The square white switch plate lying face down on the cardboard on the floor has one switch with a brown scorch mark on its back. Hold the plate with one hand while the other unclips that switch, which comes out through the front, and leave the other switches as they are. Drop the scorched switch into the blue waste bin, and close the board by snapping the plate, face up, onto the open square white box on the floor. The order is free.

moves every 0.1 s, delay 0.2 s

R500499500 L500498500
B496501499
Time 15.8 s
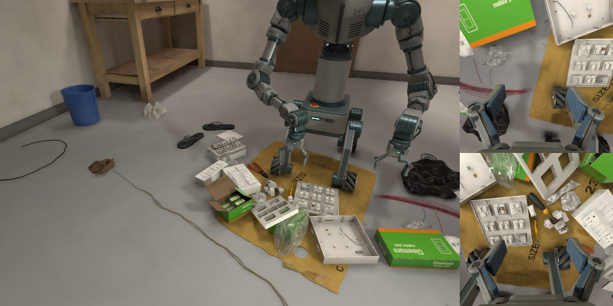C531 R569676513500600500408500538096e532601581 L662667480499600500408499539096e709601544

B485504497
R500497501 B470508493
B458512490
B450515489
B446515488
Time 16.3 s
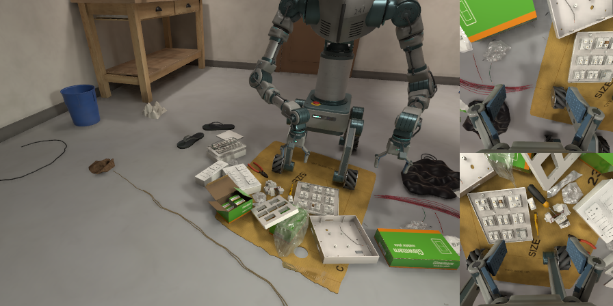C531 R575675523501600500408500540096e539601592 L666667489500600500408500540096e715601552

B447515488
B453513489
B463510491
B476506494
B490502497
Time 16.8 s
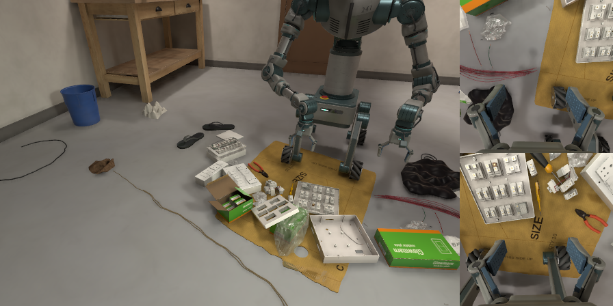C531 R589675547500600500410500544096e556601618 L679667509499600500410499544096e730601570

B499499495
B501497486
B500495475
R500498501 B498493465
L500498501 B498491456
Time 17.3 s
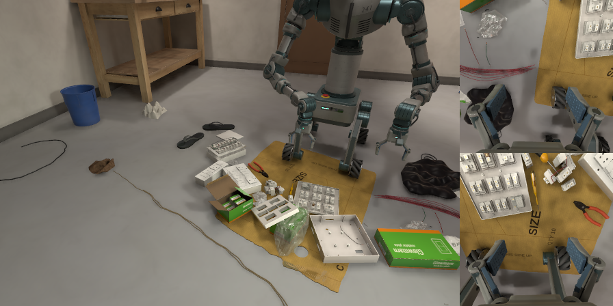C531 R587676552500600501412500547096e556601622 L675667510499600500412499547096e730601570

B497490447
B497488440
B497487434
B497486428
B496486425
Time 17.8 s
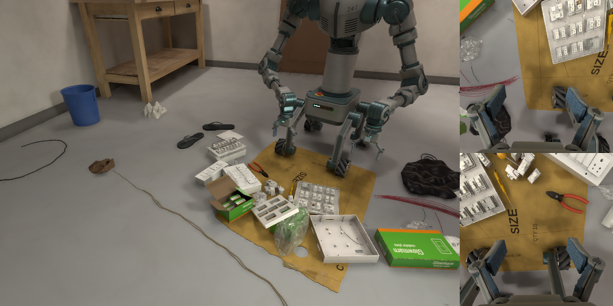C531 R567675572500600500423500563096e551601644 L646667513499600500423499564096e712601562

B495485423
B496485422
B496485422
B496485425
B496486429
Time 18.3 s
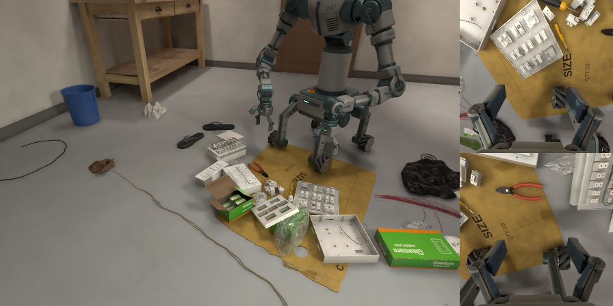C531 R545675607501600500444500583096e551601681 L603667528500600500445500583096e682601555

B497487434
B497488440
B498490448
B498491456
B498493465
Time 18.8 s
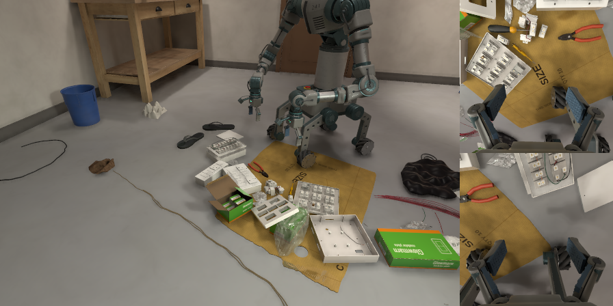C531 R535676645501600500469500595096e563601717 L570667553500600500469500595096e649601558

B499495475
B500497485
B501501494
B505509495
B512521490
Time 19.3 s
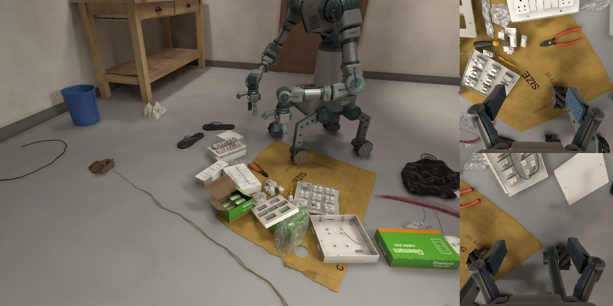C531 R534676656501600500477501597096e568601726 L561667562500600500478500597096e640601561

B519532484
B525542478
B529547475
B531549474
B530547475
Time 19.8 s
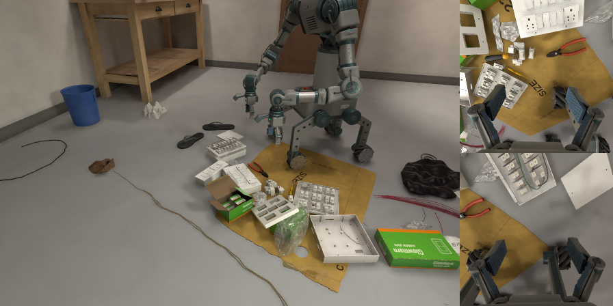C531 R527675643500600500484500599096e565601711 L547667547500600500484500599096e627601541

B526541477
B521532482
B514522488
B506510494
hold
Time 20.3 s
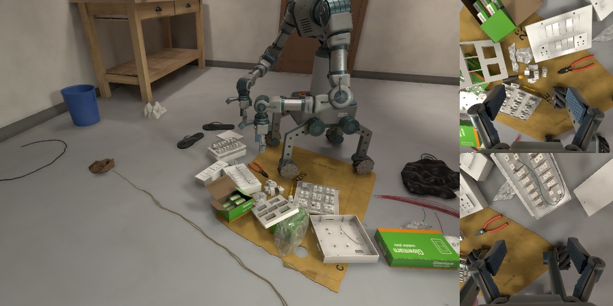C531 R517676629501600500491500600096e561601694 L530667532500600501492499600096e609601520

hold
hold
hold
hold
hold
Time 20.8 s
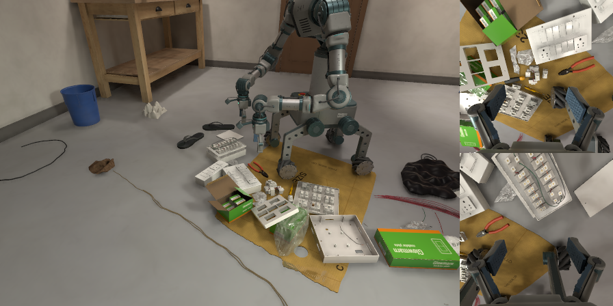C531 R517676630501600500492500600096e561601695 L530667533500600500492500600096e609601520

hold
hold
hold
L509502494500502500496
L519507486500504500490
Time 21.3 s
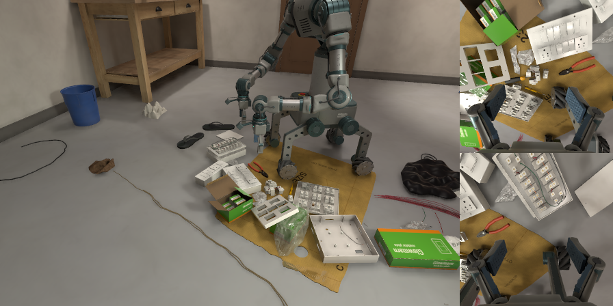C531 R517676630501600500492500600096e561601694 L530667532500600501492499600096e609601519

L529512479500506500500
L535514475500508500491
L538515474500508500500
L539516474499508500493
L540516476499508500500
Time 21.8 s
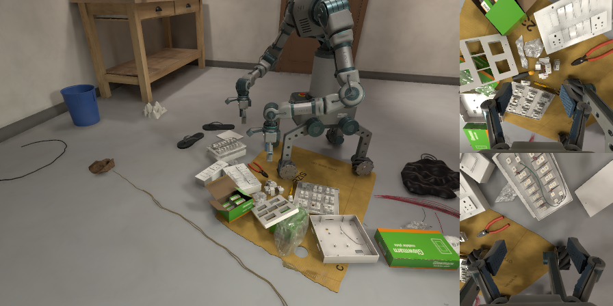C531 R517675630501600500492500600096e561601694 L544673522500600501503499600079e618596513

L542516477500508500493
L543516480500509500500
L543516482500509500494
L544516484499508500500
L544517486499508500493
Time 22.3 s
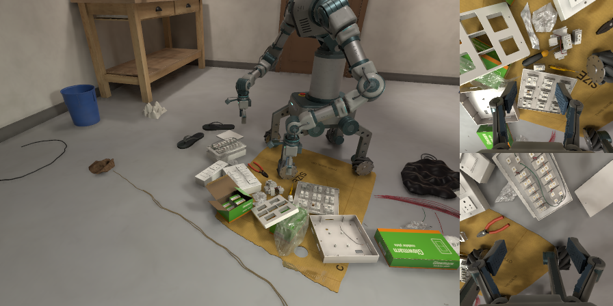C531 R517675630501600500492500600096e561601694 L566683510500600501519499598063e633586506

L542520487500507500500
L539524488500506500500
L533527489500505500500
L526529491
L519532492499501500500
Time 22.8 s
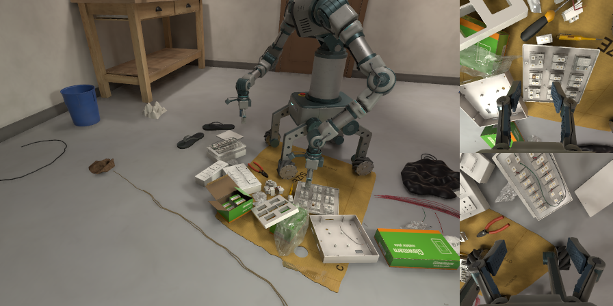C531 R517675630501600500492500600096e561601694 L589696502500600500532500595052e641580504

L514532493
L511527495
L508519496
L505510498
hold
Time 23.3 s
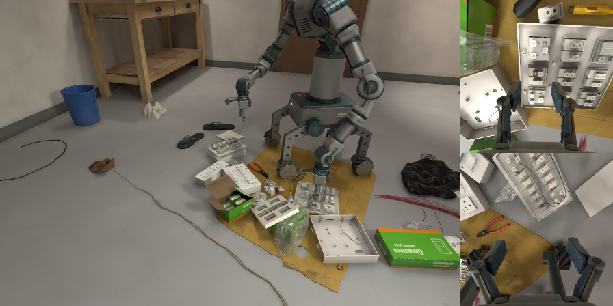C531 R517675630501600500492500600096e561601694 L598713498500600500533500594052e635588509

L500498501500500500500
L500498501
hold
hold
L500498500
L500497500
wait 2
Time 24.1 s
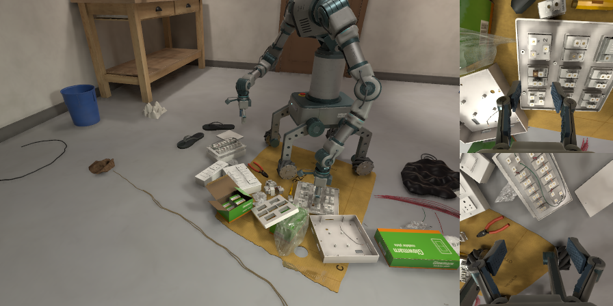C531 R517676630501600500492500600096e561601694 L598715498500600500534500594052e633589511

hold
L500503501
L500508501
L500514502
L499517503
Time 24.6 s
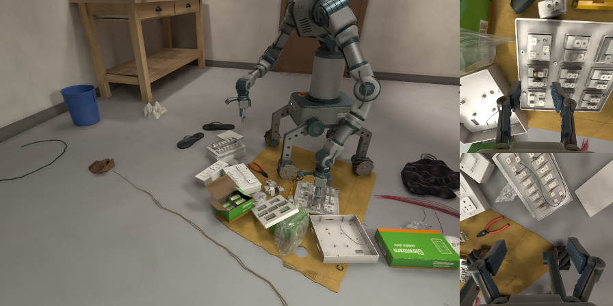C531 R517675630500600500492500600096e561601694 L599716498500600500533500594052e633590511

L499515502
L500511501
L500509500
L500509500
L500506500
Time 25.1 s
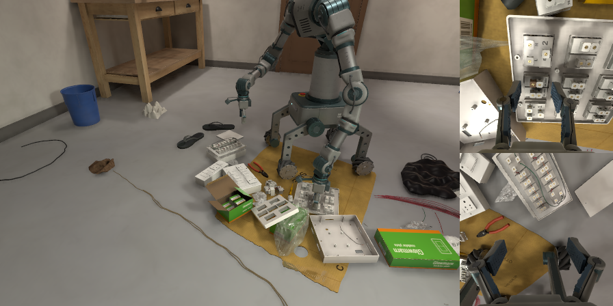C531 R517675630500600500492500600096e561601694 L598725499500600500533500594052e625596516

L500504501
L500501500
hold
hold
L500498500500500500460
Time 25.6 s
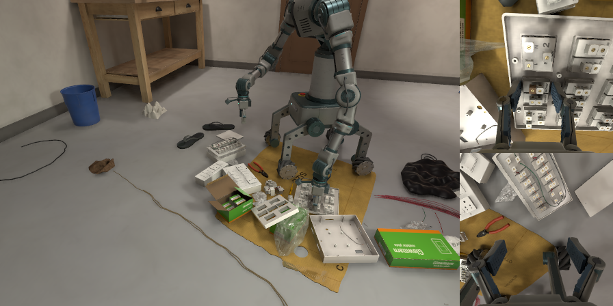C531 R517676630501600500492500600096e561601694 L598728498500600500533500594052e619599519

L500498500500500500460
L500498500500500500460
L500498500500500500490
L500498500500500500490
L500498500500500500490
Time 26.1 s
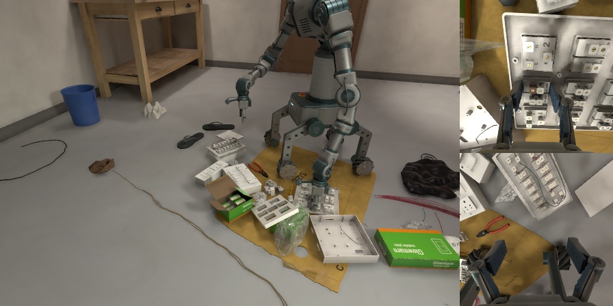C531 R517675630501600500492500600096e561601694 L598728498500600500534500594046e619599519

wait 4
L500497500
L500495500
L500491500
L501487501
L501484502
L501481504
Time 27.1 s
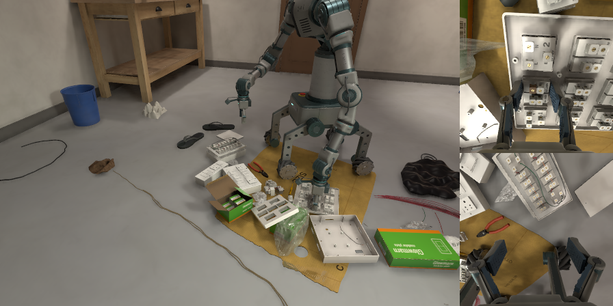C531 R517676630501600500492500600096e561601694 L598727498500600499534501594046e621598518

L502482505
L502486507
L502491505
hold
hold
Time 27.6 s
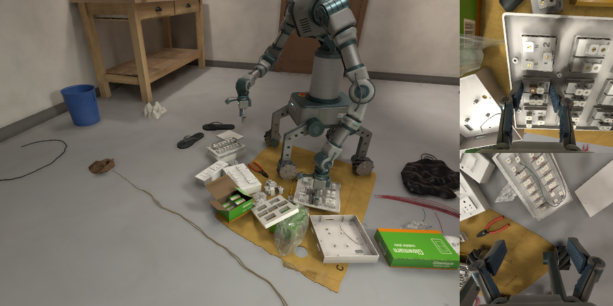C531 R517675630500600500492500600096e561601694 L599720500500600499534501594046e631593514

hold
L500484501503500500500
L499470500505500499500
L499457500507499499500
L497449501508498499500
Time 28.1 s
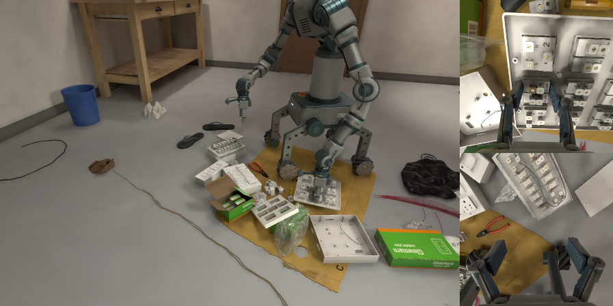C531 R517675630500600500492500600096e561601694 L599714501500600502533498594046e635588510

L490448506510498499500
R500498501499500500500 L481450511512498499500
R500494502496500500500 L472456515513498498500e493482480
R500490503491500499494 L465462518514498498500e488492487
R500486504486500499500 L460467520514497498500e482499490
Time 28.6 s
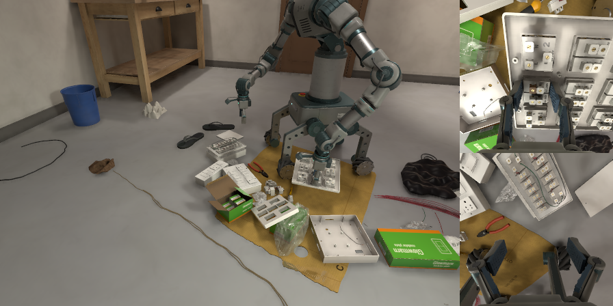C531 R517675630501600499492501600096e561601694 L593690504502598518530482594046e640573497

R499482505483500499492 L458469521514497498500e479503492
R499481506482500499500 L457470522515497499500e478508495
R499481506482500498496 L458471522515497499500
R499480506481500498500 L458470521514497498500
R499480506481500499497 L458470521514497498500
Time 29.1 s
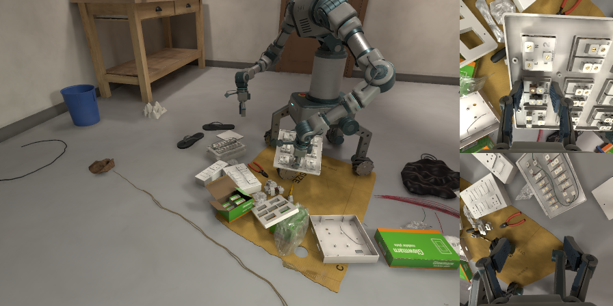C531 R517667632503596471492529595085e565598707 L571674515504590543524457587046e631572492

R499481506481499499500 L459471523515497498500
R500481506482499498496 L461471525515497498500
R499480506482500498500 L462471529515496499500
R499480505481500499497 L465471532516496499500
R499480506481500499500 L469473536516497498500
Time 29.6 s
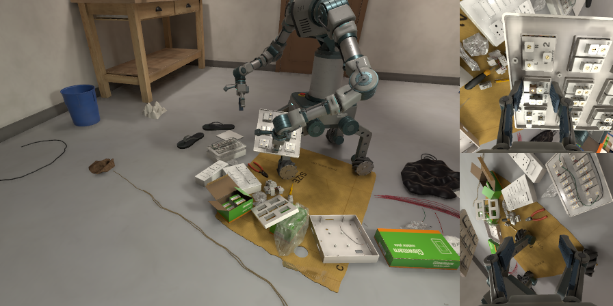C531 R516657635506580440493560579075e571594718 L548659528504575566517435574046e618579493

R500480506481500498496 L472474540516497498500
R500479506481500498500 L475475544516496498500
R499479506481500498500 L480477546516496498500
R500480505482500498500 L484480548516497499500
R500480504482500499494 L488481550516497499500
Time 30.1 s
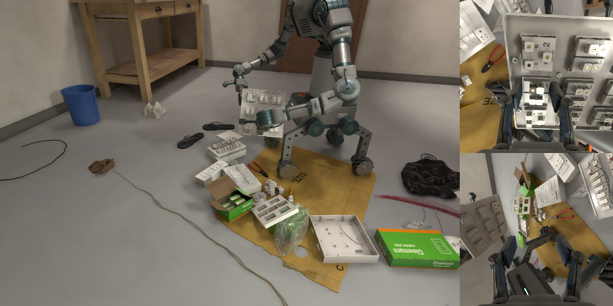C531 R515646638507553416495585553067e577592723 L532645550502553585509415553046e608588500

R500480504481499499500 L490482551516497499500
R500479502481499498495 L491482551515497498500
R501480498482500498500 L491483551515497498500
R501480493482500499500 L491482551515497499500
R502483484485500499500 L491483551515496499500
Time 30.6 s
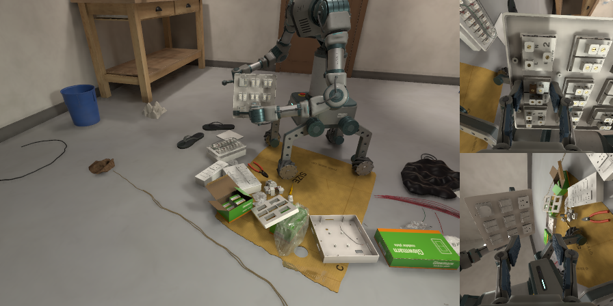C531 R514635640509521403498598521056e580595720 L526636578498527596504404527046e604598514

R503487475489500499500 L491483549515496498500
R503492470494500499500 L493486540512497499500
R503496469 L495489529509498499500
R503498473 L498493516
R503499481 L500496505502500500500
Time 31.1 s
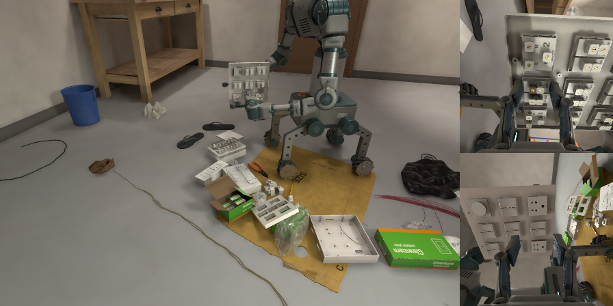C531 R515629629509500400500600500056e581601711 L521629603493502600500400502046e601606532

R502498490
hold
L501498499
R501499500 L501498499500500501500
hold
hold
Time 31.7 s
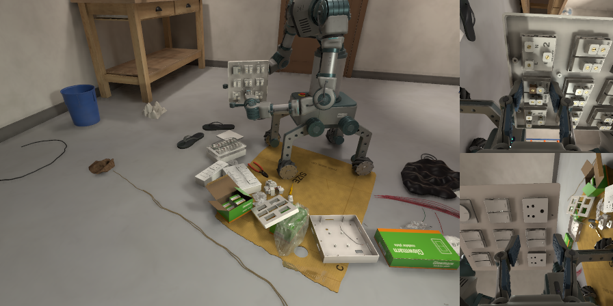C531 R516629622509500400500600500056e581603707 L520628606492499600499400499046e601607535

hold
R501498500
R501497499 L500498500500500500500
hold
R501498500
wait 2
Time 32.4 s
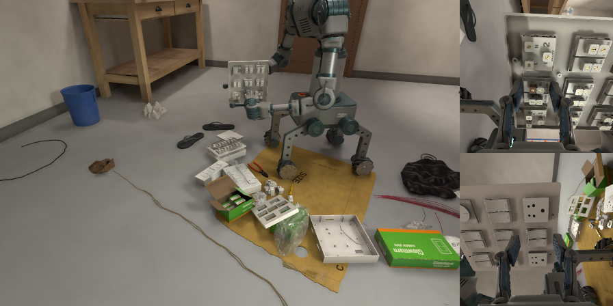C531 R516629622509500400500600500056e581603706 L520628606492499600500400499046e601607535

R501499495
R502499491
R503499487e496501494
R503499485499500500500
R502499487
R501499490
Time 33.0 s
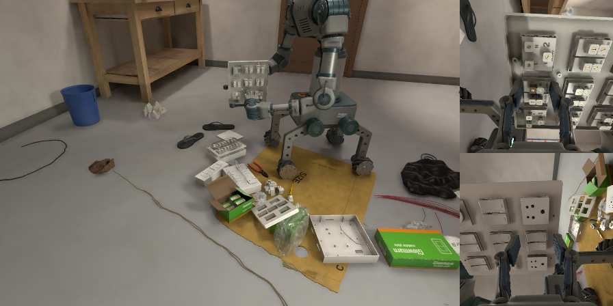C531 R517629617509500400500600500056e581603705 L520628606492499600500400499046e601607535

R501498492
R501498494 L501497500
R501498497
hold
hold
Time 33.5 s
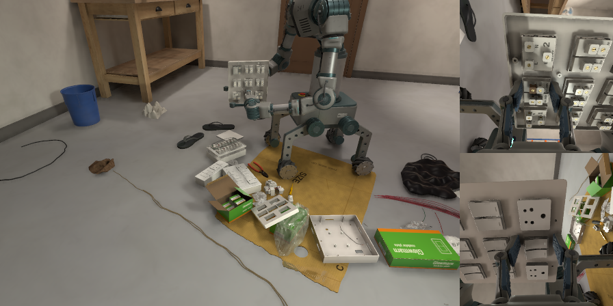C531 R517629612509499400500600499056e580604702 L520628606492499600500400499046e601607535

R501499500500500500460
R501499500500500500460
R500498500500500500460
R500498499500500500460
R500498499500500500490
R501498499500500500490
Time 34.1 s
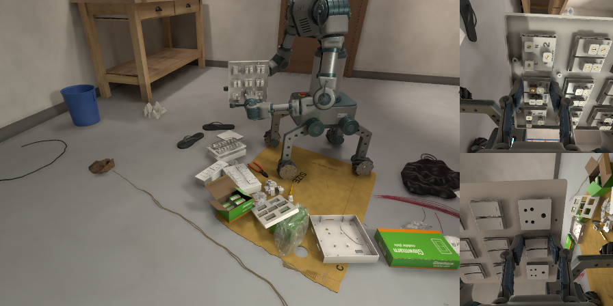C531 R517629613509499400500600499043e580604702 L520628605492499600500400499046e601607535

R501498500501500500490
hold
R500499499500500500500
hold
hold
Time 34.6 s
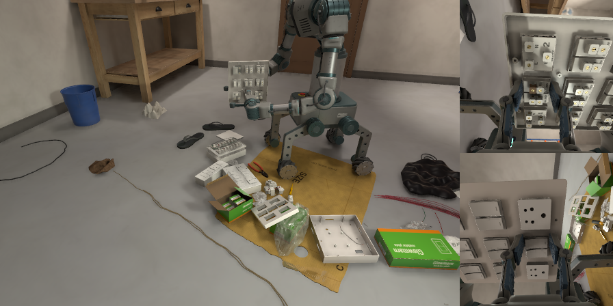C531 R517629613509500400501600500043e580604702 L520628606492499600500400499046e601607535

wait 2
R500498503
R500498507
R499499511
R499499515
R498499518
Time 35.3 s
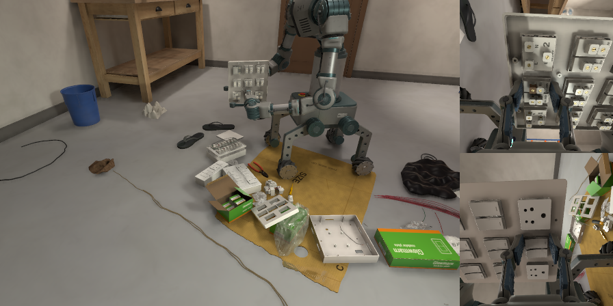C531 R518629614509499400501600499043e581604703 L521628606492499600500400499046e601607536

R497499521
R496500526
R495500532
R499498525
R499499525
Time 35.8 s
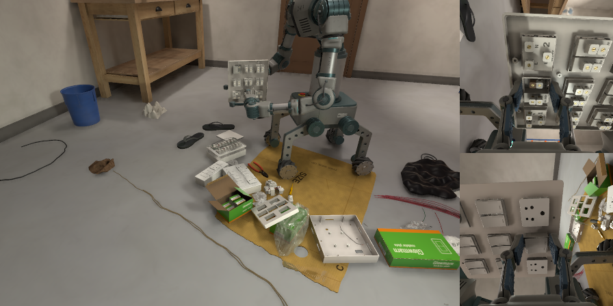C531 R516629622509500400501600500043e581602707 L520628606492499600500400499046e601607535

R498498526
R498498524
R499498515
hold
hold
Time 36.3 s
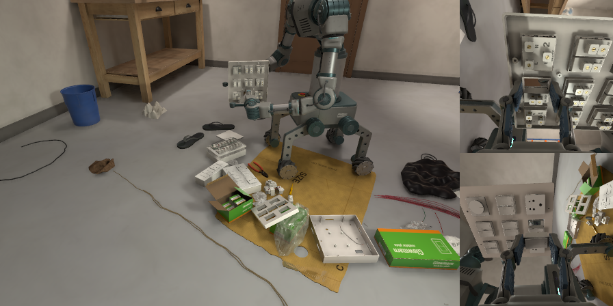C531 R515629636509500400501600500043e582599713 L521628606492499600500400499046e601607535

hold
B500499501
B498495503
B496490507
B494484511
B492478515
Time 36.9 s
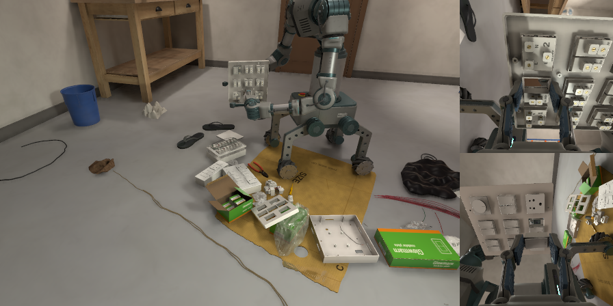C531 R515629636509500400501600500043e582600713 L521628606492499600500400499046e601607536

B490473518
B488468522
B487463525
B486459528
B484455530
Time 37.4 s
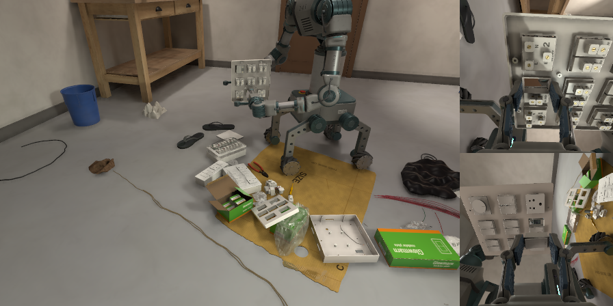C531 R518629643515500401501600500043e579600724 L525628612486499599500400499046e610607548

B483451533
B481446536
B481443538
B480440540
B479438542
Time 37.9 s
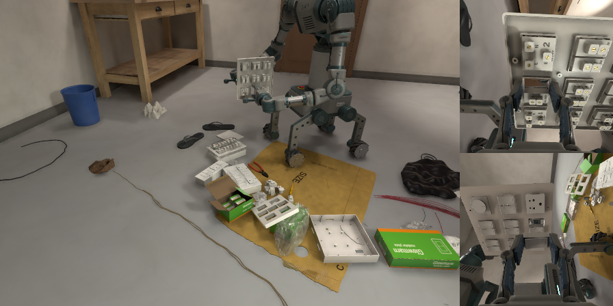C531 R522629656527500404501600500043e573600744 L533628627474499597500400499046e625607573

B478436544
B478434545
B478433545
B477432545
B477431546
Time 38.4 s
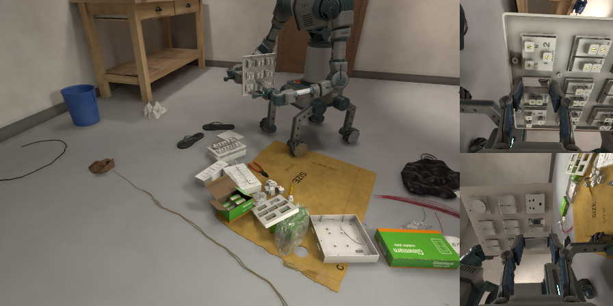C531 R525629676544500410501600500043e557600774 L541628649457499590500400499046e642607617

B477431547
B477432546
B477433545
B478435544
B479436543
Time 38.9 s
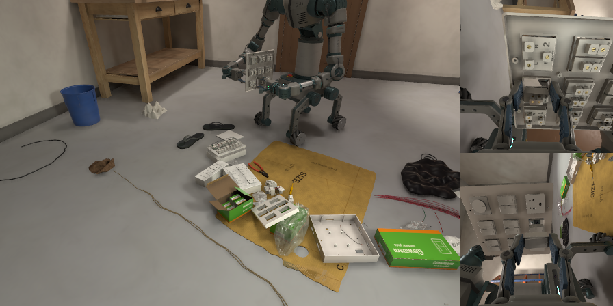C531 R524629694558500419501600500043e542600794 L544628670443499582500400499046e649607650

B480439541
B480442539
B481445537
B482448535
B484453532
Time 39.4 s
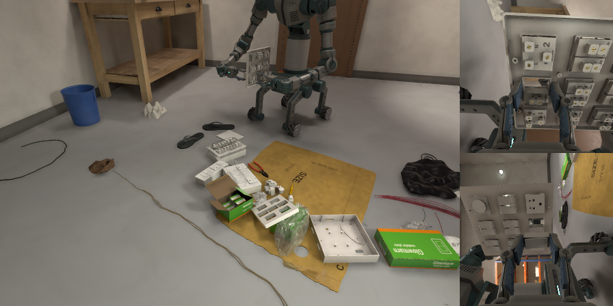C531 R520629713572499430501600500043e519600816 L544628694429499571500400500046e650607696

B485457530
B486461527
B488465523
B490470519
B491476516
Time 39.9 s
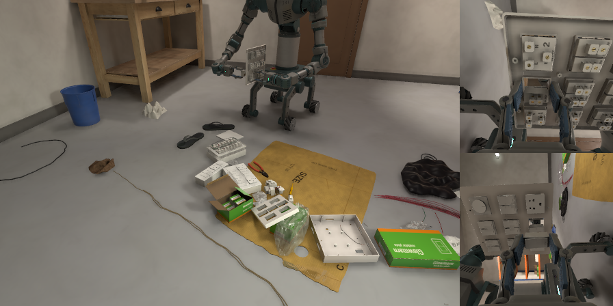C531 R515629725579499439501600500043e503600827 L541628709422499562501400500046e647607722

B493481513
B495487509
B497492506
hold
B500496502
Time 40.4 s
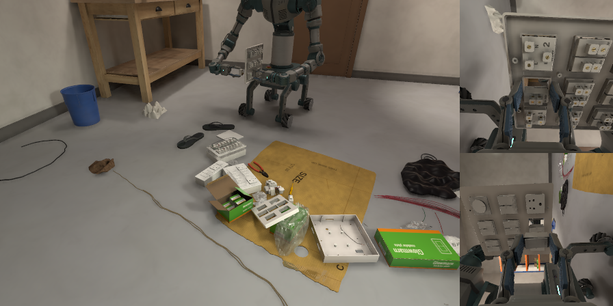C531 R513629731582499443501600500043e496600831 L539628715418500558500400500046e645607732

B501490505
B502482510
B502475514
B503468517
B504463520
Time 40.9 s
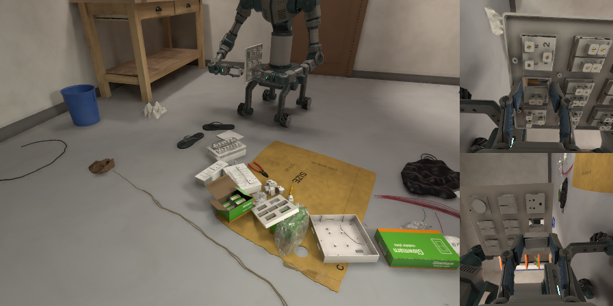C531 R511629731583500445500600501043e492600831 L538628716417499556501400499046e643607735

B505458524
B505453527
B506447530
B506443532
B507440534
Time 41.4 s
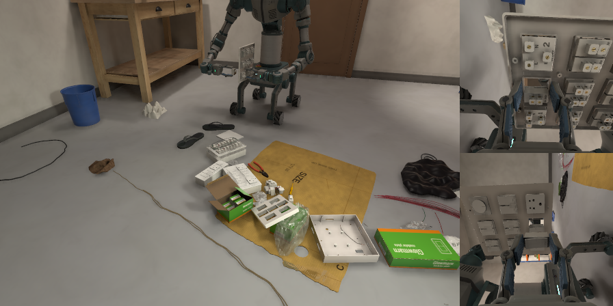C531 R498629734588500452501600500043e471600832 L526628722413499549501400500046e629607749

B508436536
B508434537
B508431538
B508430539
B509429540
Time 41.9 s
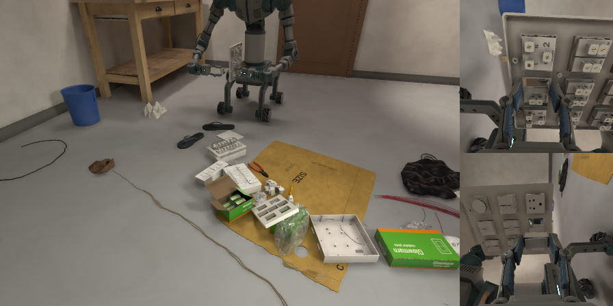C531 R478629737593500464501600500043e438600830 L507628728407499537501400500046e606607769

B509430539
B508431538
B508432538
B508434537
B508437536
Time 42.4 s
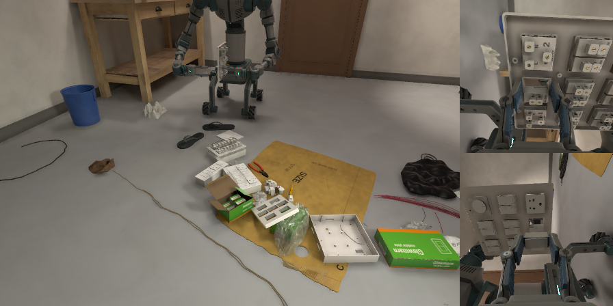C531 R454629736598499479501600501043e401600823 L485628732403499523501400500046e576607787

B507440534
B506444531
B506448529
B505454526
B504459523
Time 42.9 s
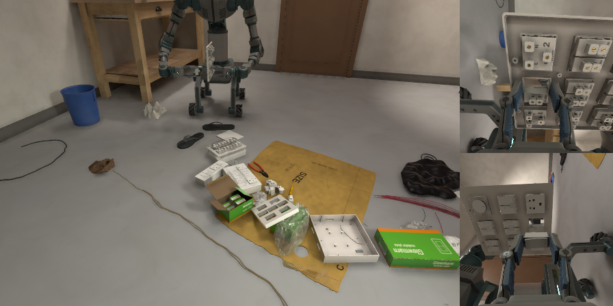C531 R434629733600499492501600501043e370600811 L465628733400499509501400500046e548607800

B504464520
B503470516
B502477512
B502484509
B501491506
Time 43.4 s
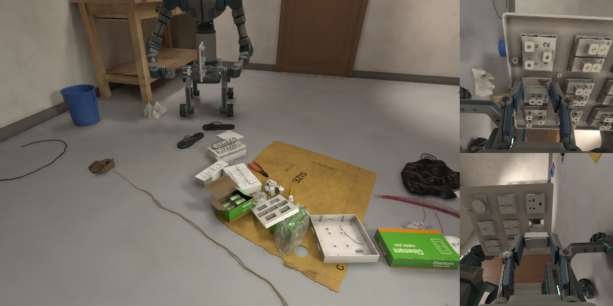C531 R421629729600499500501600501043e350600802 L452628732400500501500400500046e529607806

hold
hold
hold
hold
hold
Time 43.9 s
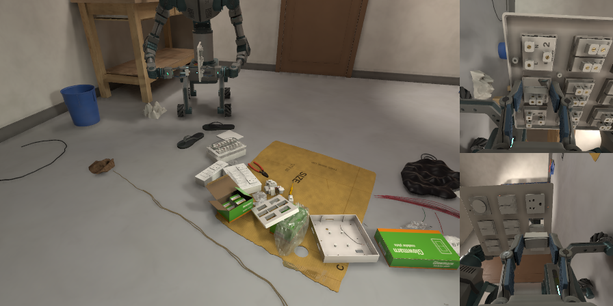C531 R419629728600500502500600501043e347600800 L450628731400499499501400500046e525607807

hold
hold
hold
R489501496500500504500
R476505491499501508500
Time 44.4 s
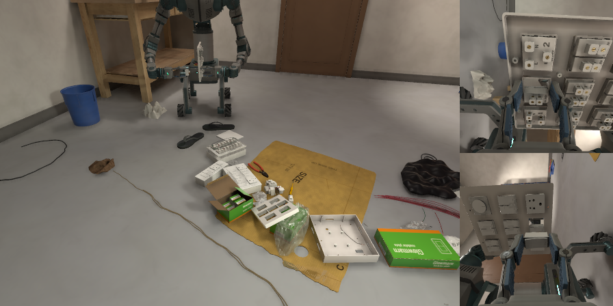C531 R419629728600499502501600501043e347600800 L449628731400499499501400500046e525607807

R464508486498501512500
R457510483498501515500
R453511481499501517500
R453511482499501517500
R452511482498501517500
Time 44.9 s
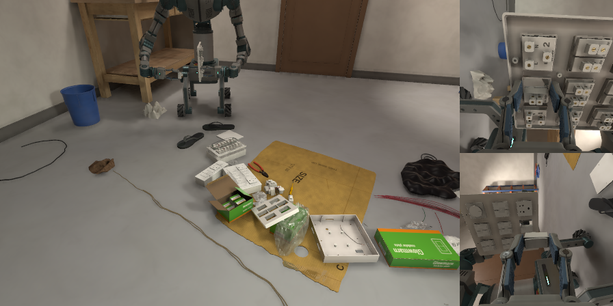C531 R404633722599516501484599499043e339595796 L449628731400499499501400500046e525607807

R453511482498501516500
R452511482499501516500
R452510484499502517500e488483483
R451508487498502517500e487482486
R450507489498501517500
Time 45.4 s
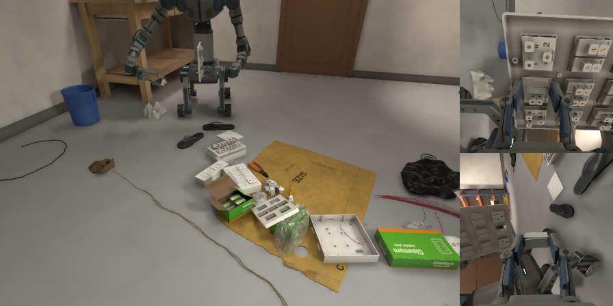C531 R374641711588548498452588497043e329584786 L449628731400499499501400500046e525607807

R449506492498501517500
R448504495498501516500
R448502498499501516500
R448501501499501516500
R448500503498501515500
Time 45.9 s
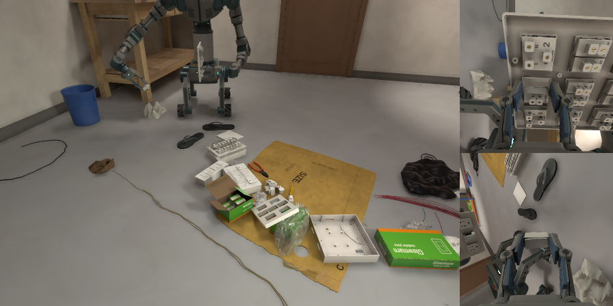C531 R348646706571570495429571496043e324577782 L449628731400499499501400500046e525607807

R447499506498501514500
R448498506499501514500
R448498506499501515500
R448498507499501515500
R448498509498501515500
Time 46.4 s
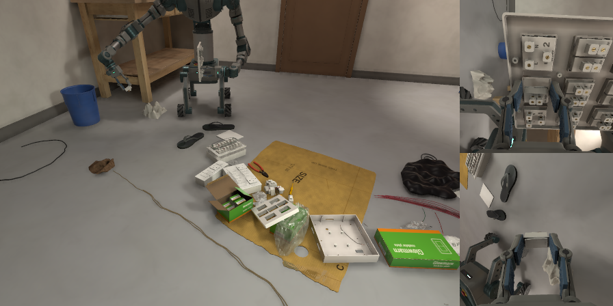C531 R316647708546588492411546496043e318568782 L449628731400499499501400500046e525607807

R449498511498502516500e492489502
R449498513499502516500e493489502
R449497515499501516500
R450498518498501516500
R451498520498501516500
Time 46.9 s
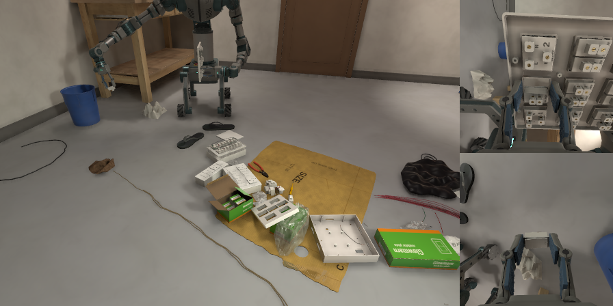C531 R289647713522597489402522497043e314563783 L449628731400499499501400500046e525607807

R452497522498501516500
R454497524498501516500
R454498526499501517500
R455499527499501517500
R456500529498502516500
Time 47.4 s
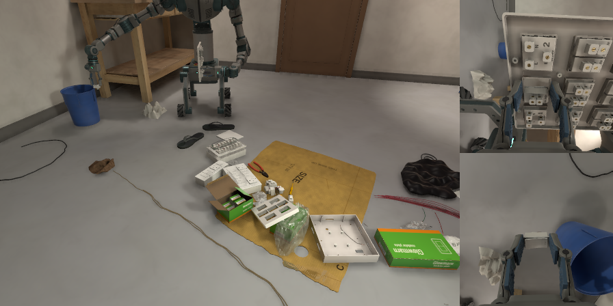C531 R261647724492599486400492499043e311559789 L449628731400499499501400500046e525607807

R460502531498502515500
R464504533499501515500
R471507534499501514500
R476509535498501513500
R480510536498501512500
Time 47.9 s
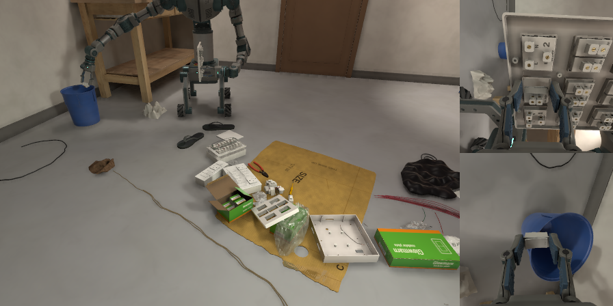C531 R238649739464592484407464501043e309559796 L449628731400499499501400500046e525607807

R483510536499501511500
R488509531499501509500
R492506523500501507500
R496502513
R500498504500500501500
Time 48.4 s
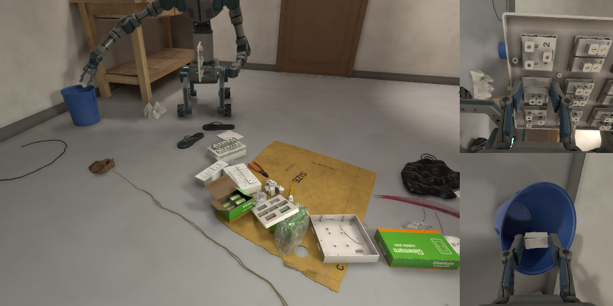C531 R226656758445582482417445504043e310562803 L449628731400499499501400500046e525607807

hold
hold
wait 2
R502496501
hold
R502496501
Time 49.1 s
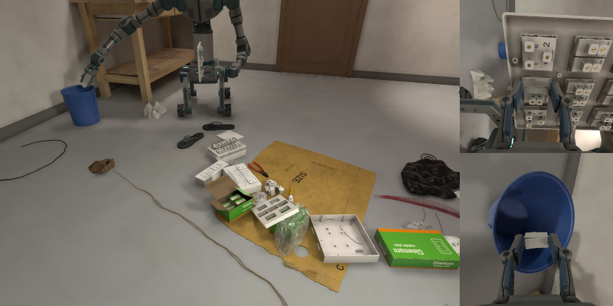C531 R225657761442580483418442504043e310563804 L449628731400499499501400500046e525607807

hold
hold
hold
R502497501500500501512
hold
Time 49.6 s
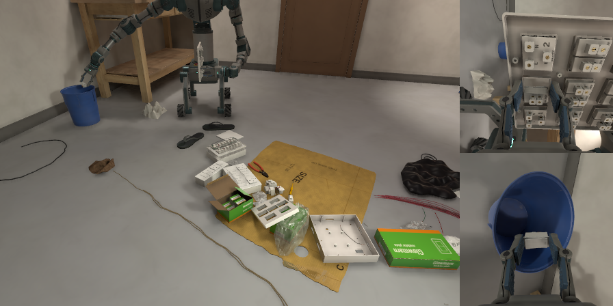C531 R225656761442580483418442504043e310563804 L449628731400499499501400500046e525607807

hold
hold
hold
hold
hold
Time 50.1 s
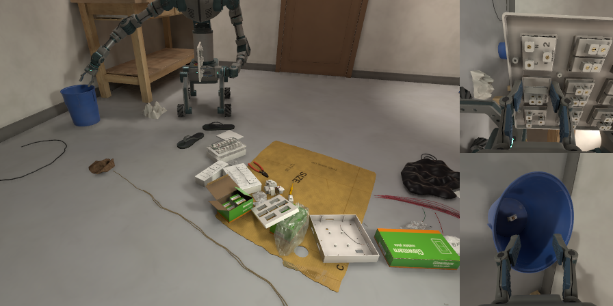C531 R225656761442580483419442504055e310562804 L449628731400499499501400500046e525607807

R507493490500500497500
R513488478500500493500e497492489
R518483466500500490500
R523482460501499488500
R530484459501499486500
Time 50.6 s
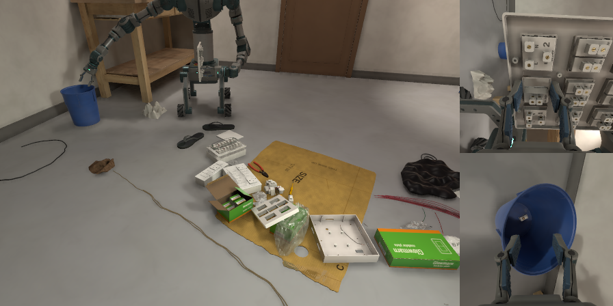C531 R228654754447583483415447504055e309560802 L449628731400499499501400500046e525607807

R535485461501499485500
R540488464501499484500
R544491468501499484500
R546494471501498484500
R548495474501498484500
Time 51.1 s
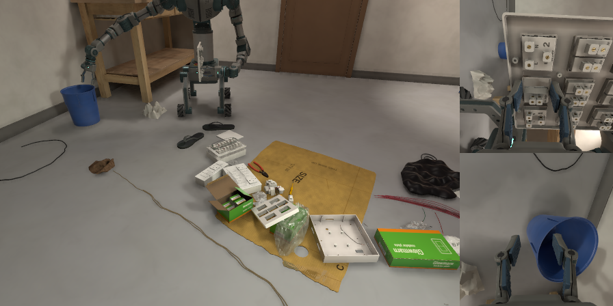C531 R246647732473595484404473501055e309557794 L449628731400499499501400500046e525607807

R550497476501499484500
R550498478501499485500
R551497479501499485500
R551496481501499484500
R552495484501499484500e507507488
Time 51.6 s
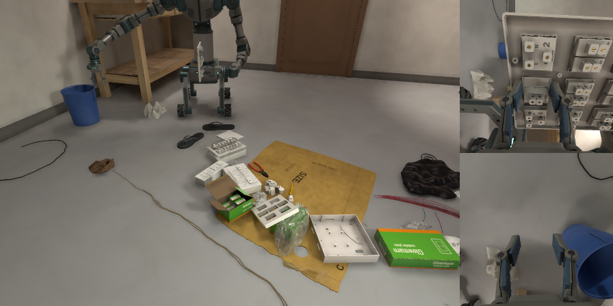C531 R276646716505599487400504498055e312561788 L449628731400499499501400500046e525607807

R553495486501499485500
R552493488501499485500
R554493490501499485500
R554493494501499486500
R553492496501499486500
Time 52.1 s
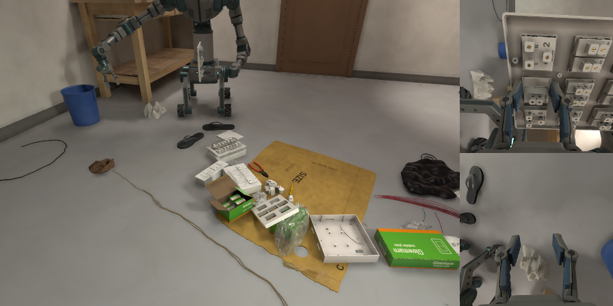C531 R302644709530595489405530496055e314563785 L449628731400499499501400500046e525607807

R554491496501499485500
R555491497501499485500
R555491497501499486500e509511497
R554491498501499486500e509511496
R553489500501499485500
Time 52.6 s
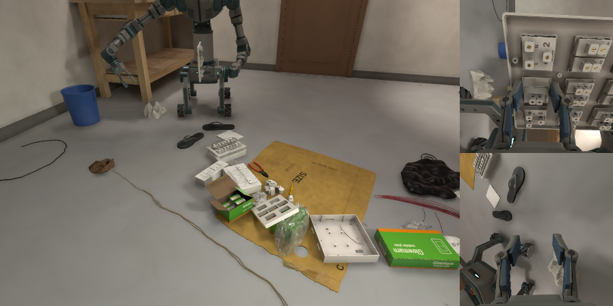C531 R335640706557582492418556496055e318570785 L449628731400499499501400500046e525607807

R554488503501499485500
R553486506501499485500
R552485509501499484500
R550483512501499484500
R550482515501499484500
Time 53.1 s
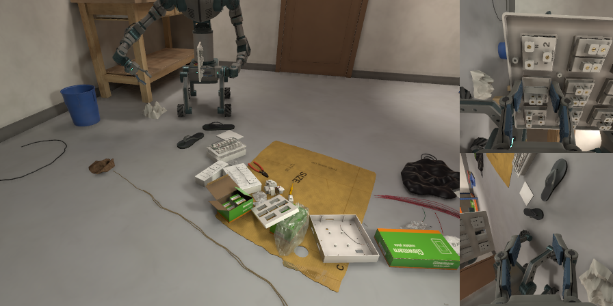C531 R362635707575565495434575496055e321575786 L449628731400499499501400500046e525607807

R548480518501499484500
R547480521502499484500e508511512
R546479521501499485500
R546479522501499485500
R546479522501499484500
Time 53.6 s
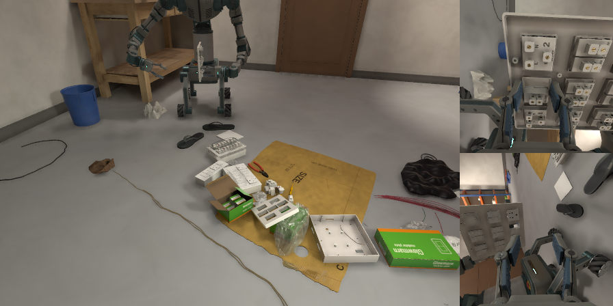C531 R388625716591541498459591497055e325582793 L449628731400499499501400500046e525607807

R546478521501499484500
R545478522501498484500
R546480521501498485500
R546483518501499487500
R545486514501499490500
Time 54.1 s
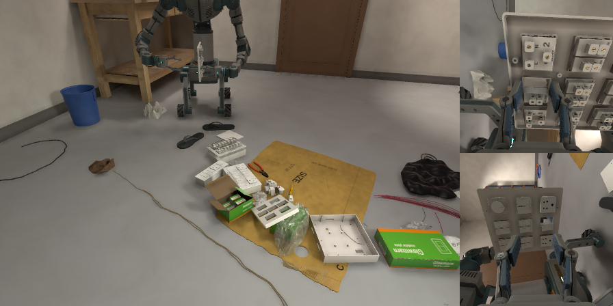C531 R414614728599512501488599498055e333590801 L449628731400499499501400500046e525607807

R536492508e517511497
R526497503500500499500e511506494
R513498501
R504499501
hold
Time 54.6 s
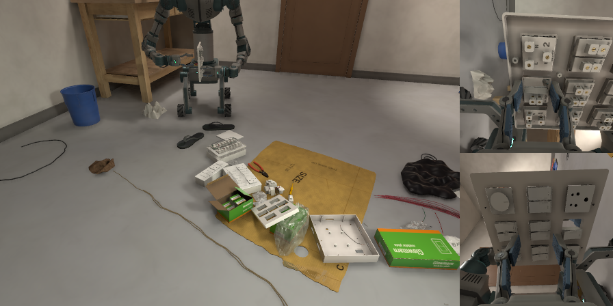C531 R433610732600500502500600500055e343598803 L449628731400499499501400500046e525607807

hold
hold
hold
R499499500
R498500500
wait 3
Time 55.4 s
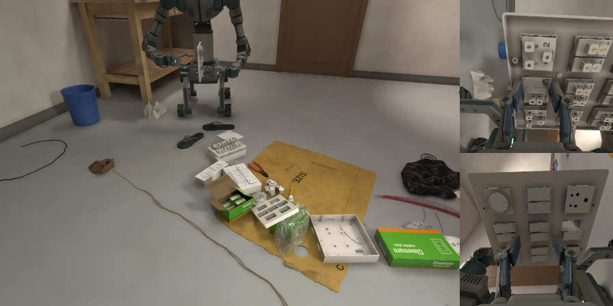C531 R433610732600501502499600499055e343598802 L449628731400499499501400500046e525607807

B500503501
B500510503
B500519505
B500528507
B500536510
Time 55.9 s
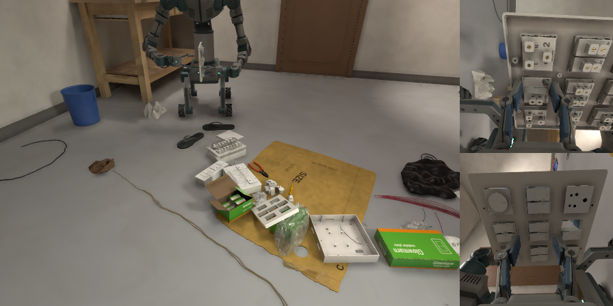C531 R437610732600500503500600500055e348598802 L454628731400500498500400500046e529607807

B500544512
B499550514
B499555515
B499560516
B499564518
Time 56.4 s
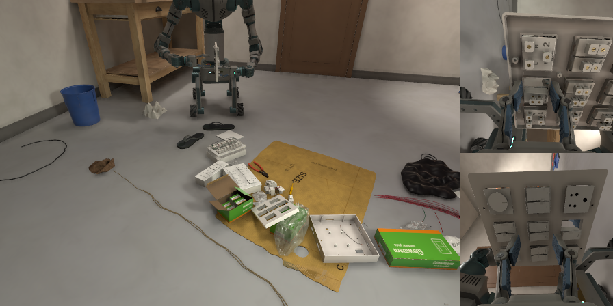C531 R465610733600501507499600499055e368598799 L481628733400499494501400500046e549607811

B499566519
B499567519
B499568519
B499567519
B500565518
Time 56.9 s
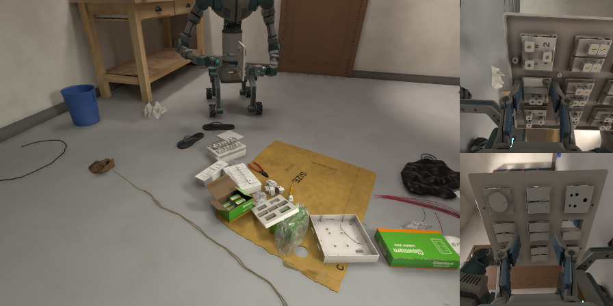C531 R508610736599501514499600499055e407598795 L525628737401499487501400500046e587607820

B500562518
B499558516
B499553515
B499546513
B500539511
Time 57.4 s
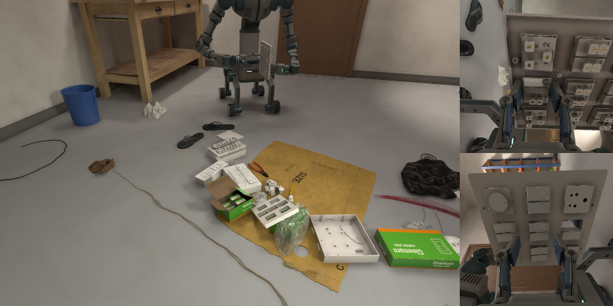C531 R550610742598501520499600499055e445598794 L566628744402499480501400500046e623607831

B500531509
B500522506
B500514504
hold
B503501501
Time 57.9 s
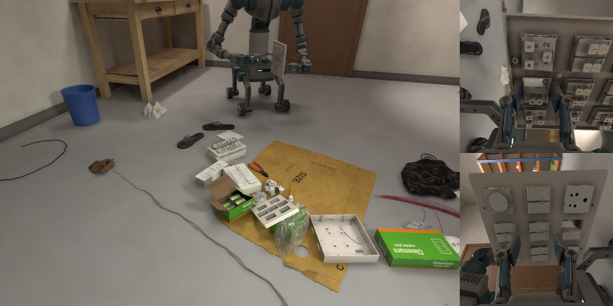C531 R571610746597501524499600499055e467598795 L587628749403499477501400500046e643607839

B509500502
B517501503
B524503503
B530503504
B536503506
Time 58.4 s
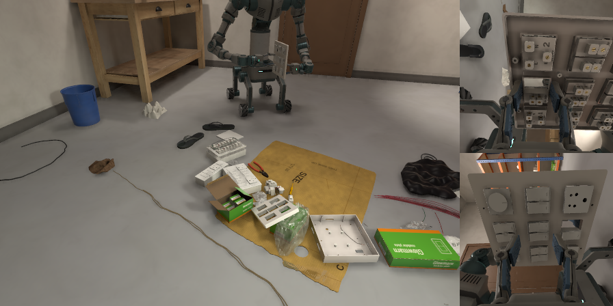C531 R574610740597501525499600499055e471598788 L590628743403499476501400500046e647607834

B542503508
B547504508
B551504509
B556504510
B560504510
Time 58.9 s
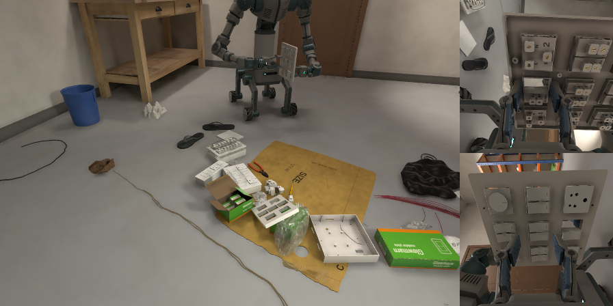C531 R584610721596501527499600499055e478598769 L600628724404499474501400500046e653607819

B564505511
B567506512
B568506512
B569505512
B571505512
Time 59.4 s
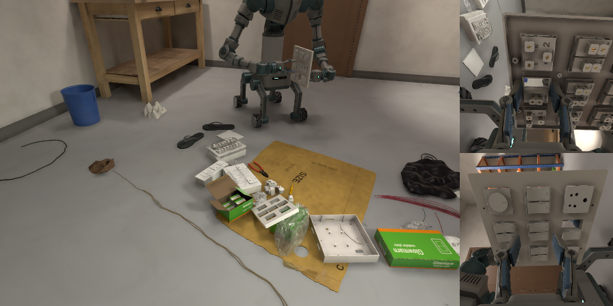C531 R601610689595501531499600499055e493598733 L617628693405499469501400500046e665607790

R500499501 B571506512
B571506512
B569506512
B567506511
B565505511
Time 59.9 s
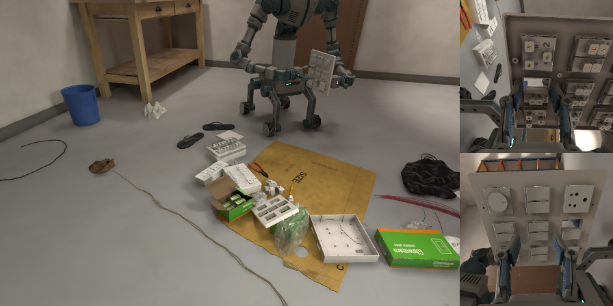C531 R624610651593501536499600499055e515598686 L639628655406499465501400500046e684607752

B562505511
B558505510
B554504509
B550504509
B545503508
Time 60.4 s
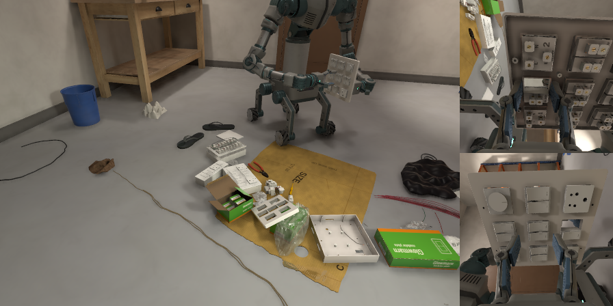C531 R641610624592501540499600499055e530598658 L657628629408499461501400500046e697607730

B539503507
B532503506
B526502504
B520501503
B514501503
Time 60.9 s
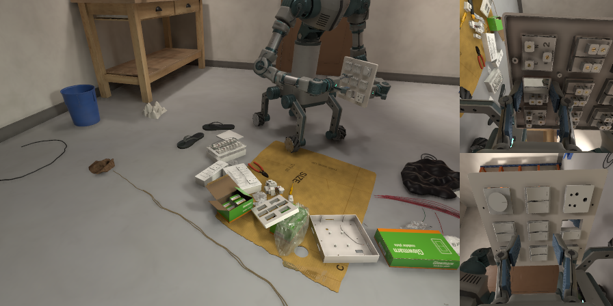C531 R655610604591501542499600499055e545598632 L671628610409499459501400500046e709607709

B507501501
hold
hold
hold
hold
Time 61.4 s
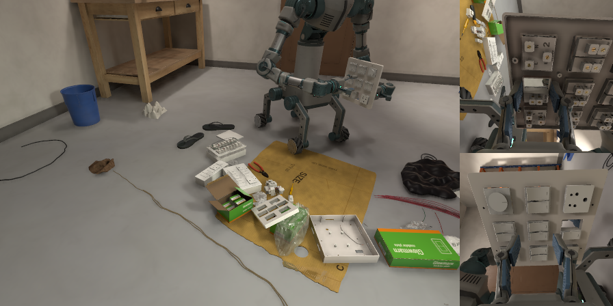C531 R658610601591501542499600499055e547598628 L673628607409499458501400500046e711607706

B501500500
B504498501
B511494504
B519489506
B527486508
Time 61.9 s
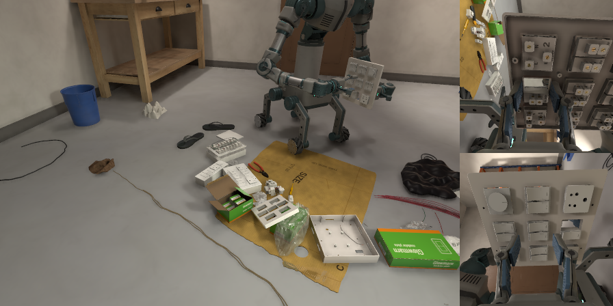C531 R658610600590501543499600499055e547598628 L673628606409499458501400500046e711607706

B534483510
B540479512
B545476514
B550474515
B554473516
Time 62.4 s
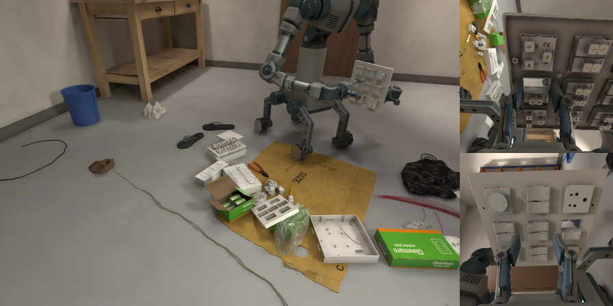C531 R661610581589501546499600499055e549598607 L676628587411499455501400500046e710607691

B558471517
B560470518
B561469518
B561469518
B561470518
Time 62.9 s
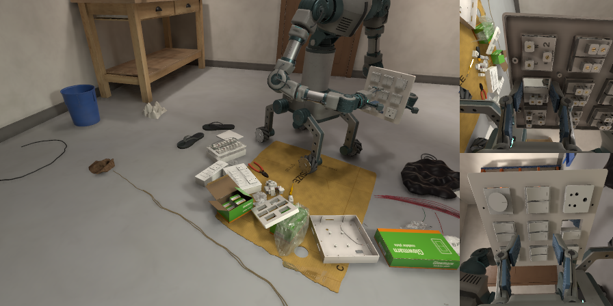C531 R668610548586501552500600499055e555598568 L683628556414499449501400500046e710607662

B559470518
B557471517
B553473516
B548475515
B543478513
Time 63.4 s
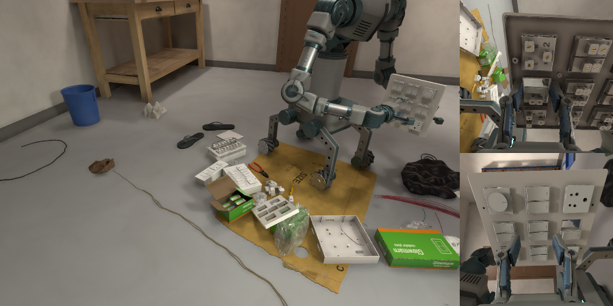C531 R679610512581501558500600499055e565598519 L693628521418499443500400500046e713607625

B537481511
B531484509
B524488507
B517491505
B509495503
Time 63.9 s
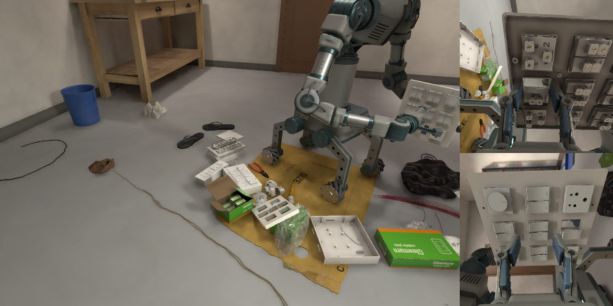C531 R686610493579501561500600499055e572598495 L700628502420499439501400500046e715607607

hold
hold
hold
hold
hold
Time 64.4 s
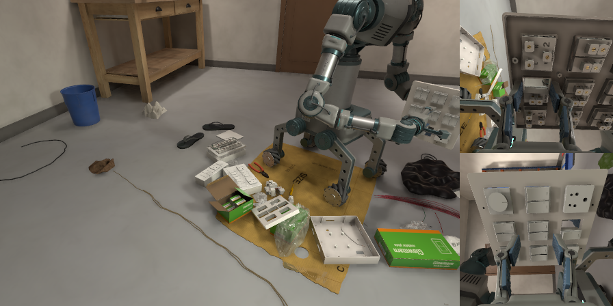C531 R687610491579501562500600499055e573598492 L701628500421499439501400500046e716607605

hold
R503500504
R507501507501500500500
R511501509 L500498501
R512501510501500500500
R511500509
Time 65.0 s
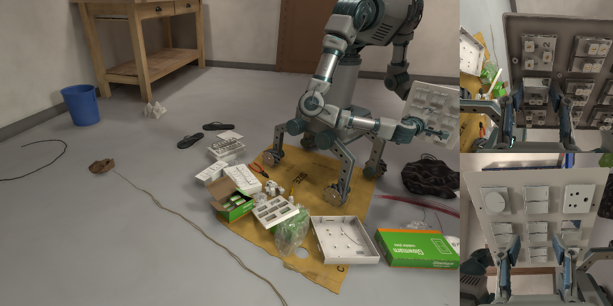C531 R689611492579500562500600500055e574599493 L701628500421499439501400500046e716607605

R508499508
R506499506
R504499504
R502498502
hold
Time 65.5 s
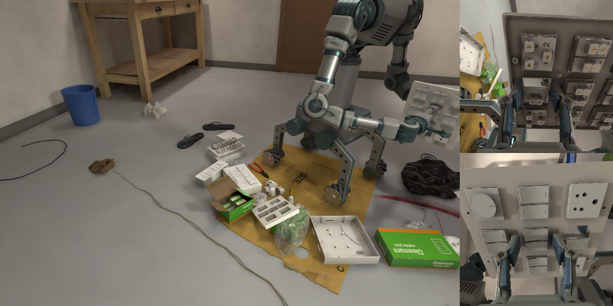C531 R694612496579500562500600501055e579601495 L701628500421499439501400500046e716607605

hold
R500499501500500500460
R500499501500500500490
R500498501500500500460
R501498502500500500460
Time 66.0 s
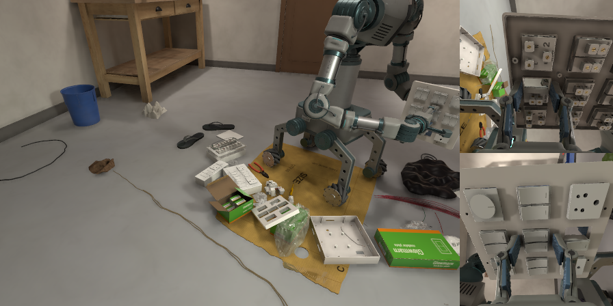C531 R695612497579500562499600501053e579601495 L701628500421499439501400501046e716607605

R501498502500500500490
R500498502500500500490
R500498502500500500490
hold
hold
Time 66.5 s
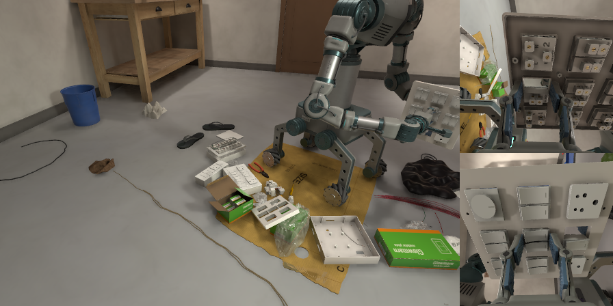C531 R694612497579500562499600501043e579601495 L701628500421499439501400501046e716607605

hold
hold
L499498499500500499510
L499498499500500499506
hold
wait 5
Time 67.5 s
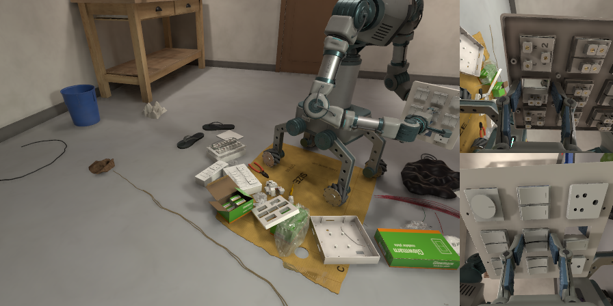C531 R695612497579501562499600500043e578601495 L701628500421499439501400501052e716607605

L501499503
L506499506
L515499512
R500498500 L524499519
R495498496 L531499525
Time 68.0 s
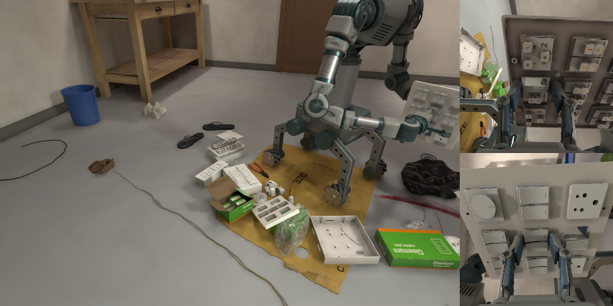C531 R695612497579501562499600501043e579601495 L703628501421499439500400501052e716607606

R485499489499499500500 L536499529
R476506484495497501500 L538499530
R471516482490495504500 L536499529
R470523483487493506500 L531498525
R472524485485493507500 L523498519
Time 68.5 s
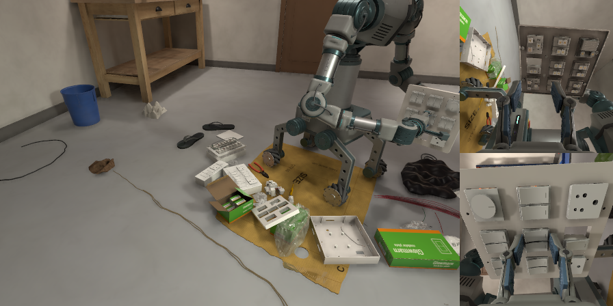C531 R687615492577506564497600495043e575599493 L722628516421500439500400501052e724603613

R474525486484493507500 L515498511
R474524487485492507500 L505499504
R474524487485492507500 L501499501
R474524486485493507500
R474524486485493507500
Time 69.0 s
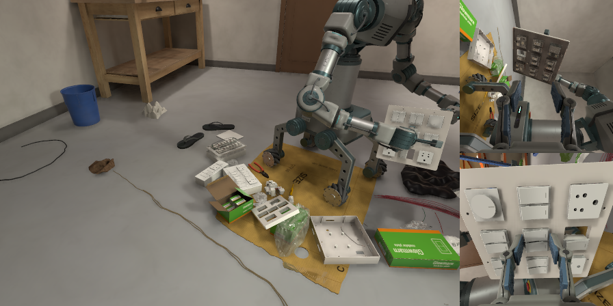C531 R672630483564535568486593465043e569591484 L731628523421499439500400501052e729600616

R474524486485493507500
R474524485485493507500e495489489
R474523485485492507500
R474523485484492507500
R474523485485493507500
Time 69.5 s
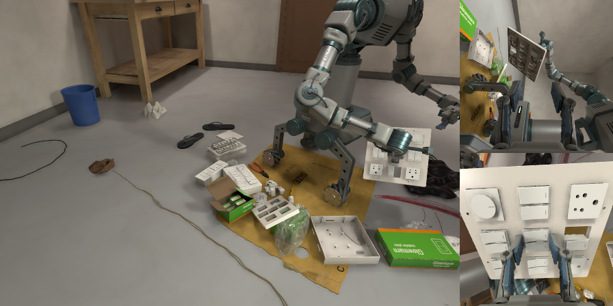C531 R658645475548562562482576438043e565585478 L731628523421499439500400501052e729600616

R474523485485493507500
R474522485485493507500
R474522485485493507500
R475522485485493507500
R474522485485492507500
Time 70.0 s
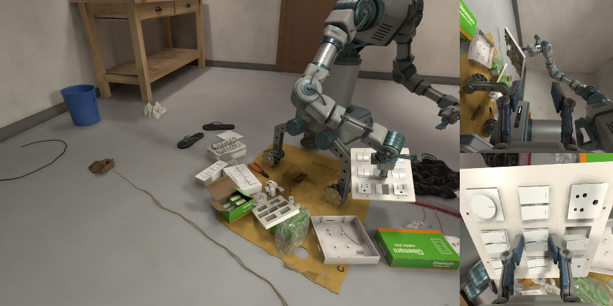C531 R643659467530584545483551416043e561581476 L731628523421499439500400501052e729600616

R474521484485493507500
R474523485484493508500
R474525484484493508500
R475528485486493507500
R476533486487494506500
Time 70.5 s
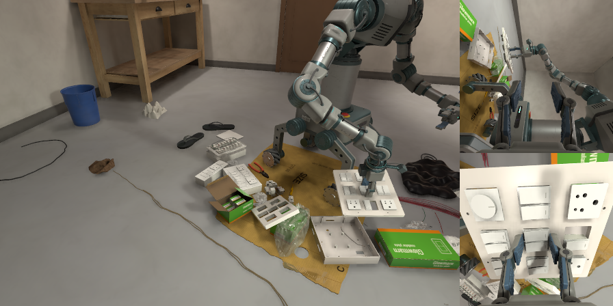C531 R629674458512597521492522403043e560580476 L731628523421499439500400501052e729600616

R479535488489495505500
R484534491492496503500
R489532494495498502500
R493533497
R495533498499500501500
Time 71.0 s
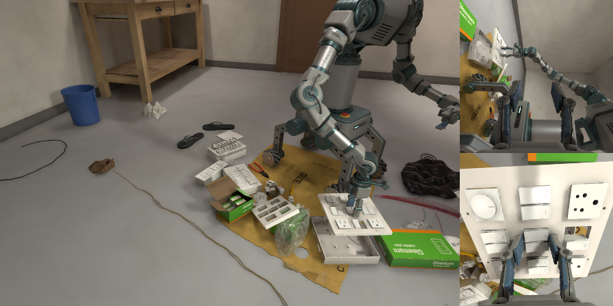C531 R618694451502600502501502400043e563585480 L731628523421499439500400501052e729600616

R495533497
R496529498
R497523499
R499513500
R500503500
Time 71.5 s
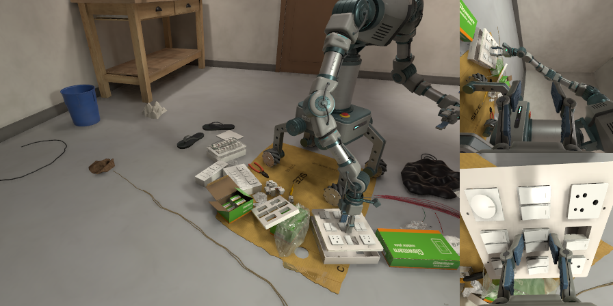C531 R615713450501600500501500400043e576595483 L731628523421499439500400501052e729600616

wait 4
R500496500
hold
R501496500
hold
hold
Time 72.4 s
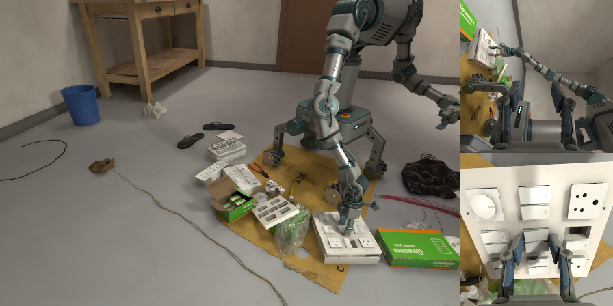C531 R615715449500600500501500400043e581596484 L731628523421499439500400501052e729600616

hold
R499498501
R499500500
R499503500
R499503500
R499503500
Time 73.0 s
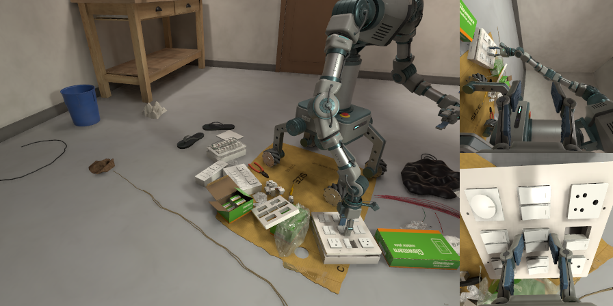C531 R615716449500600500501500400043e582597484 L731628523421499439500400501052e729600616

R500502500
R500502500
R500503500
R500505501
R500507501
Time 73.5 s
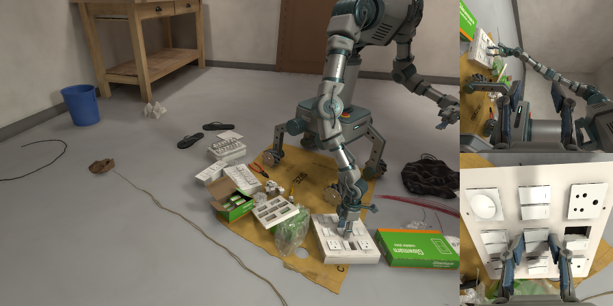C531 R614719449500600500501500400043e585598484 L731628523421499439500400501052e729600616

R500509501
R500510501
L499498499
hold
hold
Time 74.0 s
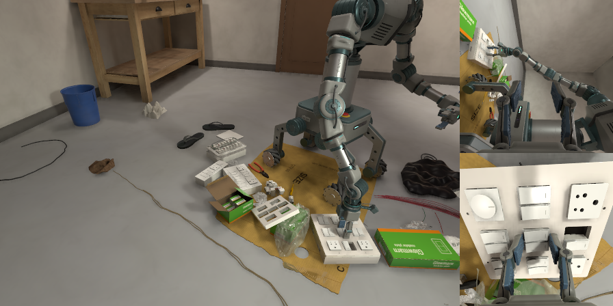C531 R614719449500600500501500400043e587598485 L731629523421499439501400501052e729600616

R500504501
R500499501
R500495501
R500491500 L500497500500500500500
hold
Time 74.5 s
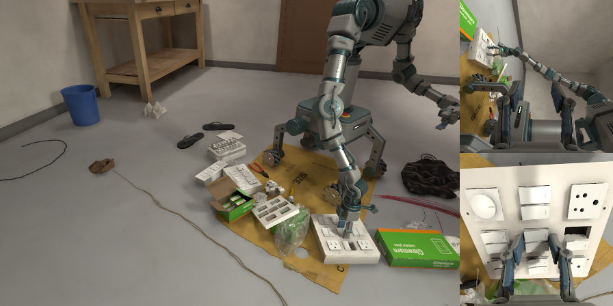C531 R614719449500600500501500400043e586598484 L731629523421499439500400501052e729601616

R500493500
hold
hold
R499497500
R499500500
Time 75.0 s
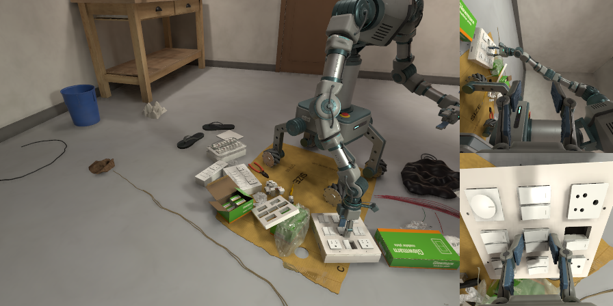C531 R615717449500600500501500400043e583597484 L731628523421499439500400501052e729600616

R500502500500500500512
hold
R500497500
hold
R500498502
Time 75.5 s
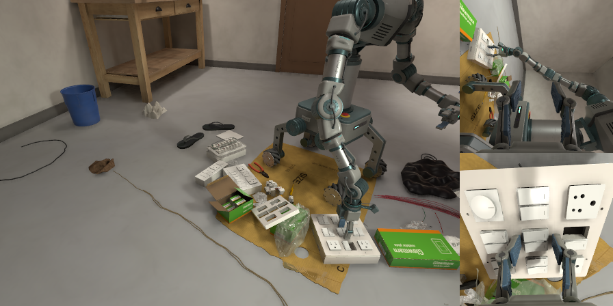C531 R615718449500600500501500400056e585598484 L731628523421499439500400501052e729600616

R500491501
R500482500500500500512
R499470500
R499459501500500500527e464480490
R500452500e464475488
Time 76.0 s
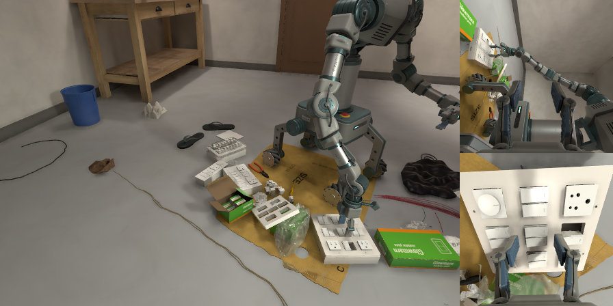C531 R615713449500600500501500400066e580596484 L731628523421499439501400501052e729600616

R500449500500500500521e468474488
R500451501
R500455501
R500464501
R500473500
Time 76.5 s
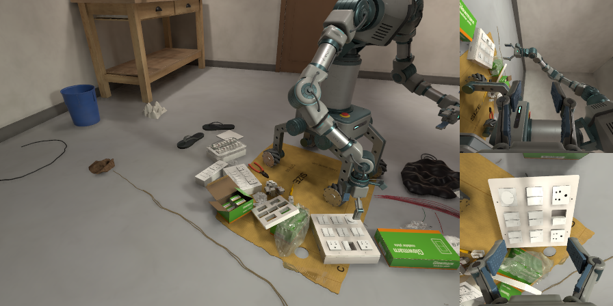C531 R614688449500600499501499400096e561583478 L731628523421499439501400501052e729600616

R499485500
hold
R500499501
hold
hold
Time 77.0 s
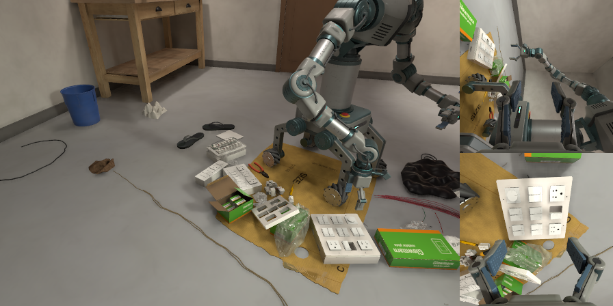C531 R614678449500600500501500400096e555576476 L731628523421499439501400501052e729600616

hold
R500499500
R500500500
hold
hold
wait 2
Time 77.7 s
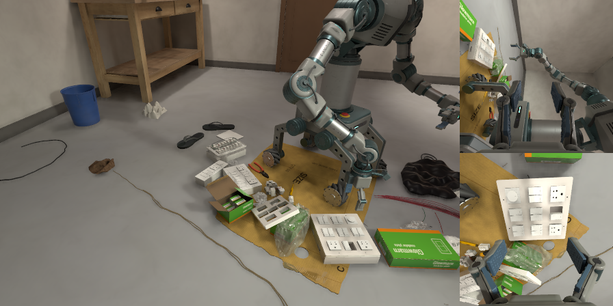C531 R614679449500600500501500400096e555576476 L731628523421499439500400501052e729600616

hold
hold
hold
hold
hold
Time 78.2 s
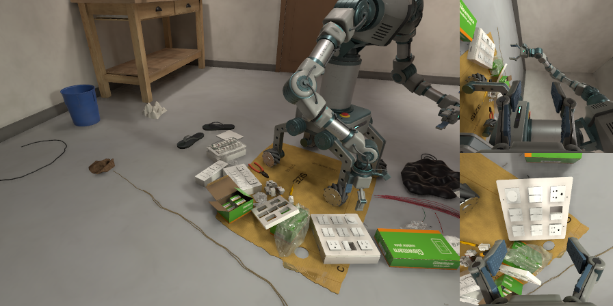C531 R614679449500600500501500400096e555576476 L731628523421499439500400500052e729600616

hold
hold
hold
hold
hold
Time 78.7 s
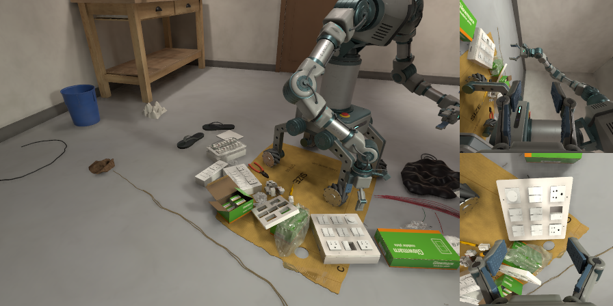C531 R614679449500600500501500400096e555576476 L731628523421499439500400500052e729600616

done
